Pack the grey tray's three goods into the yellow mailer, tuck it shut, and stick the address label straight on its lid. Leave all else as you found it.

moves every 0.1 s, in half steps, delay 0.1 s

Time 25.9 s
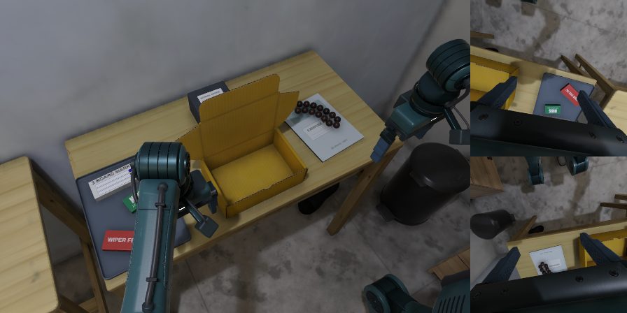C557 R584642348500600500413500450110e658597359 L476650310500600501413501450110e480607235

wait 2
L502500504501502501500
L500502511504504501500
L502502518509506503500
L504502525510508504500
L505504532511510505500e502496507
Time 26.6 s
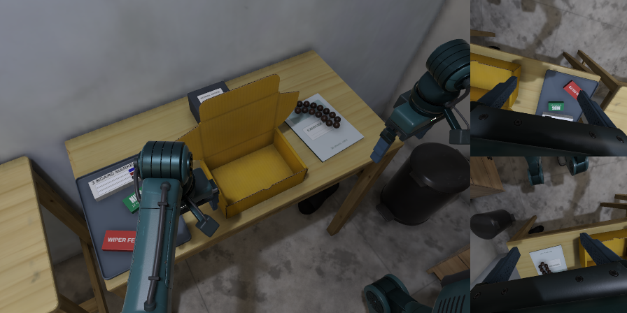C557 R584642348500600500413500450110e658597359 L477650313499600505412501453110e480607236

L506504541516514507500e503490506
L507502545520516508500e503490503
L510502551522518509500e502496504
L510502556526522510500e502496507
L511504562527524512500e500500506
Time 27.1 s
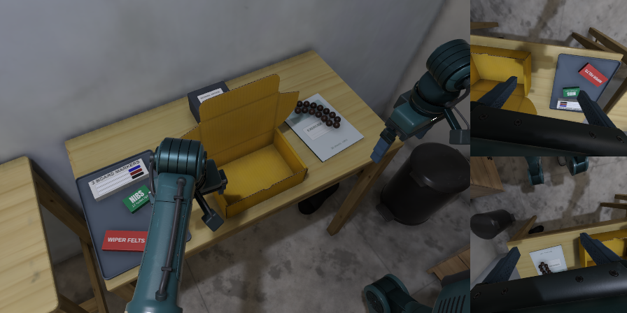C557 R584642348500600500413500450110e658597359 L479651325494597522406502467110e480606238

L511504562529526513500e499506504
L511506562530530515500e499508501
L506510561533532517500e497512497
L503514558535532521500e494520495
L503516552536534523500e493526490
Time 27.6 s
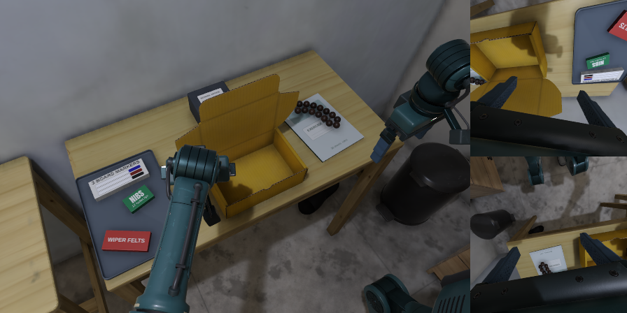C557 R584642348500600500413500450110e658597359 L481653342491586551400494493110e480607239

L504516548536538526500
L508516541539540528500
L515510536539542531500
L521500530542544537500
L529482527547546544500
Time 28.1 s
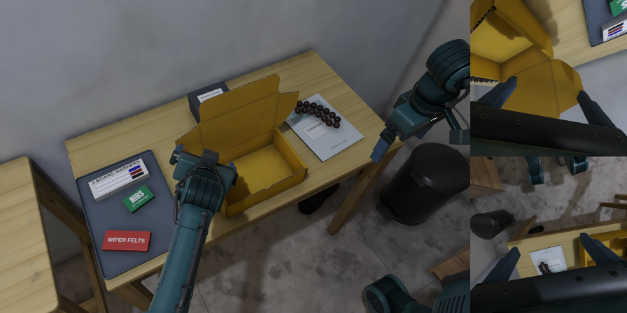C557 R584642348500600500413500450110e658597359 L484656354496560580409465522110e478615236

L532458524553548555500
L535434521555550568500
L537420513554548577500
L544416506552546582500
L551424495549546582500
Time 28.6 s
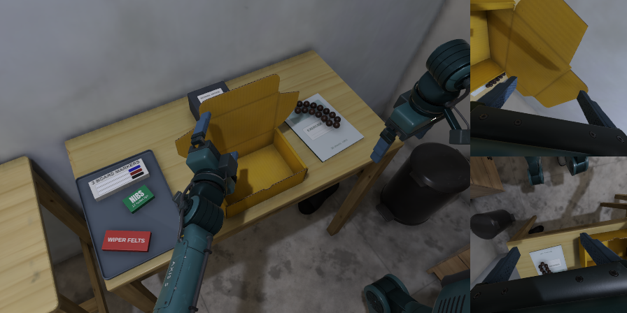C557 R584642348500600500413500450110e658597359 L494641359514518597461411522110e477621231

L559436484547546585500e500496494
L566456474544546585500e500504494
L565480465541548585500e500502494
L564498458538548585500e500502497
L558516453534548584500e500500494
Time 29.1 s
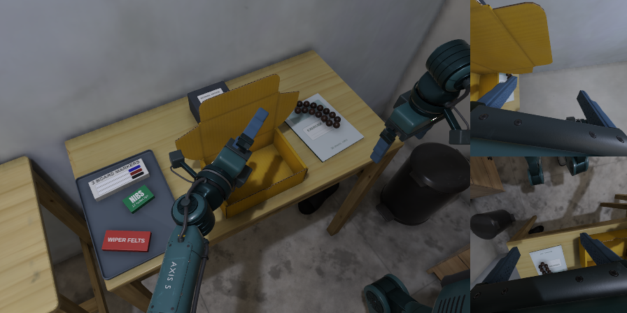C557 R584642348500600500413500450110e658597359 L510628352550503586540411480110e477620230

L549536447528550581500e500500497
L535550445524550580500e500498497
L519562441520548579500e501494496
L502570442514548576500e500498497
L488574442509546572500e500500497
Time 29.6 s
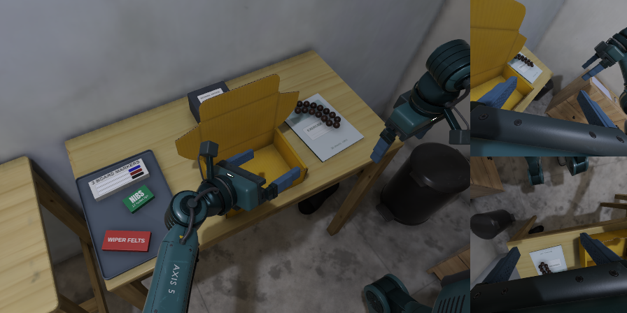C557 R584642348500600500413500450110e658597359 L520641337572533561569467436110e477619228

L473574444505544568500e500498497
L459570445501542566500e500500497
L447564448496538562500
L440558450495536558500
L435550453490534554500
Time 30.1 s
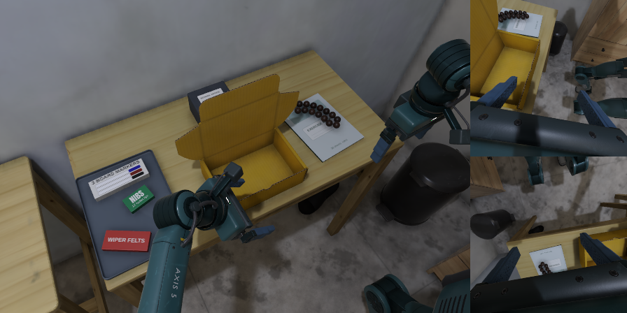C557 R584642348500600500413500450110e658597360 L510660322558573536546507411110e477619227

L431540454489530550500e500504500
L431530457487526546500
L432524458486522542500
L436516463487520537500
L441510467486516533500
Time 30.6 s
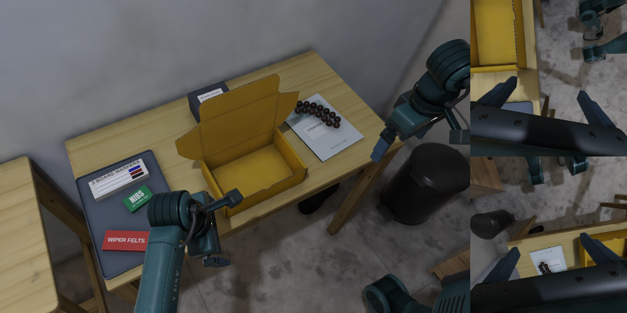C557 R584642348500600500413500450110e658597359 L491669310527595515517511402110e477619227

L447504469487512529500e500502500
L454502473488510524500e500502500
L461502477489510520500e500500500
L468498481491508516500e500498500
L477498487492504512500e500500500
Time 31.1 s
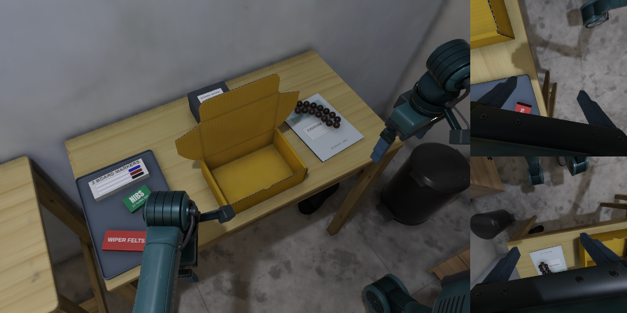C557 R584642348500600500413500450110e658597359 L478670303505600503504503400110e478619226

L484500491495502509500e500502500
L491500495
hold
hold
hold
B502502500
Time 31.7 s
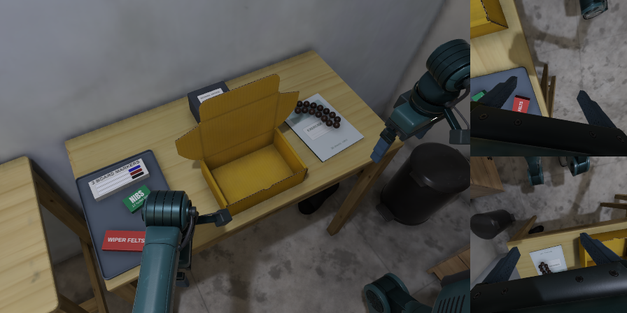C557 R584642348500600500413500450110e658597359 L475670301500600500502500400110e478619226

B506507498
B510514497
L499502501 B515520496
B520526494
B523530493
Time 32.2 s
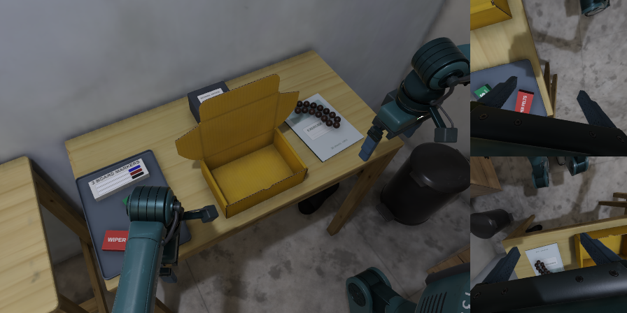C557 R577642349500600500413500451110e652597360 L467670304500600500502500400110e471619228

B525533493
B526534493
B526534492
B525533492
B524530493
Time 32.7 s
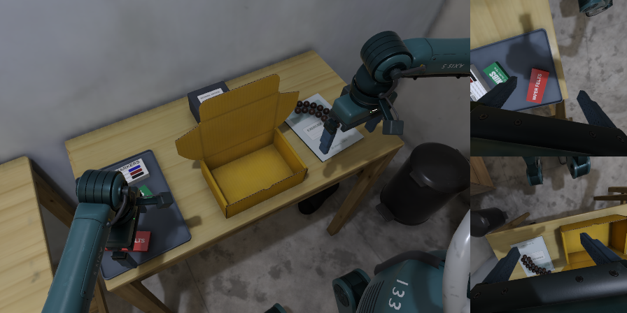C557 R557642353500600500412500453110e633597362 L446670311500600500499500400110e448619235

B521527494
B517522495
B513517496
B508511498
hold
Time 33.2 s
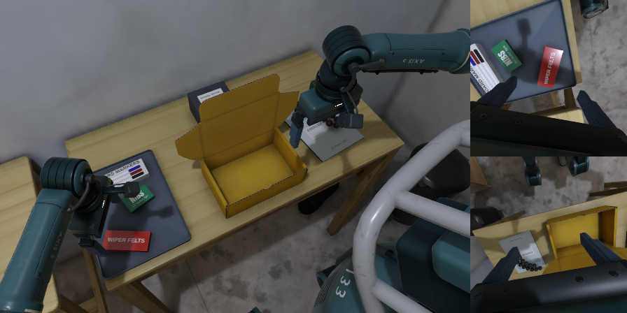C557 R543642356500600500411500455110e618597363 L432670316500600500497500400110e431619241

hold
hold
hold
hold
hold
hold
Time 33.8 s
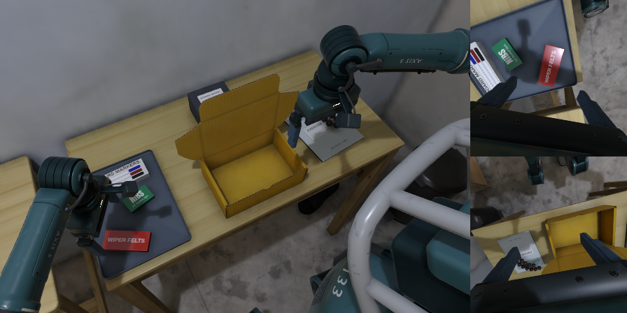C557 R543642356500600500411500455110e617597363 L431670316500600500497500400110e430619241

L507546501500500500460
L513590500500500500460
L513598500500500500460
L510582501502502501467
L506564499
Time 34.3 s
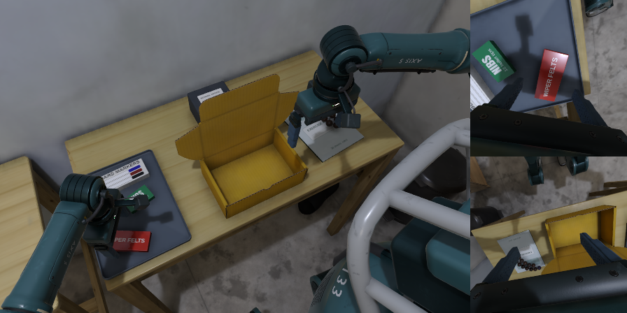C557 R543642356500600500411500455110e617597363 L434687317500600500497500400085e429623241

L503550500500500500500
L500528500
hold
hold
L500500500500500500477
hold
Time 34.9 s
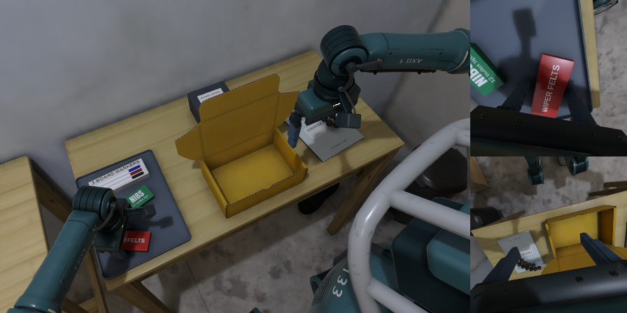C557 R543642356500600500411500455110e617597363 L434695316500600500496500400066e429626242

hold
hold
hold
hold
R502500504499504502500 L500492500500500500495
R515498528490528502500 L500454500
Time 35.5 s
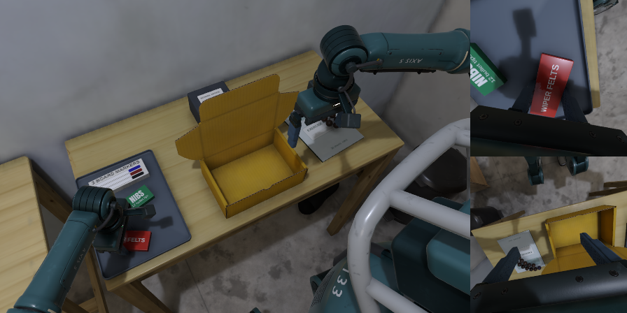C557 R543642356500600500411500455110e617597363 L434695316500600500496500400047e429626242

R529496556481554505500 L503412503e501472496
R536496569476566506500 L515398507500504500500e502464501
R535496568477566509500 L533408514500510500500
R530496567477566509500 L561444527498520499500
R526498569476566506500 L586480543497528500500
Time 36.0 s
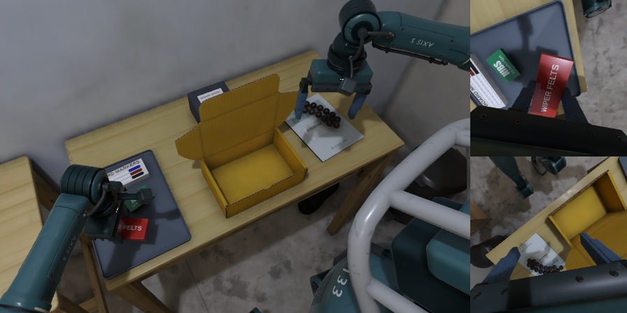C557 R550641370492599485400491500110e627602363 L438675318500600501493501400048e429620242

R521500575476566506500e521510497 L596498551499532502500
R517500577478566508500 L595500555500536500500
R512502580478568508500 L593500557501536498500
R508506582476566506500 L595502558501534498500e526488584
R502508582476566506500 L592502558501532498500
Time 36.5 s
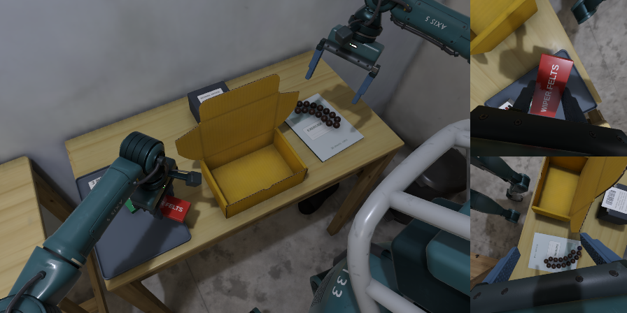C557 R555640390472593475421492561110e632606363 L462673331499600500463500407046e433618262

R500506575479562506500 L592500558500532500500
R499504548489538504500 L592500558500534500500
L592500558501534498500
R500500500502502501500 L593500557501534498500
L593500557500534500500
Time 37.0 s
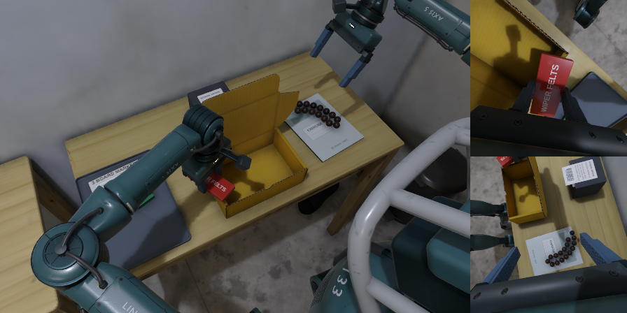C557 R556642405458587477454501589110e630608364 L488673347500600500436500423046e444616285

L592498558500532500500
L592500558503532500500e576494565
L592500558503534500500
L586498553500532500500
L553500533500518500500
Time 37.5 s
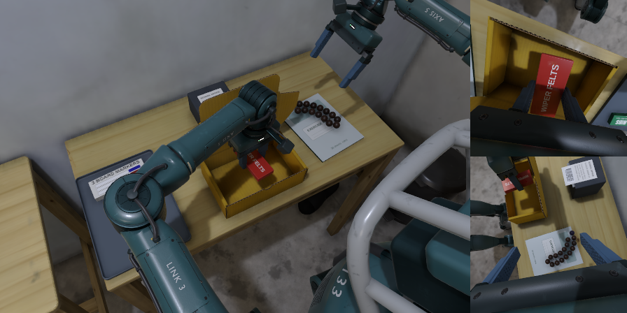C557 R556642405457587477454500589110e630609364 L513673362500600500415500447046e465616305

L518500513
L499500502
L498500499501500498500
hold
R500500500500500500460 L500506500
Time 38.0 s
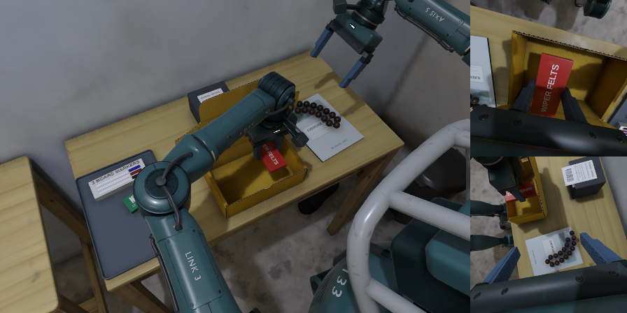C557 R556642405457587477454500589110e630609364 L520673366500600500411500454046e472617309

R500500500500500500460 L500542500
R500500500500500500461 L500578500
L500586500
L500574500
L500558500
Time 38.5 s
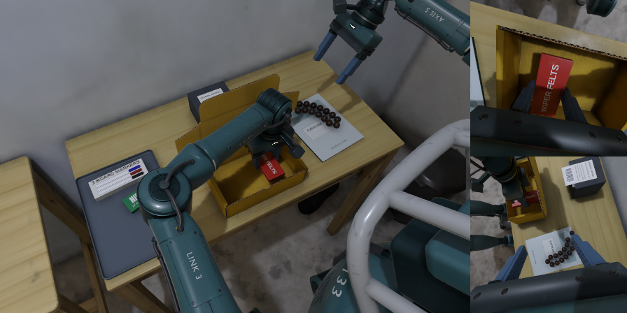C557 R556642405457587477454500589078e630609364 L521686366500600500411500454046e472624309

L500540500
L500522500
hold
hold
hold
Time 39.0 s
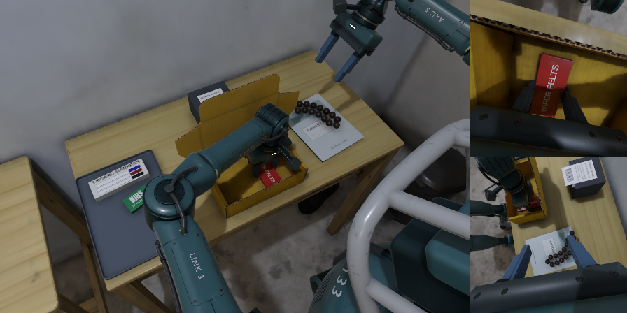C557 R556642405457587477454500589066e630609364 L521696366500600500411500454046e472629309

L500500500500500500517
hold
hold
hold
L500472500
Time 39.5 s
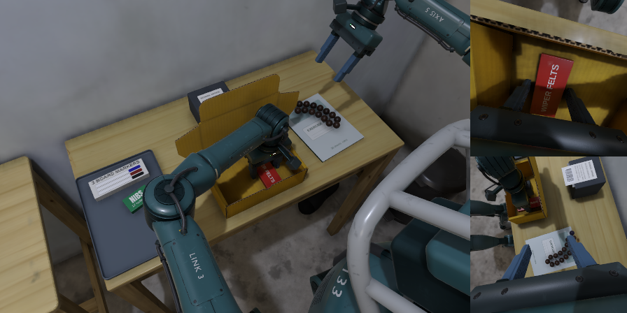C557 R556642405457587477454500589066e630609364 L521696366500600500411500454063e472629309

L500424500
L491394495500496500500
L476396485500488500500
L450426469500474500500
L423464452500456500500
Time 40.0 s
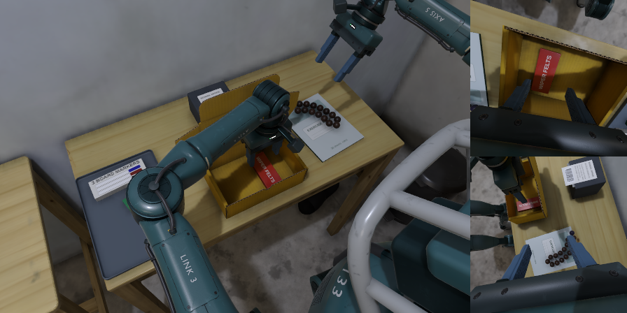C557 R556642405457587477454500589066e630609364 L517674364500600501414501448063e469619307

L404490441498446499500
L399500437498444499500
L399502437499444502500e424492419
L400502435499446502500e433494415
L399502434498446499500e439498410
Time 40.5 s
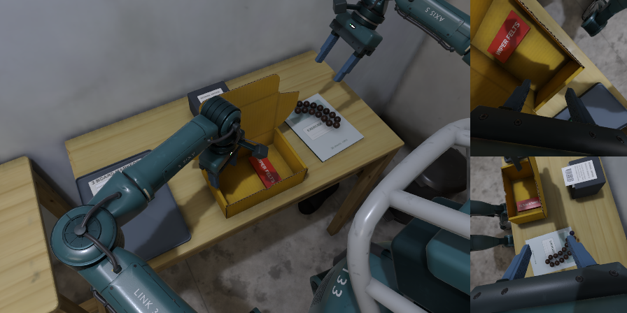C557 R556642405457587477454500589066e631609364 L491672348500600501450501414063e448615289

L397502436498444499500
L399500437499444502500
L401500438499444502500
L400500443498444499500
L397500448500440500500
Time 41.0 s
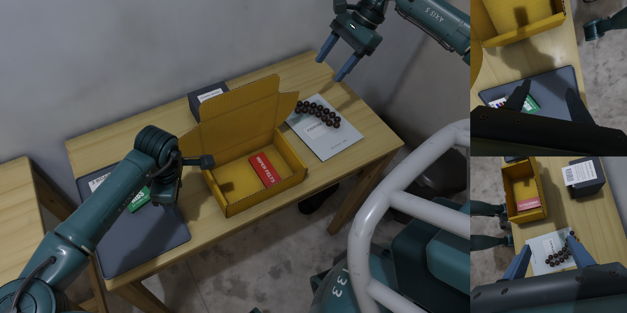C557 R556642405457587477454500589066e631609364 L463672331500600501500501400063e434616264

L403502479499438502500
L414504525499436502500e502496510
L431506567499436502500
L446506596499440502500
L467506584500458500500
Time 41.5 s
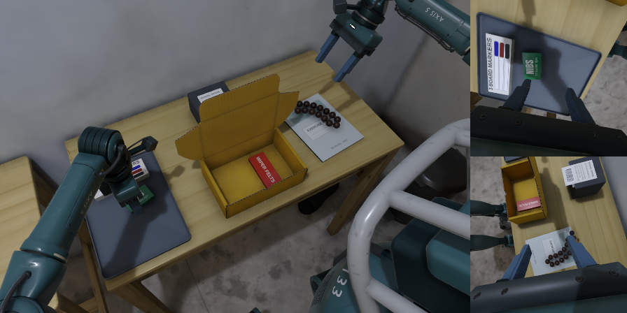C557 R556642405457587478454500589066e631609364 L440673336500600500556500417063e432617259

L489502545502480501500
hold
hold
L500500503
hold
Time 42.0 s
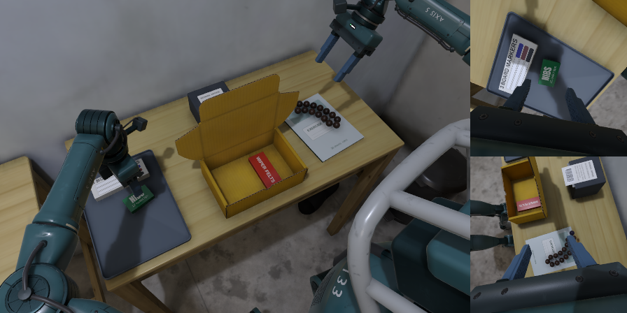C557 R556642405457587477454500589066e631609364 L437673344500600500568500426063e435617269

hold
L500542500
L500580497
R499500502 L498584496
L498566499
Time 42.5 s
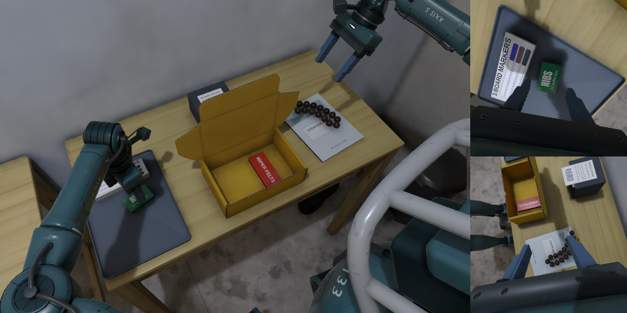C557 R556642405457587477454500589066e631609364 L437684344500600500567500426063e435621269

L500554500
L501544498
L501524498
L500506500
hold
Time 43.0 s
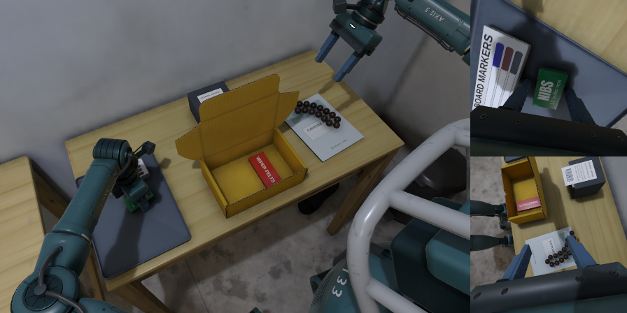C557 R556642405457587477454500589066e630609364 L437695344500600500567500426063e435627270

hold
L500500500500500500476
hold
hold
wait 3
L500474500500500500495
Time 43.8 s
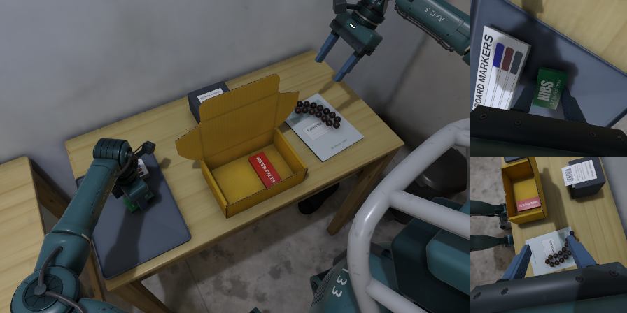C557 R556642405457587477454500589066e630609364 L437695344500600500567500426044e435627270

L500426500e499460494
L503400490500506500500e496452483
L513404469500516500500
L523432444500532500500
L534466422498550499500
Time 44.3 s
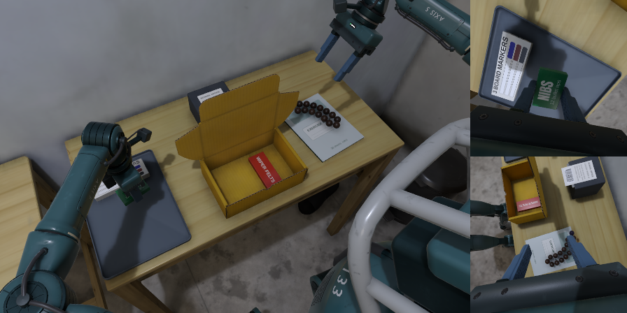C557 R556641405457587477454500589066e630608364 L438677341500600501563501422044e434619265

L549488426498562499500
L562496450498568499500
L577500486498568499500
L587502523498568499500e512488549
L594502547498566499500e520490576
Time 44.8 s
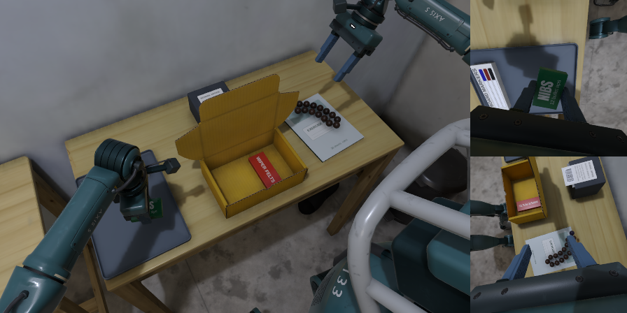C557 R556642405457587477454500589066e630608364 L452672326500600501512501401044e431618254

L596500559500566500500e528492588
L597500562500564500500
L597500565500564500500
L597500565500564500500
L597500562501564498500
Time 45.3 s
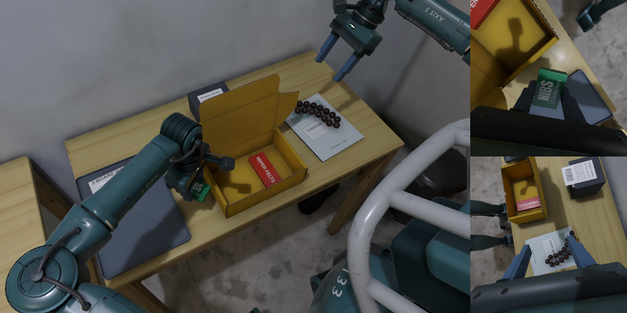C557 R556642405457587477454500589066e630609364 L479672341500600500452500412044e440616277

L597500562501564498500
L595500564500564500500
L576500550500550500500
L536500522501524498500
L506500505
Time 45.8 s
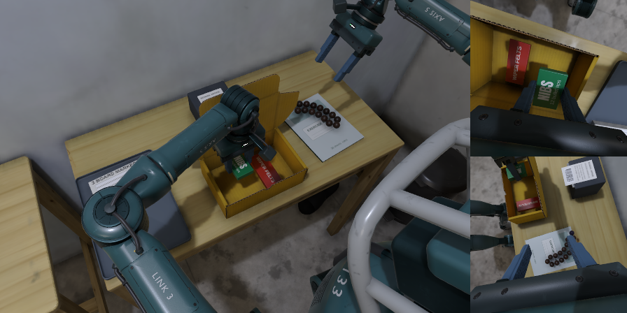C557 R556642406457587477454500589066e630608364 L504672357500600499412499452044e457617299

hold
hold
L500542497
L501582496e497530500
L501590496e499534502
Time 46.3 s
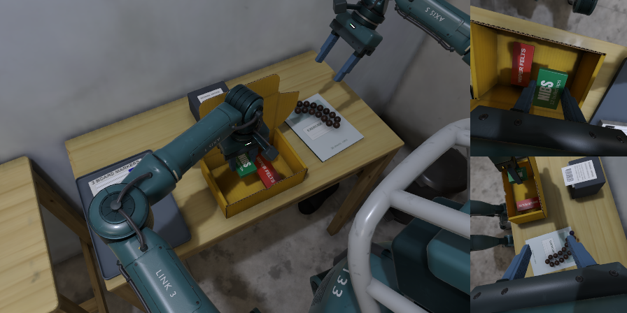C557 R556642405457587477454500589066e630609364 L505676358500600500411500454044e457619299

L501574498e500536503
L501556498
L500542500
L500522500
hold
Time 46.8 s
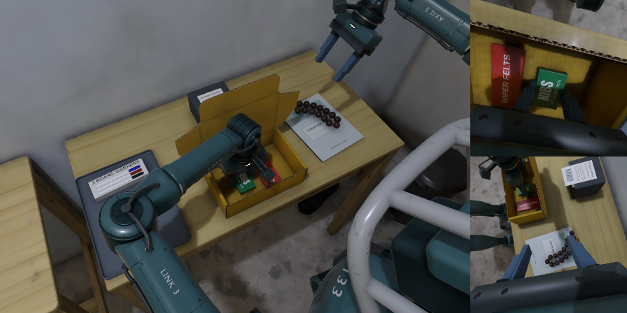C557 R556642405457587477454500589066e630608364 L505694357500600500411500454044e457627300

hold
L500500500500498500530
hold
hold
hold
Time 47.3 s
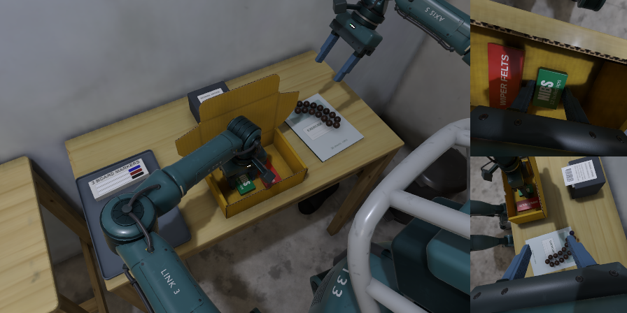C557 R556642405457587477454500589066e630609364 L505695357500600500412500453055e457627300

hold
hold
L500490500
L500448500
L498406499
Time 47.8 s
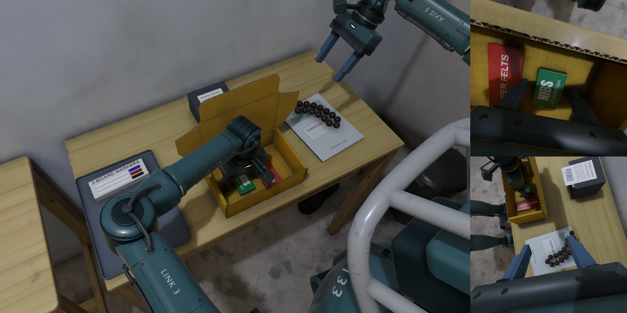C557 R556642405457587477454500589066e630609364 L505695357500600500412500453074e457627300

L485394490500494500500
L464406478500484500500
L435444459500470500500
L411480444500458500500
L400498435498452499500
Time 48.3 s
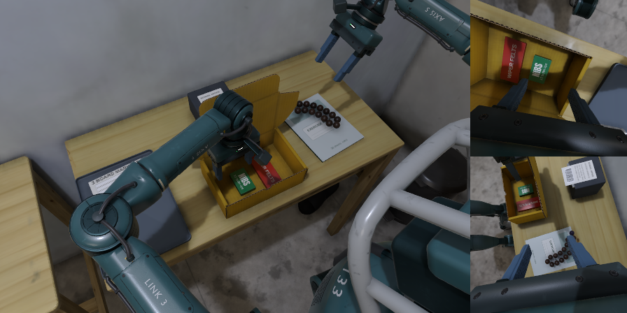C557 R556642405457587477454500589066e630609364 L497672352500600501418501443074e450616292

L399500434498450499500e442496410
L400502435499452502500
L400502435499452502500
L400500435497452500500
L399500440498450499500
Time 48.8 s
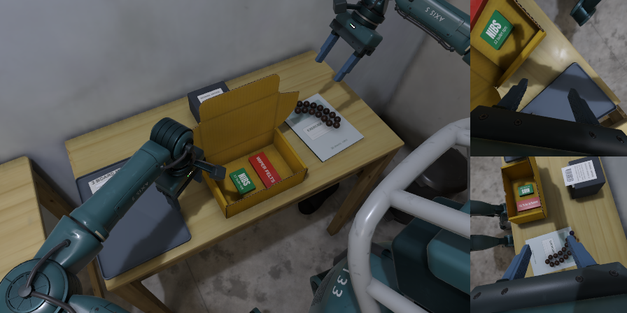C557 R556642405457587477454500589066e630608364 L470672335500600501452501412074e435616268

L394502461500446500500
L393502491499440502500
L402502536499440502500e505494519
L417504574499444502500
L429502595500450503500
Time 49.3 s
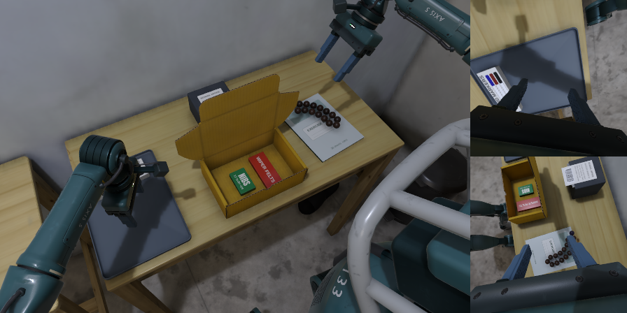C557 R556642405457587478454500589066e630609364 L442672330501600500503500400074e431618255

L438504599500452503500
L447502589500458503500
L456504578502466501500
L462502567502472501500
L478502542502482501500
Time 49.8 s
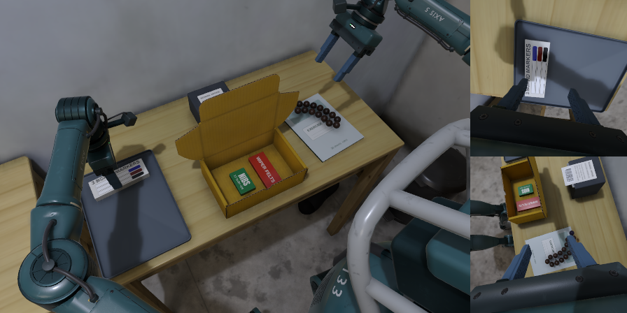C557 R556642405457587478454500589066e630609364 L425673353501600500544499410074e441619280

L495500519
hold
hold
hold
hold
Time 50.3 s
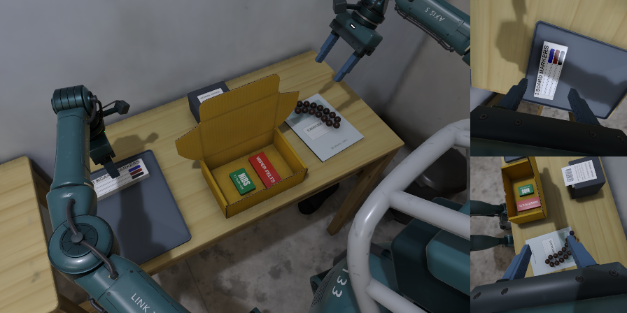C557 R556642405457587477454500589066e630609364 L423673359500600500551500414074e445620287

L502500501
hold
L503500500
hold
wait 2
L497540500
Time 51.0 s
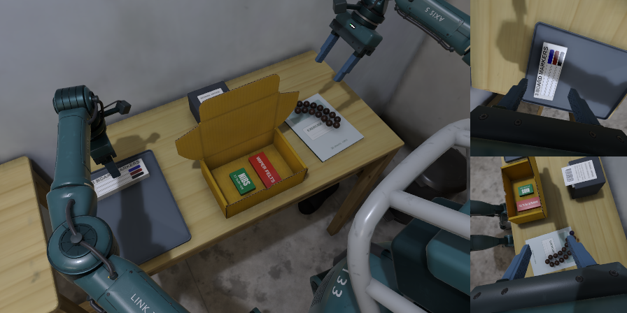C557 R556642405457587477454500589066e630609364 L423673359500600500551500414074e445620287

L497580500500498500500
L498586499
L498566499
L498554499
L500544500
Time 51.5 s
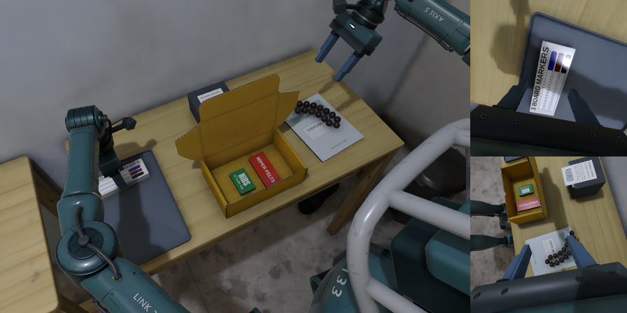C557 R556642405457587477454500589066e630609364 L422689359500600500551500414074e445627287

L502524501
L500508500
L500500500
hold
L500498500500500500476
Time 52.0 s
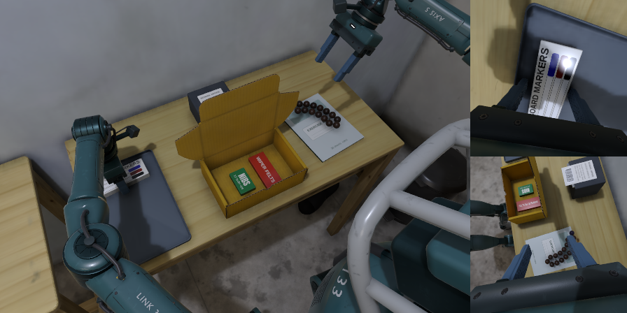C557 R556642405457587477454500589066e630609364 L423695359500600500551500414074e446630288

hold
L500500500
hold
hold
hold
L500492500
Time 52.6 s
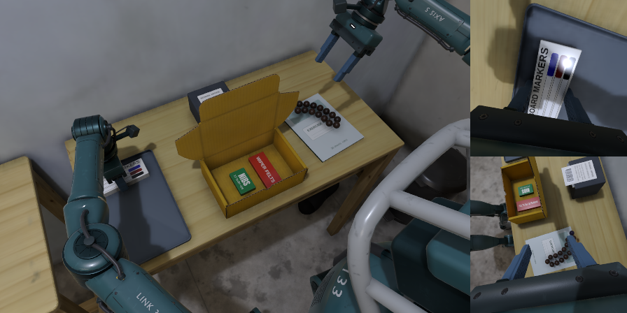C557 R556642405457587477454500589066e630609364 L423695359500600500551500414055e446630288

L500454500
L503410497
L517398480
L530412457
L543446432e455464416
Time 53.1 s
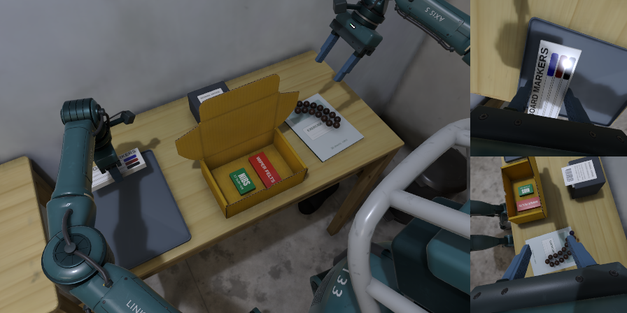C557 R556642405457587477454500589066e630609364 L425677356500600501551501414055e443622284

L554476413500502497500e456474403
L559494404
L564500405498502499500
L575502416
L586502437498502499500
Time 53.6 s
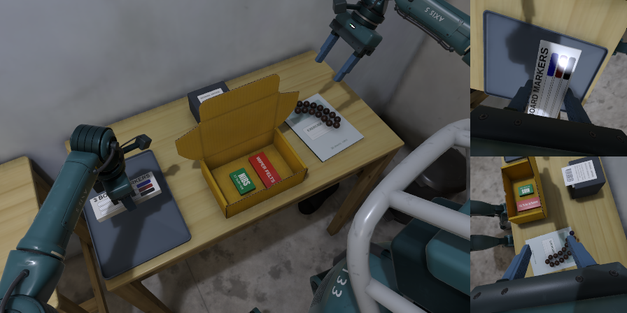C557 R556642405457587477454500589066e630609364 L440672332499600501550501413055e432617259

L596500476
L603500513
L606502541498502499500
L600502555e528484585
L598500558501502498500
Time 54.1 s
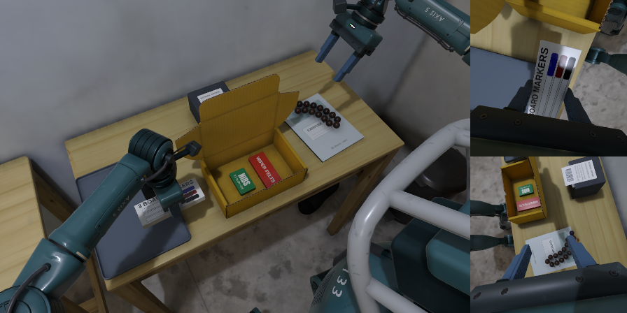C557 R556642405457587477454500589066e630609364 L466672332500600500549500413055e433616262

L596498559
L596500559
L596500559500502500500
L598500558
L598500558
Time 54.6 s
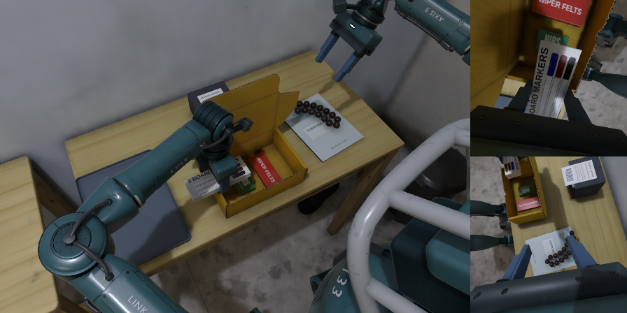C557 R556642405457587477454500589066e630609364 L493672348500600499547500412055e445614286

L596500559503502500500
L590500554
L556500533e549496538
Le517494511
L499498502
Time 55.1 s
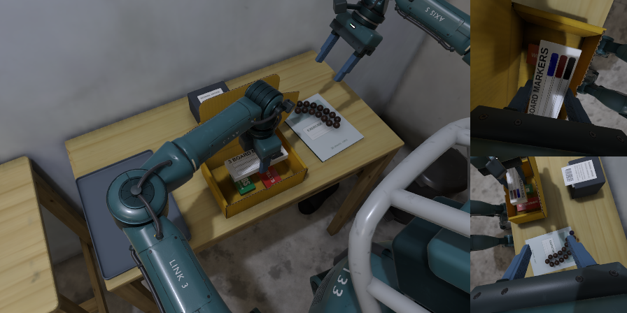C557 R556642406457587477454500589066e630608364 L514672360500600500547500411055e464614303

hold
hold
hold
L496500499
hold
hold
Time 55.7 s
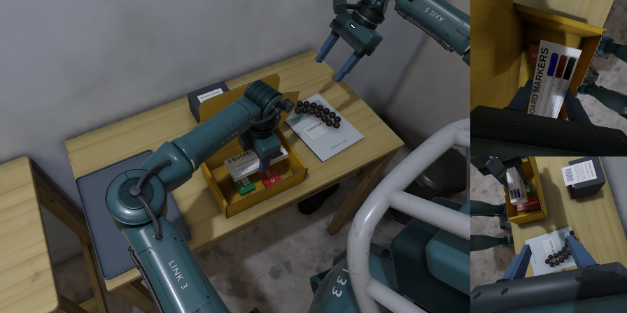C557 R556642405457587477454500589066e630609364 L513672360500600500547500411055e463613303

hold
L500536500
L500572500
L503578500
L503560500
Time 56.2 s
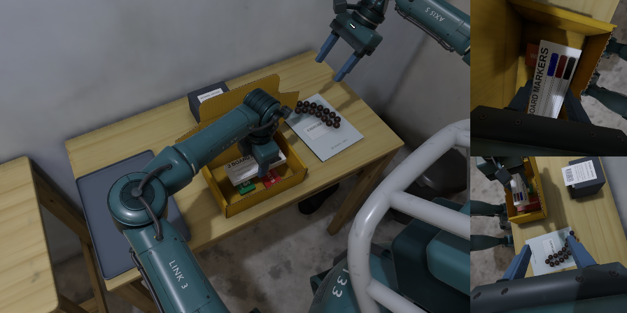C557 R556642405457587477454500589066e630609364 L513680360500600500547500412055e463617304

L500546500
L500534500
L500520500
hold
hold
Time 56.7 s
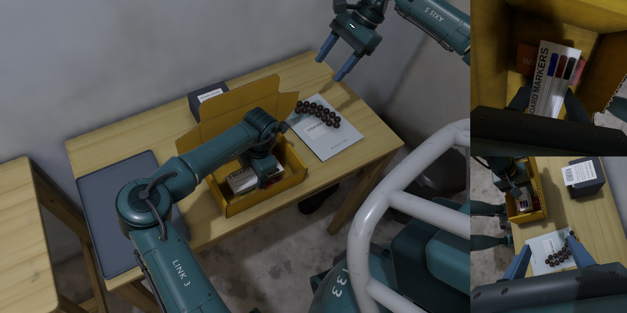C557 R556642405457587477454500589066e630609364 L513691360500600500547500412055e464624304

R500500500500500500503 L500500500500500500513
hold
hold
hold
R500500500500500500503 L500492500
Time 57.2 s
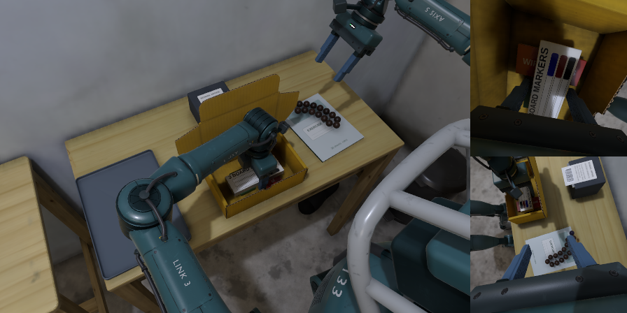C557 R556642405457587477454500589066e630609364 L513691360500600500547500412068e464624305

R494502501500500500503 L500452500
R487504500 L496410499
R483504499 L479398491503500497500
R483504499 L458410478504500493500
R484506500 L434432466503500490500
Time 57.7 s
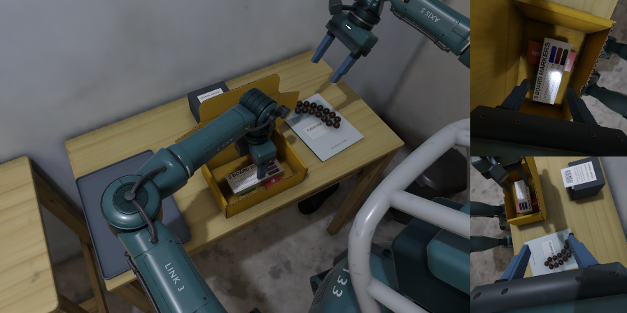C557 R553642405457587477454500589069e629609365 L510673358502600502547501412068e461616302

R484506500 L418452458506502487500
R484504500 L409460453507500485500
R484502500500498500500 L407462452507500485500e433498408
R484504500 L409462453506500487500e443500406
R484506500 L411462454504500485500e453504409
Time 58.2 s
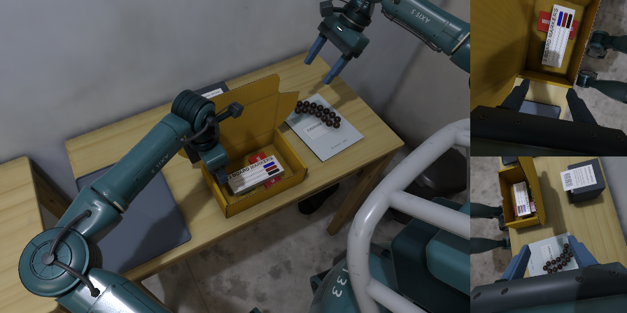C557 R549644405457587477453500588069e625609366 L487660347514599508546501411068e442613280

R484506500 L409462453504502485500e462506411
R484504500 L409462456507502485500
R487504500 L408460470508500484500
R486504501 L410462490508500484500
R484506500 L432472537510500482500
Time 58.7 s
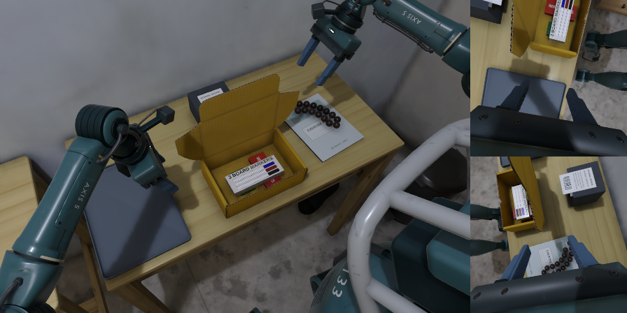C557 R545645405457587477453500588069e622609366 L462649337529595515546500411068e432615258

R484506500 L459486583508500481500
R486504501 L480494611507502482500
R486504501 L493498609507500488500
R490502500 L501502568505500494500
L502502525
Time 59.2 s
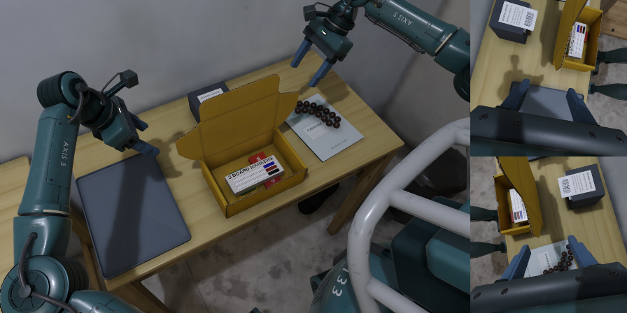C557 R541646405457587477453500588069e619610367 L454646359543588521545500411068e437616273

hold
hold
hold
hold
B497498500
B489492500
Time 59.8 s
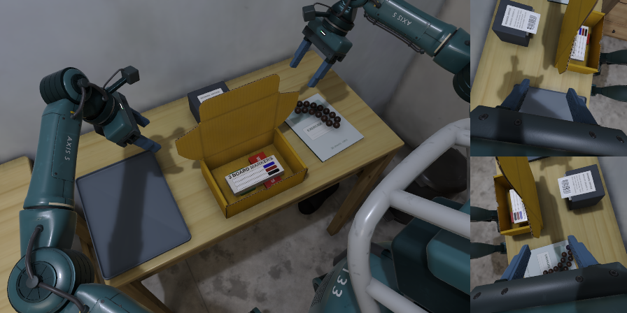C557 R540646405457587477453500588069e618610367 L454646360543587522545500411068e438616275

B481487500
B481487499
hold
hold
hold
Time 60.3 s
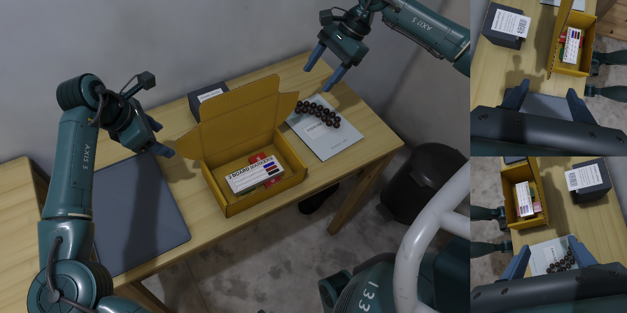C557 R549646401457587477453500588069e626610363 L462646356543588522544500410068e446616272

hold
hold
hold
hold
hold
R471532481498500499460 L515530504500498500460
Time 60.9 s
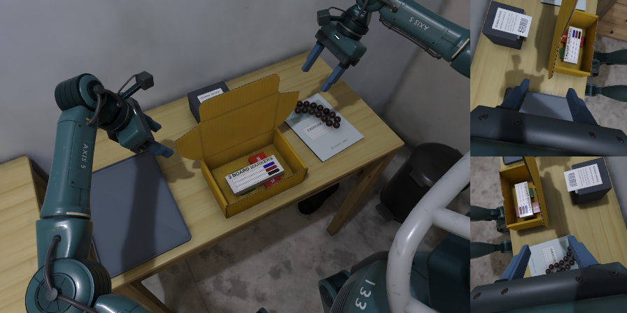C557 R548646402457587477453500588069e626610363 L461646356543587522545500410068e445616272

R444562467498500499460 L531560510500496500460
R447570469498500499460 L531570513500498500460
R465558479500500500460 L528556513500500500460
R482538488500500500460 L521538509500500500460
R489522494500500500460 L513522506500500500462
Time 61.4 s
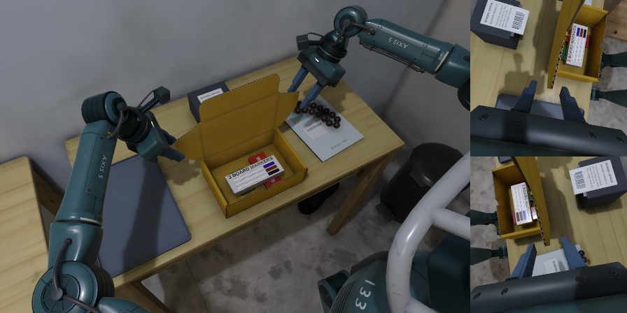C557 R538659396458588476453501588042e622615364 L467659359543588522546500411038e445622272

R494510498500500500467 L506510502
R498504499
hold
hold
hold
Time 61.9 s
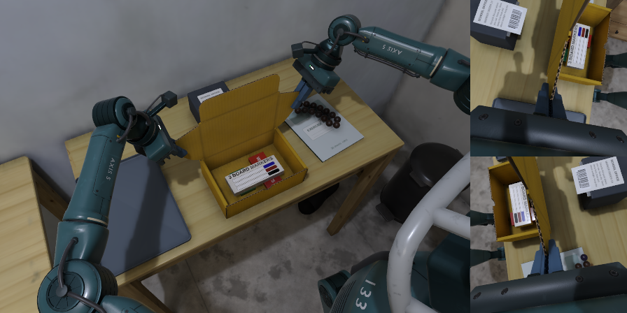C557 R536663395458588476453502588003e621616365 L469662360543588522546500411003e445624273

R501498498500502500500 L498500499500498500500
R504498495500510500500 L501500496500488500500
R505500491500522500500 L505500491500478500500
R506500487500536500500 L507498488500466500500
R507498482500546500500 L510498485500458500500
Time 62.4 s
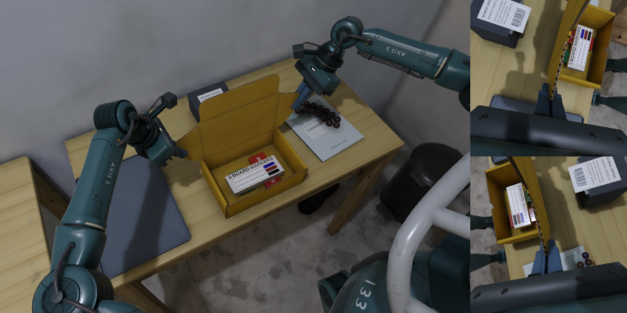C557 R537662394456588480460501592002e625616364 L470662359541588526553500415002e444623270

R505498478500552500500e544472487 L516498484501450498500
R505498475498556499500 L518500484501446498500
R500498474498558499500 L520498485500444500500
R498500475498558499500 L520498488500444500500e495480481
R495500475498558499500 L522500492500446500500e499478492
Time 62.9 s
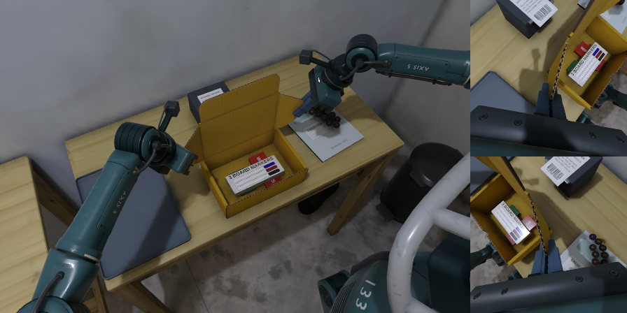C557 R538662388452588503508501600002e636609361 L474662355525587542586500448002e440621259

R492500475498558499500 L524500494500446500500e503476503
R488500477498558499500 L524500496500444500500e507480516
R485500477498558499500 L525498498500444500500
R484500479498556499500 L524500502500448500500
R484500482498554499500 L523500504500450500500
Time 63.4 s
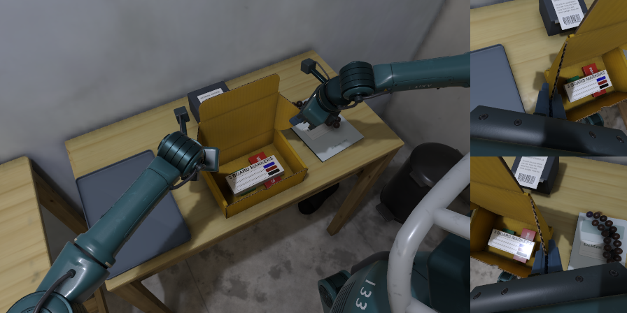C557 R536662382461588528559500581002e631599359 L480662353501588548600500498002e441616261

R482500485498550499500 L522500505500452500500
R483500486498546499500e441476493 L519500505502458501500
R485500487500538500500e448478491 L517500504504464501500
R489502488503532503500 L516502503507470504500
R496510486512522507500 L515508497515480507500
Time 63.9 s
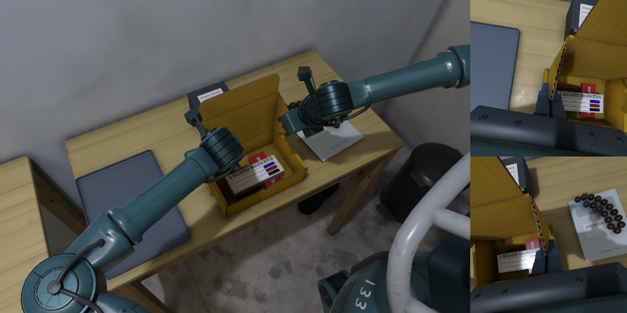C557 R531662378477587543588500547002e616592357 L485662354481587545592500540002e446613272

R501514483521512512500 L512514492524488512500
R505520481530506514500 L511518486531496516500e497508497
R507522482534502518500 L510522485534500518500
R507524485534500518500 L510522485534500518500
R506524487531498516500 L509522486530500517500
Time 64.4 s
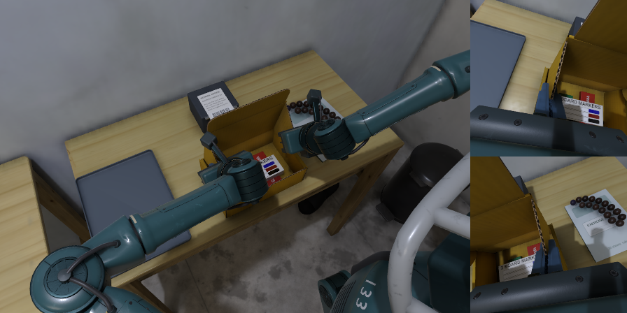C557 R532666374472572564593503537002e611591357 L488666351466572561587499550002e447614274

R505522488527500512500 L508518491525502513500
R502518491521500509500 L508514494518502510500
R501510496 L505508497511502506500
hold
hold
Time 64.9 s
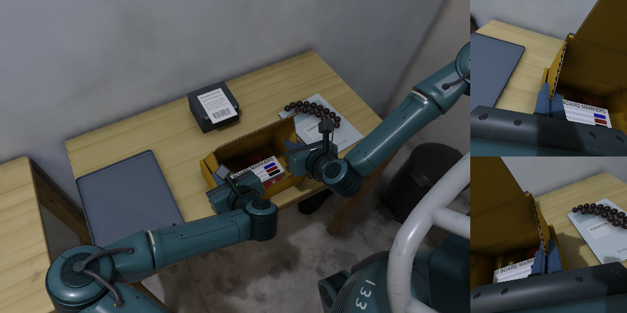C557 R533670371465553577592506538002e606597359 L489670349459553574587498550002e447621276

hold
R500504500501500498538
Re494496498
R499502502
hold
hold
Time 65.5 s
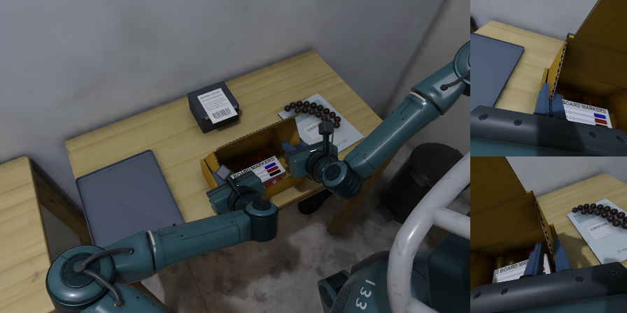C557 R533671371465553577592505538022e605596359 L490670349459553574587498549002e447621276

hold
hold
hold
R508502491494500498500
R519504471487500494500
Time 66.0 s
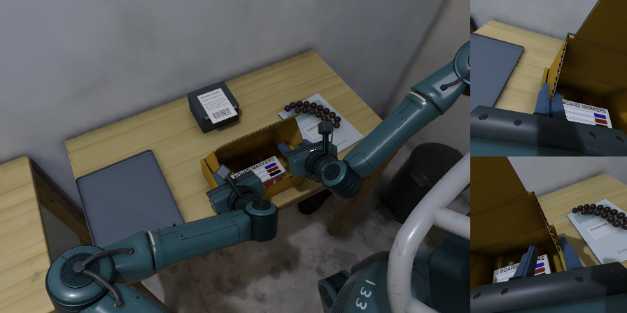C557 R533671371465553577592505538040e605596359 L490670349459553574587498549002e447621276

R526504462481500489500
R528506460477500486500e521482494
R533508476475500487500e535482495
R545506499475500487500e562486497
R554496516481486482500e587484492
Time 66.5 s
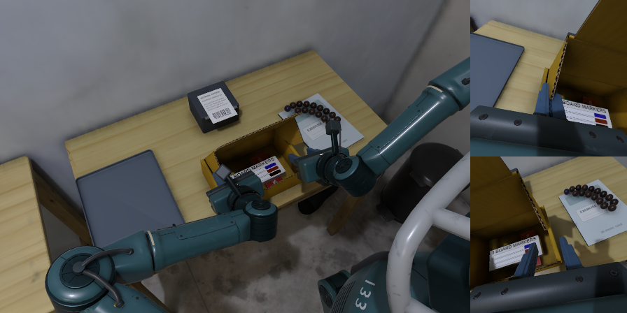C557 R541672363472571565593503537040e611593358 L490670349459553574587499549002e447621275

R553482523490462474500e611492488
R544466526497446469500e617510488
R527454527498440467500e594512484
R504444529500440466500
R481434529500438466500
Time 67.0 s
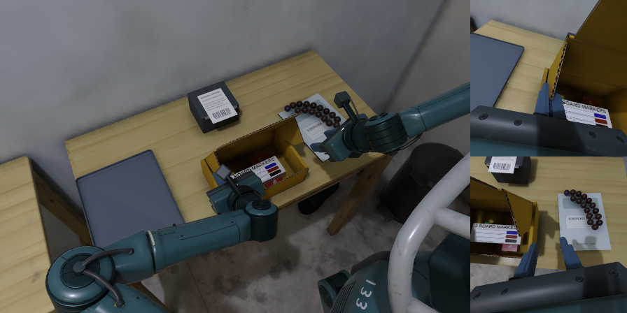C557 R552664370469583547569485571040e637593355 L490670349459553574587498549002e447621275

R470426527500438466500
R467424527500438466500
R469424529498440467500
R470426527498440467500
R467430522498438467500
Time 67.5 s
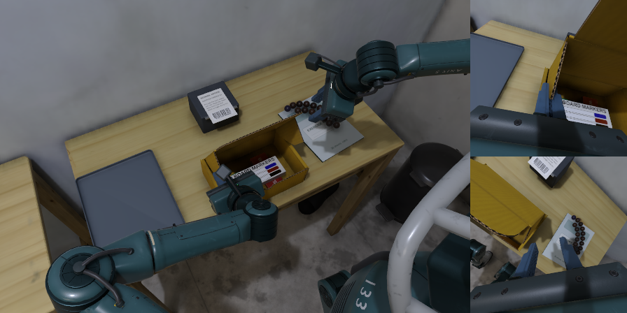C557 R544644378474592530514473595040e634586352 L490670349459553574587499549002e447621275

R462438515498438467500
R446452499500448472500
R421468479500466482500
R405482461502478488500e395486483
R399496450502484491500e395490476
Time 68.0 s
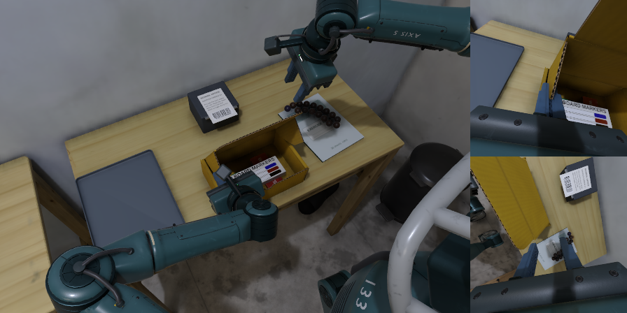C557 R528631377486597519465477591040e613583353 L490670349459553574587499549002e447621276

R400502445501488493500e394498472
R398506444499488494500e395508467
R422504456500490497500
R463502479
R494500498
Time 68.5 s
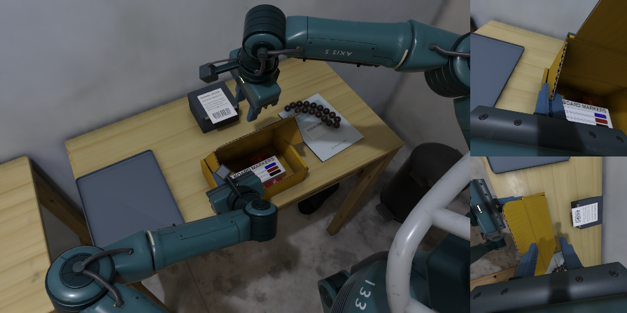C557 R504631364490598518453480586040e585583345 L490670349459553574587499549002e447621276

R502500501500500500500
R500500500
hold
R508508494
R518520481
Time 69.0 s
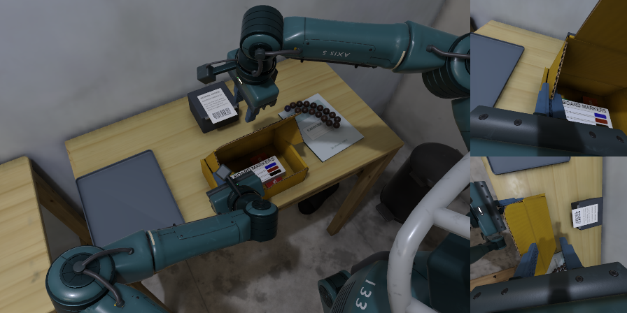C557 R504631364490598518453480586040e584583345 L490670349459553574587499549002e447621276

R523526472503502503500
R517524473507502504500
R514526477509500505500
R511536481512500505500
R507546488515500507500
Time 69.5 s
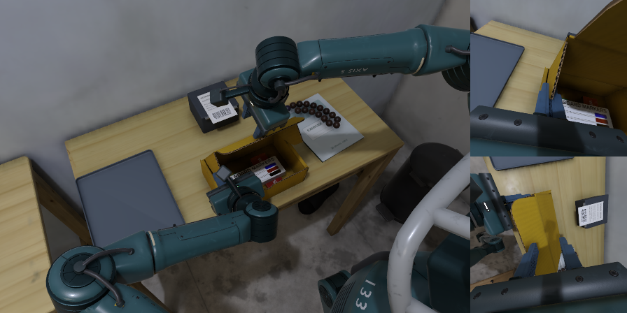C557 R509637357487596524455473585040e591581346 L490670348459553574587499549002e447621276

R503550497516500508500
R496548507509500505500
R494542513494500498500
R493538515481500489500
R494532513473500485500
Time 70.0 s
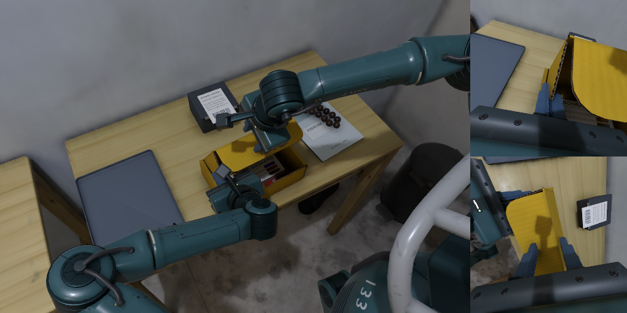C557 R509648357485595527455470584040e592583348 L489670349458554573587499550002e447621276

R494528511470500483500
R496526507468500482500
R496526505472500484500
R497532503478500489500
R499536502485500493500
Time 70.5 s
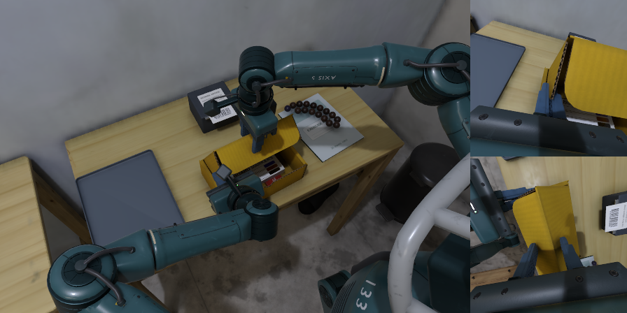C557 R508653359500600500453500588041e584593351 L489670349458553574587500550002e447621276

R501538498
R503536497
R503530497
R503518497
R503506497e495498496
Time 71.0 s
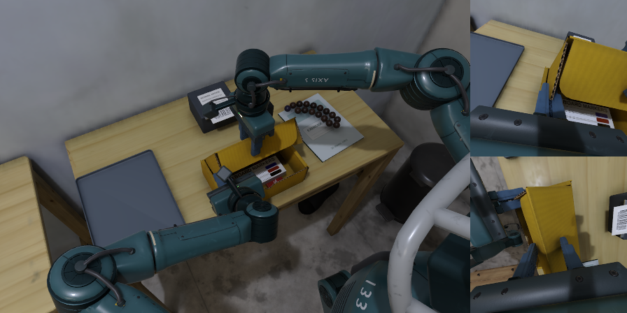C557 R508657359501600497453503588041e582597351 L490671348459553574587499549002e447622276

R503502497 Le503492500
R501502496
hold
hold
hold
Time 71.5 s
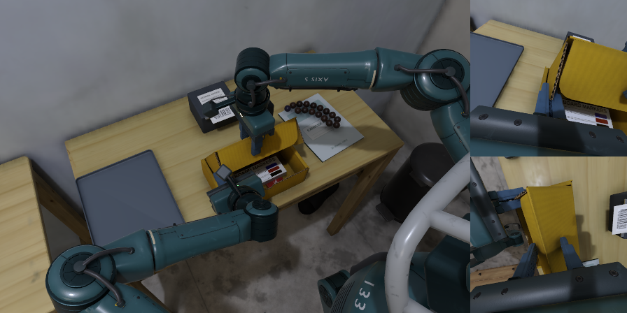C557 R508656359502600496454504588042e582596351 L490670349460553574587499548002e447620276

L499500502501498498514
hold
hold
hold
L503504487496500499500
L511506468487500494500
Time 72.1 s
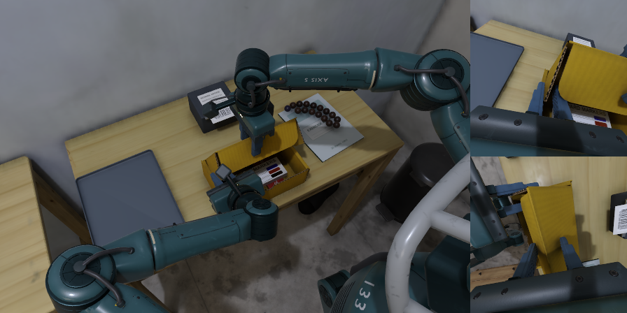C557 R508656359502600496453504588041e582597351 L490670349459553574587498549016e447620276

L516508456481500489500
L516508456476500488500
L500508459475500487500
L475506461475500487500
L458502466479500488500e474486434
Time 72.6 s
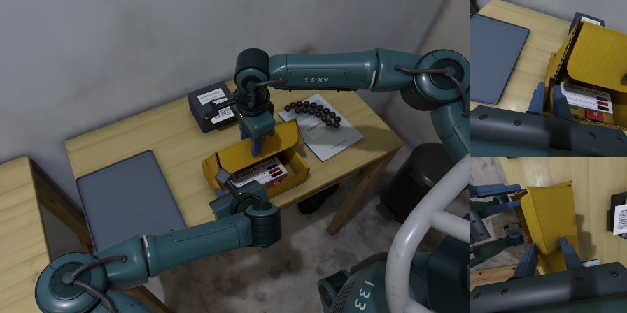C557 R508656359502600496453505588041e582597351 L492672338465569564587499549016e445619272

L456496471486500491500e477486434
R500506497503500500500 L458492478489500494500
R504510493509500505500 L457492483491500495500
R506518487518500510500 L460492492487500494500
R508526481525500513500 L465494505481502492500
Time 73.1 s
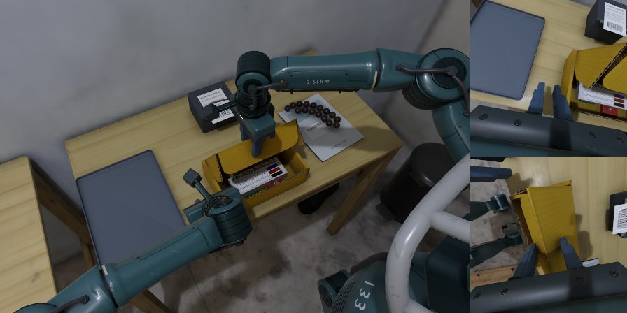C557 R509657358500600499453501589041e583595351 L481670331471579554587499549016e439617255

R511532478531498516500 L472496518476502488500
R511536478534498518500 L477496528475500487500
R508538481534500518500 L479494532475500487500
R507538482534500518500 L480494533476502488500
R507538485533500517500 L479494535477502486500
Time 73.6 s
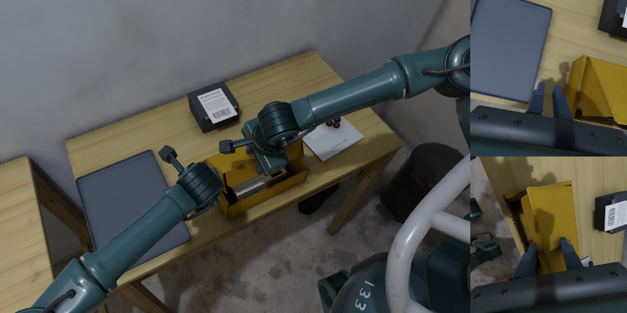C557 R511665353485595529456468584041e589587349 L474669336480591535588500548016e440614256

R505536488530500517500 L479494535475500487500
R505530491519500511500e477488478 L479494535475500487500
R504524493506498502500e485498490 L482494534475502487500
R504516493491498495500 L480494533476502488500
R504512493482500490500 L482492534476500488500
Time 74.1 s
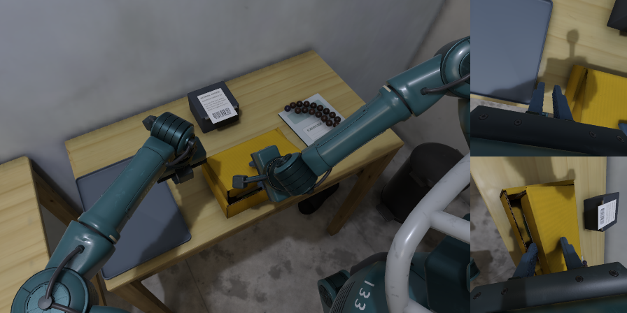C557 R513673350475584549461445574041e585582343 L468667346493599513588500547016e445613269

R501508496482500490500 L485494527482500490500
hold
R500502500 L497500503498500499500
hold
hold
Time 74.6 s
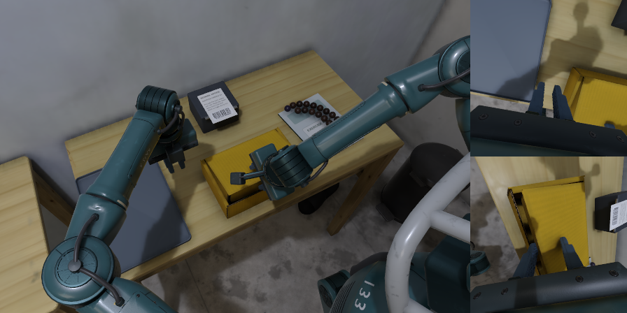C557 R514674348479589540458455579041e586585346 L466666351500600500589500546016e449614278

R502502494484500492520
R505502488470502486500
R506504487475500487500
R506508489488500493500
R504518493502500501500
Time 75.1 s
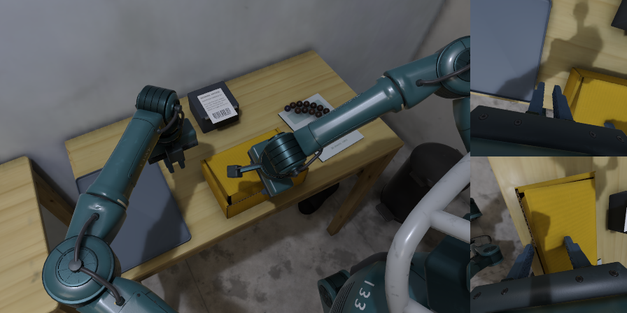C557 R514675346486595527456470584060e587588349 L466666351500600500589500546016e449614278

R502528494511500506500
R503530497514500509500
R501530498515500507500
R500530500513500506500
R499526502509500505500e481500489
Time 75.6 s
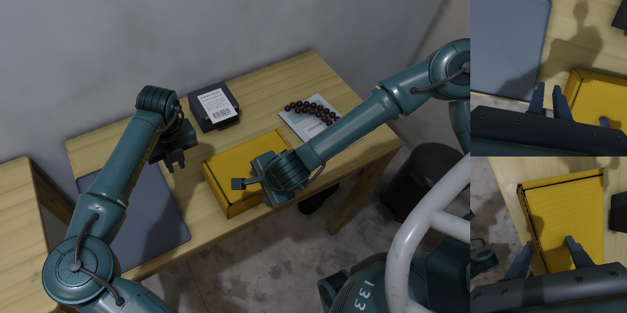C557 R515681345482592535457460581062e584588347 L466666351500600500589500546016e449614278

R499518502 L500500500
R500508500
R500496500
R500478500
R500446500
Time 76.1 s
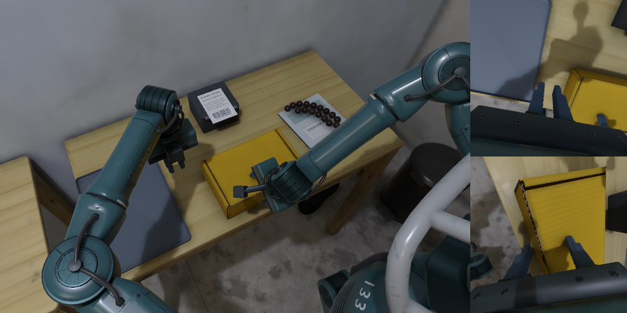C557 R515683345479590539459456579061e582587345 L466666351500600500589500546016e449614278

R500428500
R500450500
R500482500
hold
hold
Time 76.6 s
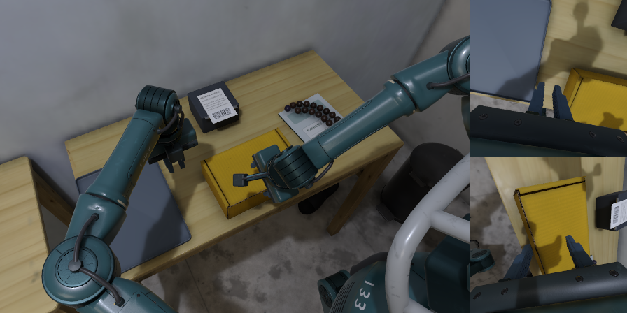C557 R515672345480590539458456580061e587582345 L466666351500600500589500546016e449613278

R483486536518500510464 L500500500500500500514
R468474573536502519500
R464480587536502519500e482494485
R465494586530500514500
R465502586525500513500
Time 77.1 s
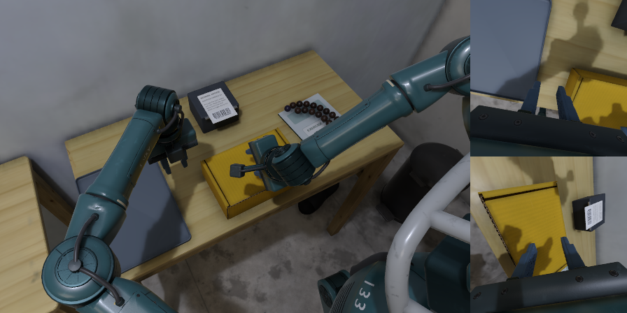C557 R510668358472579555464438570040e585581342 L466666351500600500589500546030e449613278

R464506584524500512500e489548529
R464510584521500512500e497570547
R465518583516502508500e497572541
R465526577509500505500e490574534
R467530568e491562524
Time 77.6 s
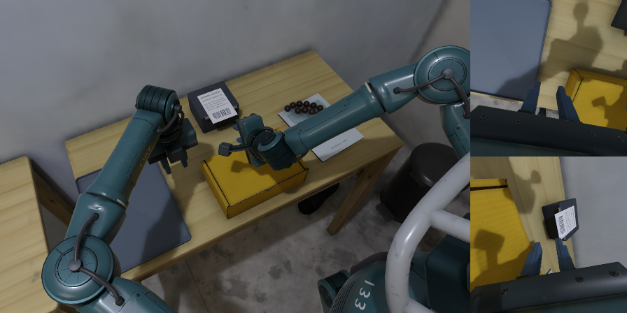C557 R500670381465563569472422556025e582594350 L466666351500600500589500546030e449613278

R480520543e493538512
hold
R498500499
hold
R499502504
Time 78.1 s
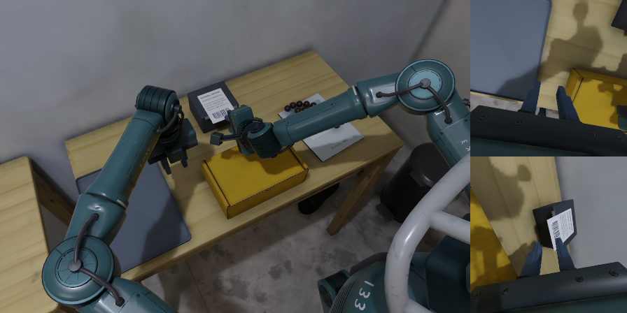C557 R496674390464562570472421555025e581603353 L466666351500600500589500546030e449614278

R492510516
R486518530e494532508
R483518533e498540512
R484512531e496534507
R487508528
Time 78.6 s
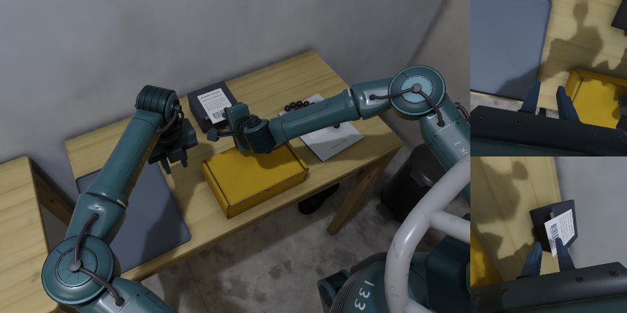C557 R493677395464562570472421555025e580608354 L466666351500600500589500546030e449613278

R488504524
hold
R497500503
hold
hold
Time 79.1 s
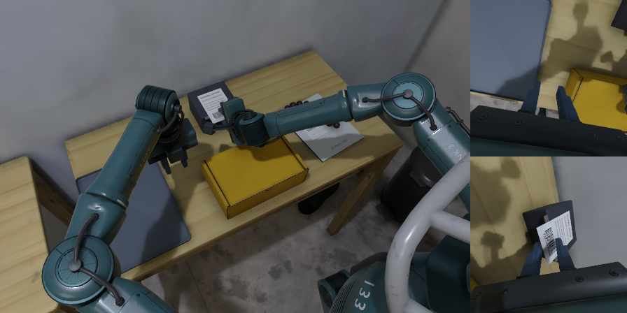C557 R491678400464562570472421555025e578612354 L466666351500600500589500546030e449613278

R500500500500500500474
hold
hold
hold
hold
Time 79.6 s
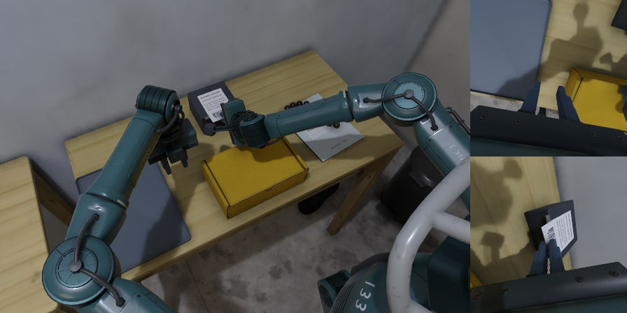C557 R491678399464562570472421555004e579612354 L466665351500600500589500546030e449613278

hold
hold
R499518504
R499516504
R500504503
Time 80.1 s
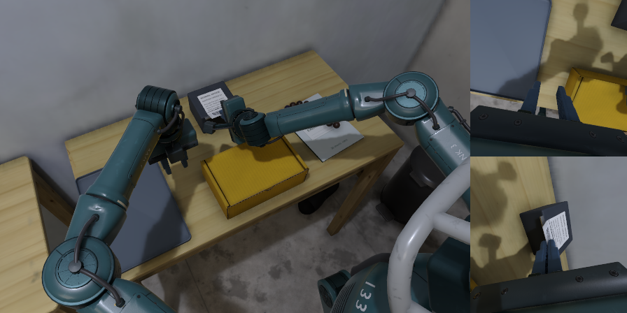C557 R491676400463560571473420553001e579611354 L466665351500600500589500546030e449614278

R501490498
R505476491
R507458485
R510446482
R512446476
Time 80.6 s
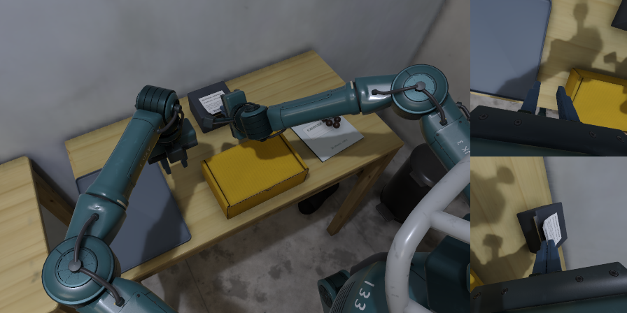C557 R491669398464561570472421555000e581607354 L466665351500600500589500546030e449614278

R519444464
R525448451
R531458440e529450490
R536470431500500500500e527454489
R540488424e523464491
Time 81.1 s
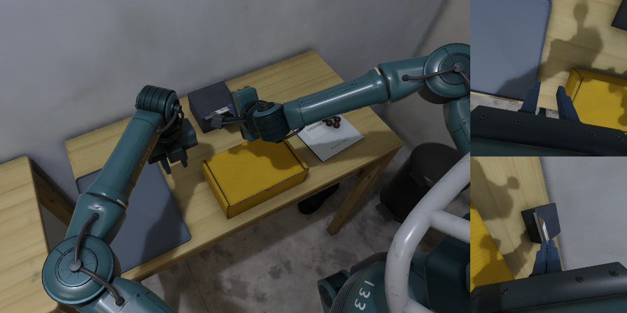C557 R498655385464561570472421555000e587595353 L466666351500600500589500546030e449613278

R541500422500500500500e519474493
R541506422e514478493
R541508422e508480491
R541510422500498500500e503480490
R537510427
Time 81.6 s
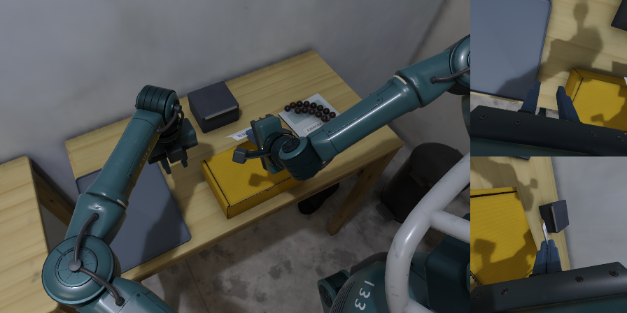C557 R509655364463561570472421554000e592587350 L466666351500600500589500546030e449613278

R524506455
R508504484
hold
hold
hold
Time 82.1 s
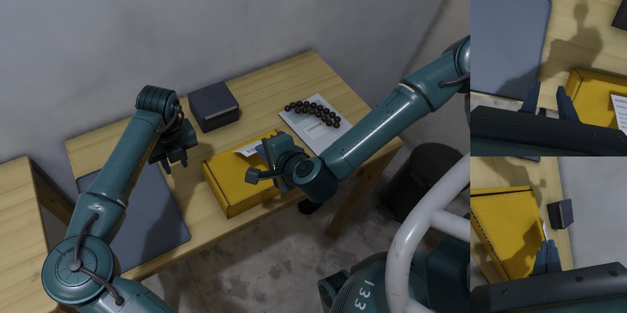C557 R514656356463561570471421554000e592585349 L466666351500600500589500546030e449613278

hold
R501516496
R504532493 L506500502
R505538491 L540502515
R506536489 L581504528
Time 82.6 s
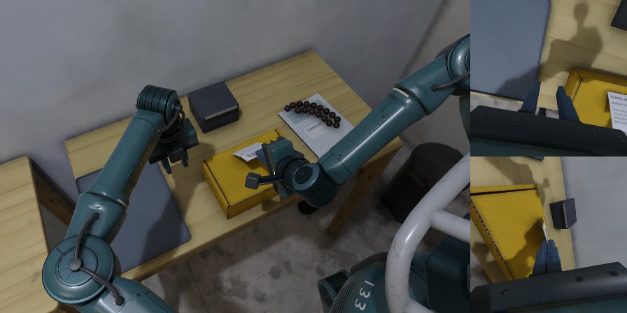C557 R514661355463561570471421554000e591587349 L467666351500600500589500547030e450613278

R507538488 L598506535e540490549
R506536487 L598506535
R506536487 L597504534
R506536489e480514499 L598506535
R505538491 L598510532
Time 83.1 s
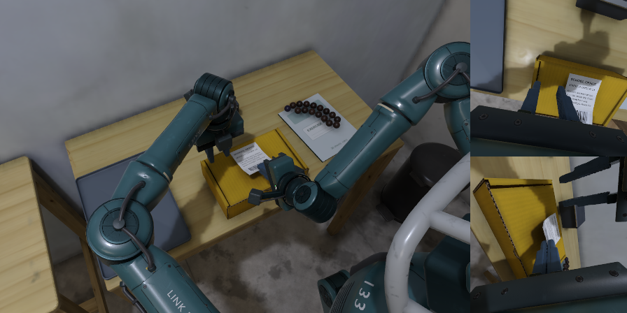C557 R516671352463561570471421554000e586592350 L493667360500600499589500546030e460612291

R505534491 L592514527
R504522495 L565526510
R501508498498500499500 L538538492
L517538488
L505530494
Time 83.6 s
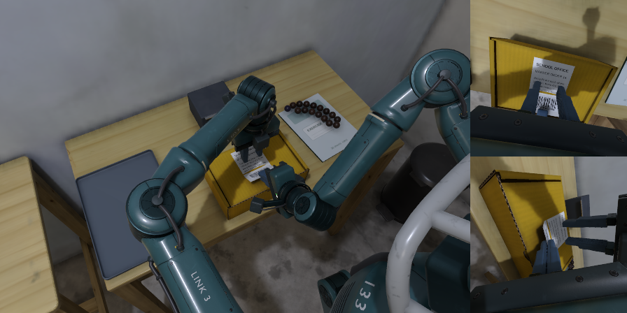C557 R516676351462560570472420553000e582596350 L511674363500600499589500546030e471614300

L496520505
L491512514
L488506521
L485502527
L484500528
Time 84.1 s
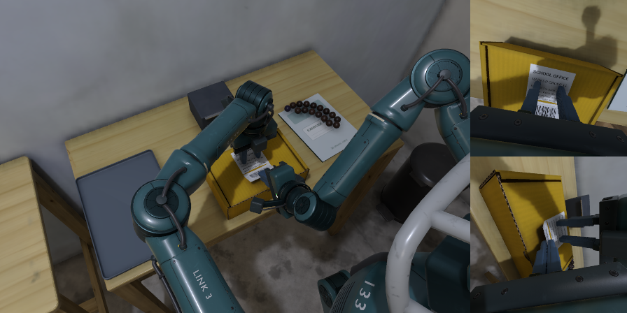C557 R516676351462560570472420553000e582596350 L510678366500600499589500546030e472617301

L487500525
L491500514
L496500505502500501500
hold
hold
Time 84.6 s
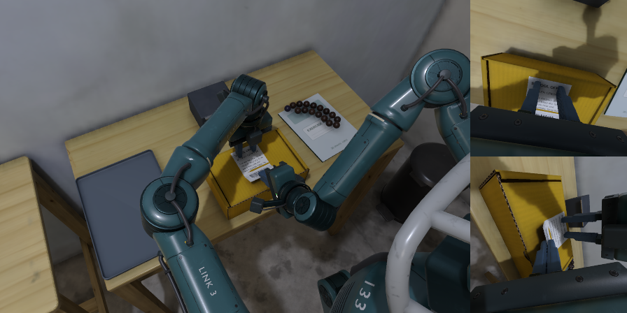C557 R516676351462560570472420553000e582596350 L507678370500600500589500546030e474618303

L500506500
L502508501
L500508500
hold
hold
R501506498497500497513
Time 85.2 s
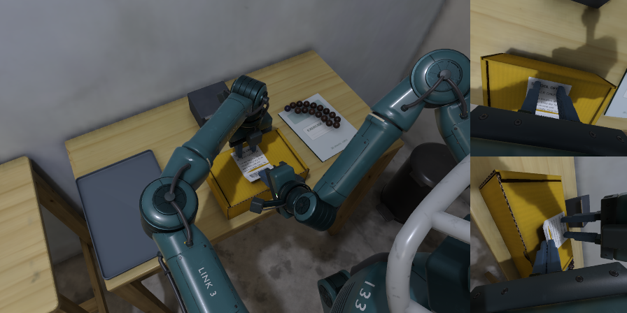C557 R516676351462560570472420553000e582596350 L507678370500600501589500546030e474618302

R501504498 L500510500
R500500500
R501496496
R508494484500500500500
R516490469
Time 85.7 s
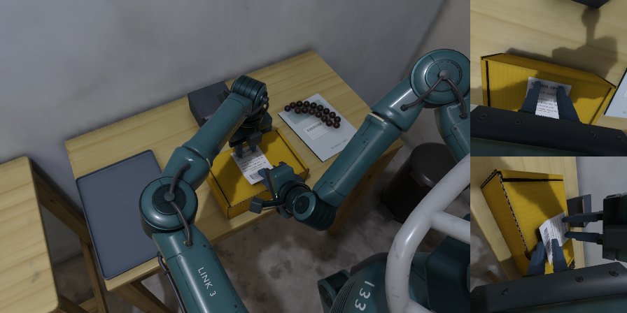C557 R517676350463561570471421554013e582596350 L507678370500600501589500546030e474618302

R516480469
R512472479
R494476513
R476486548
R464496569e516502508
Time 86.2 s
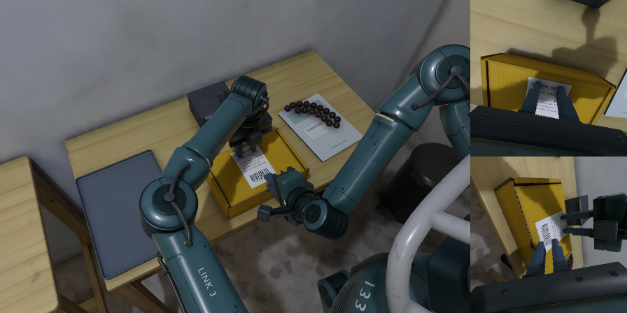C557 R519671346463561570471421554013e584592349 L507678370500600501589500546030e474618302

R463506570e511506509
R469514560
R477520543
R486526523
R496528507
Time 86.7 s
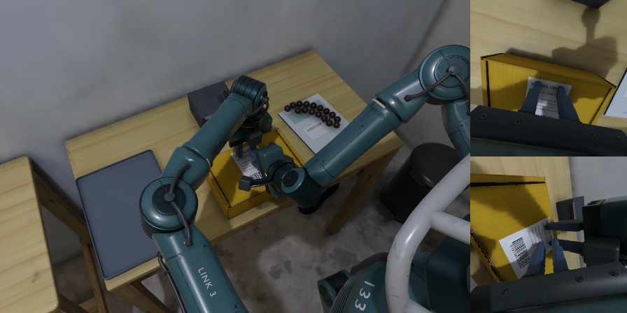C557 R511673362463561570471421554013e586595352 L507678370500600501589500546030e474618302

R500518500
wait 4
R499502502
hold
hold
R502504494
R507506485
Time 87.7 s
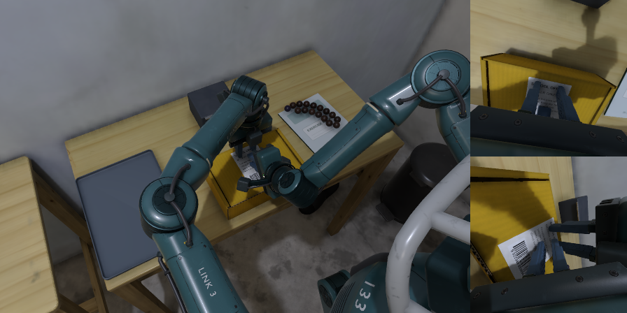C557 R510676362463561570471421554013e585598353 L507678370500600501589500546030e474618302

R515506473500500500500
R518506466
R521506463
R521506463
R521506463
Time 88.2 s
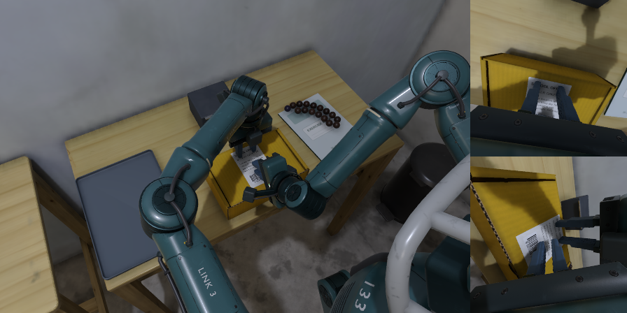C557 R514676356462560570472420553012e583598352 L507678370500600501589500546030e474618302

R518506466e489494491
R511506478 L504508493
R505506491 L508508484
R503504497 L515508476
L517508470
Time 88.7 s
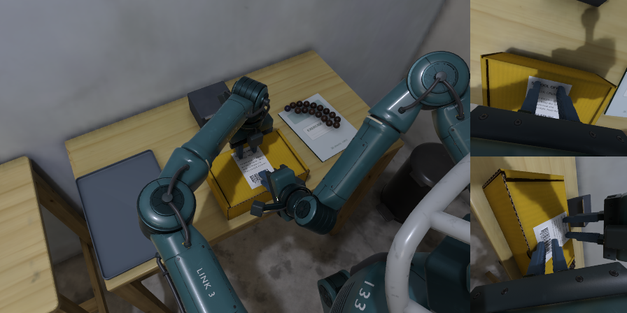C557 R517677349462560570472420553012e582597351 L508678369500600501588500547030e473618302

L518508466
L516508469
L511506481
hold
L504506495
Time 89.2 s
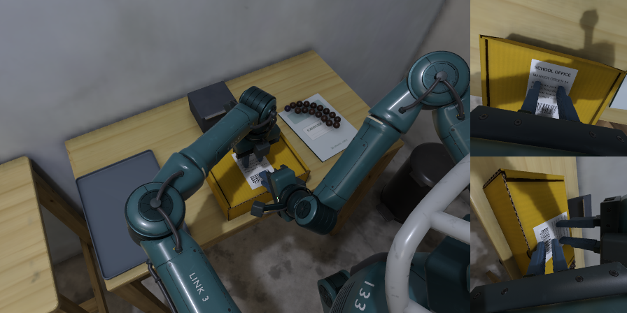C557 R517677349463561570471421554012e582597351 L511678362500600501588500547030e470617299

hold
R502502501500500500540 L503504497498502499534
R501490498500500500540 L501492498
R505472494498500499540 L499472502
R522446492496500499540 L485438503
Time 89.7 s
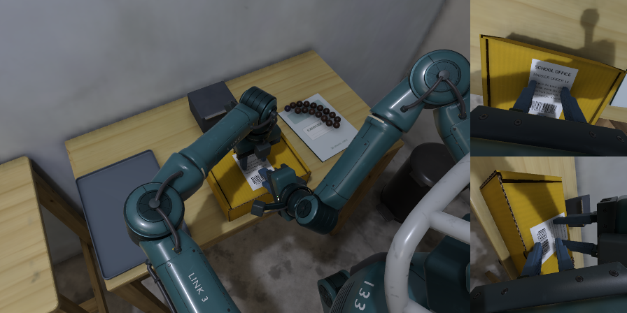C557 R517675349463561570471421554029e582596350 L512677362500600501589500546050e470617299

R541424495493500496500 L467416499
R568436509488500493500 L443426481
R586458527482500490500e628466515 L420450462
R596468538479500488500e644478511 L407464452497498500500
R599470538479500488500e649492502 L406466451
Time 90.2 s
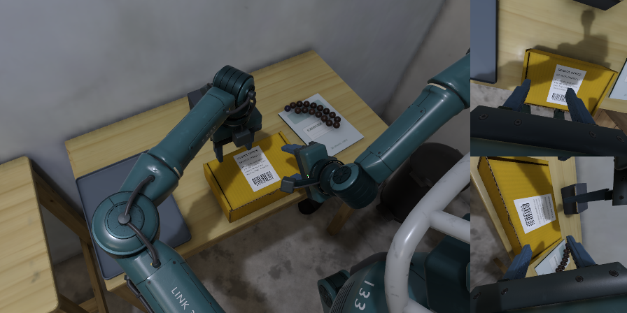C557 R534660352466570563467429562064e604585352 L497660357500600501589500546064e463609292

R598470535479500488500e649506493 L406468451
R591472531481500489500e633516483 L413472454
R556482520488500493500 L446484471
R519494508 L482494490
hold
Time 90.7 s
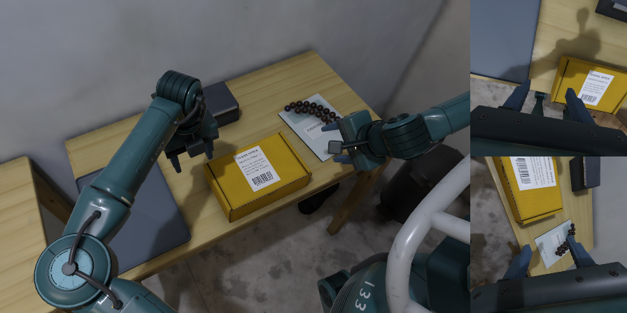C557 R554653359472582550461442572064e639587350 L477653346500600500588500547064e451607277

R499500502500502500500
R500500500
hold
hold
hold
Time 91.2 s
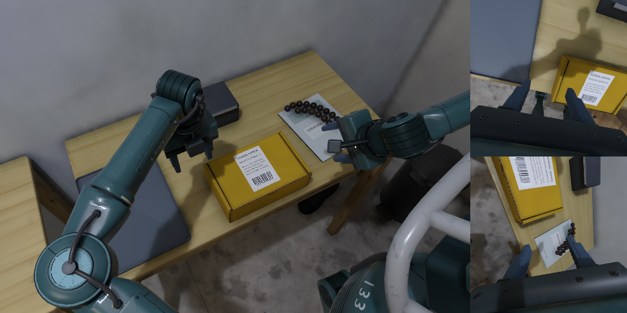C557 R554653359473582551462442572064e639587350 L477653347500600500588500547064e451607277

hold
hold
hold
hold
hold
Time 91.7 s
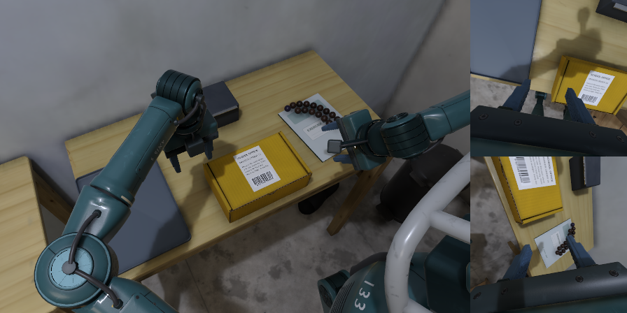C557 R554653359473582551462442572064e639587350 L477653347500600500588500547064e451607277

done
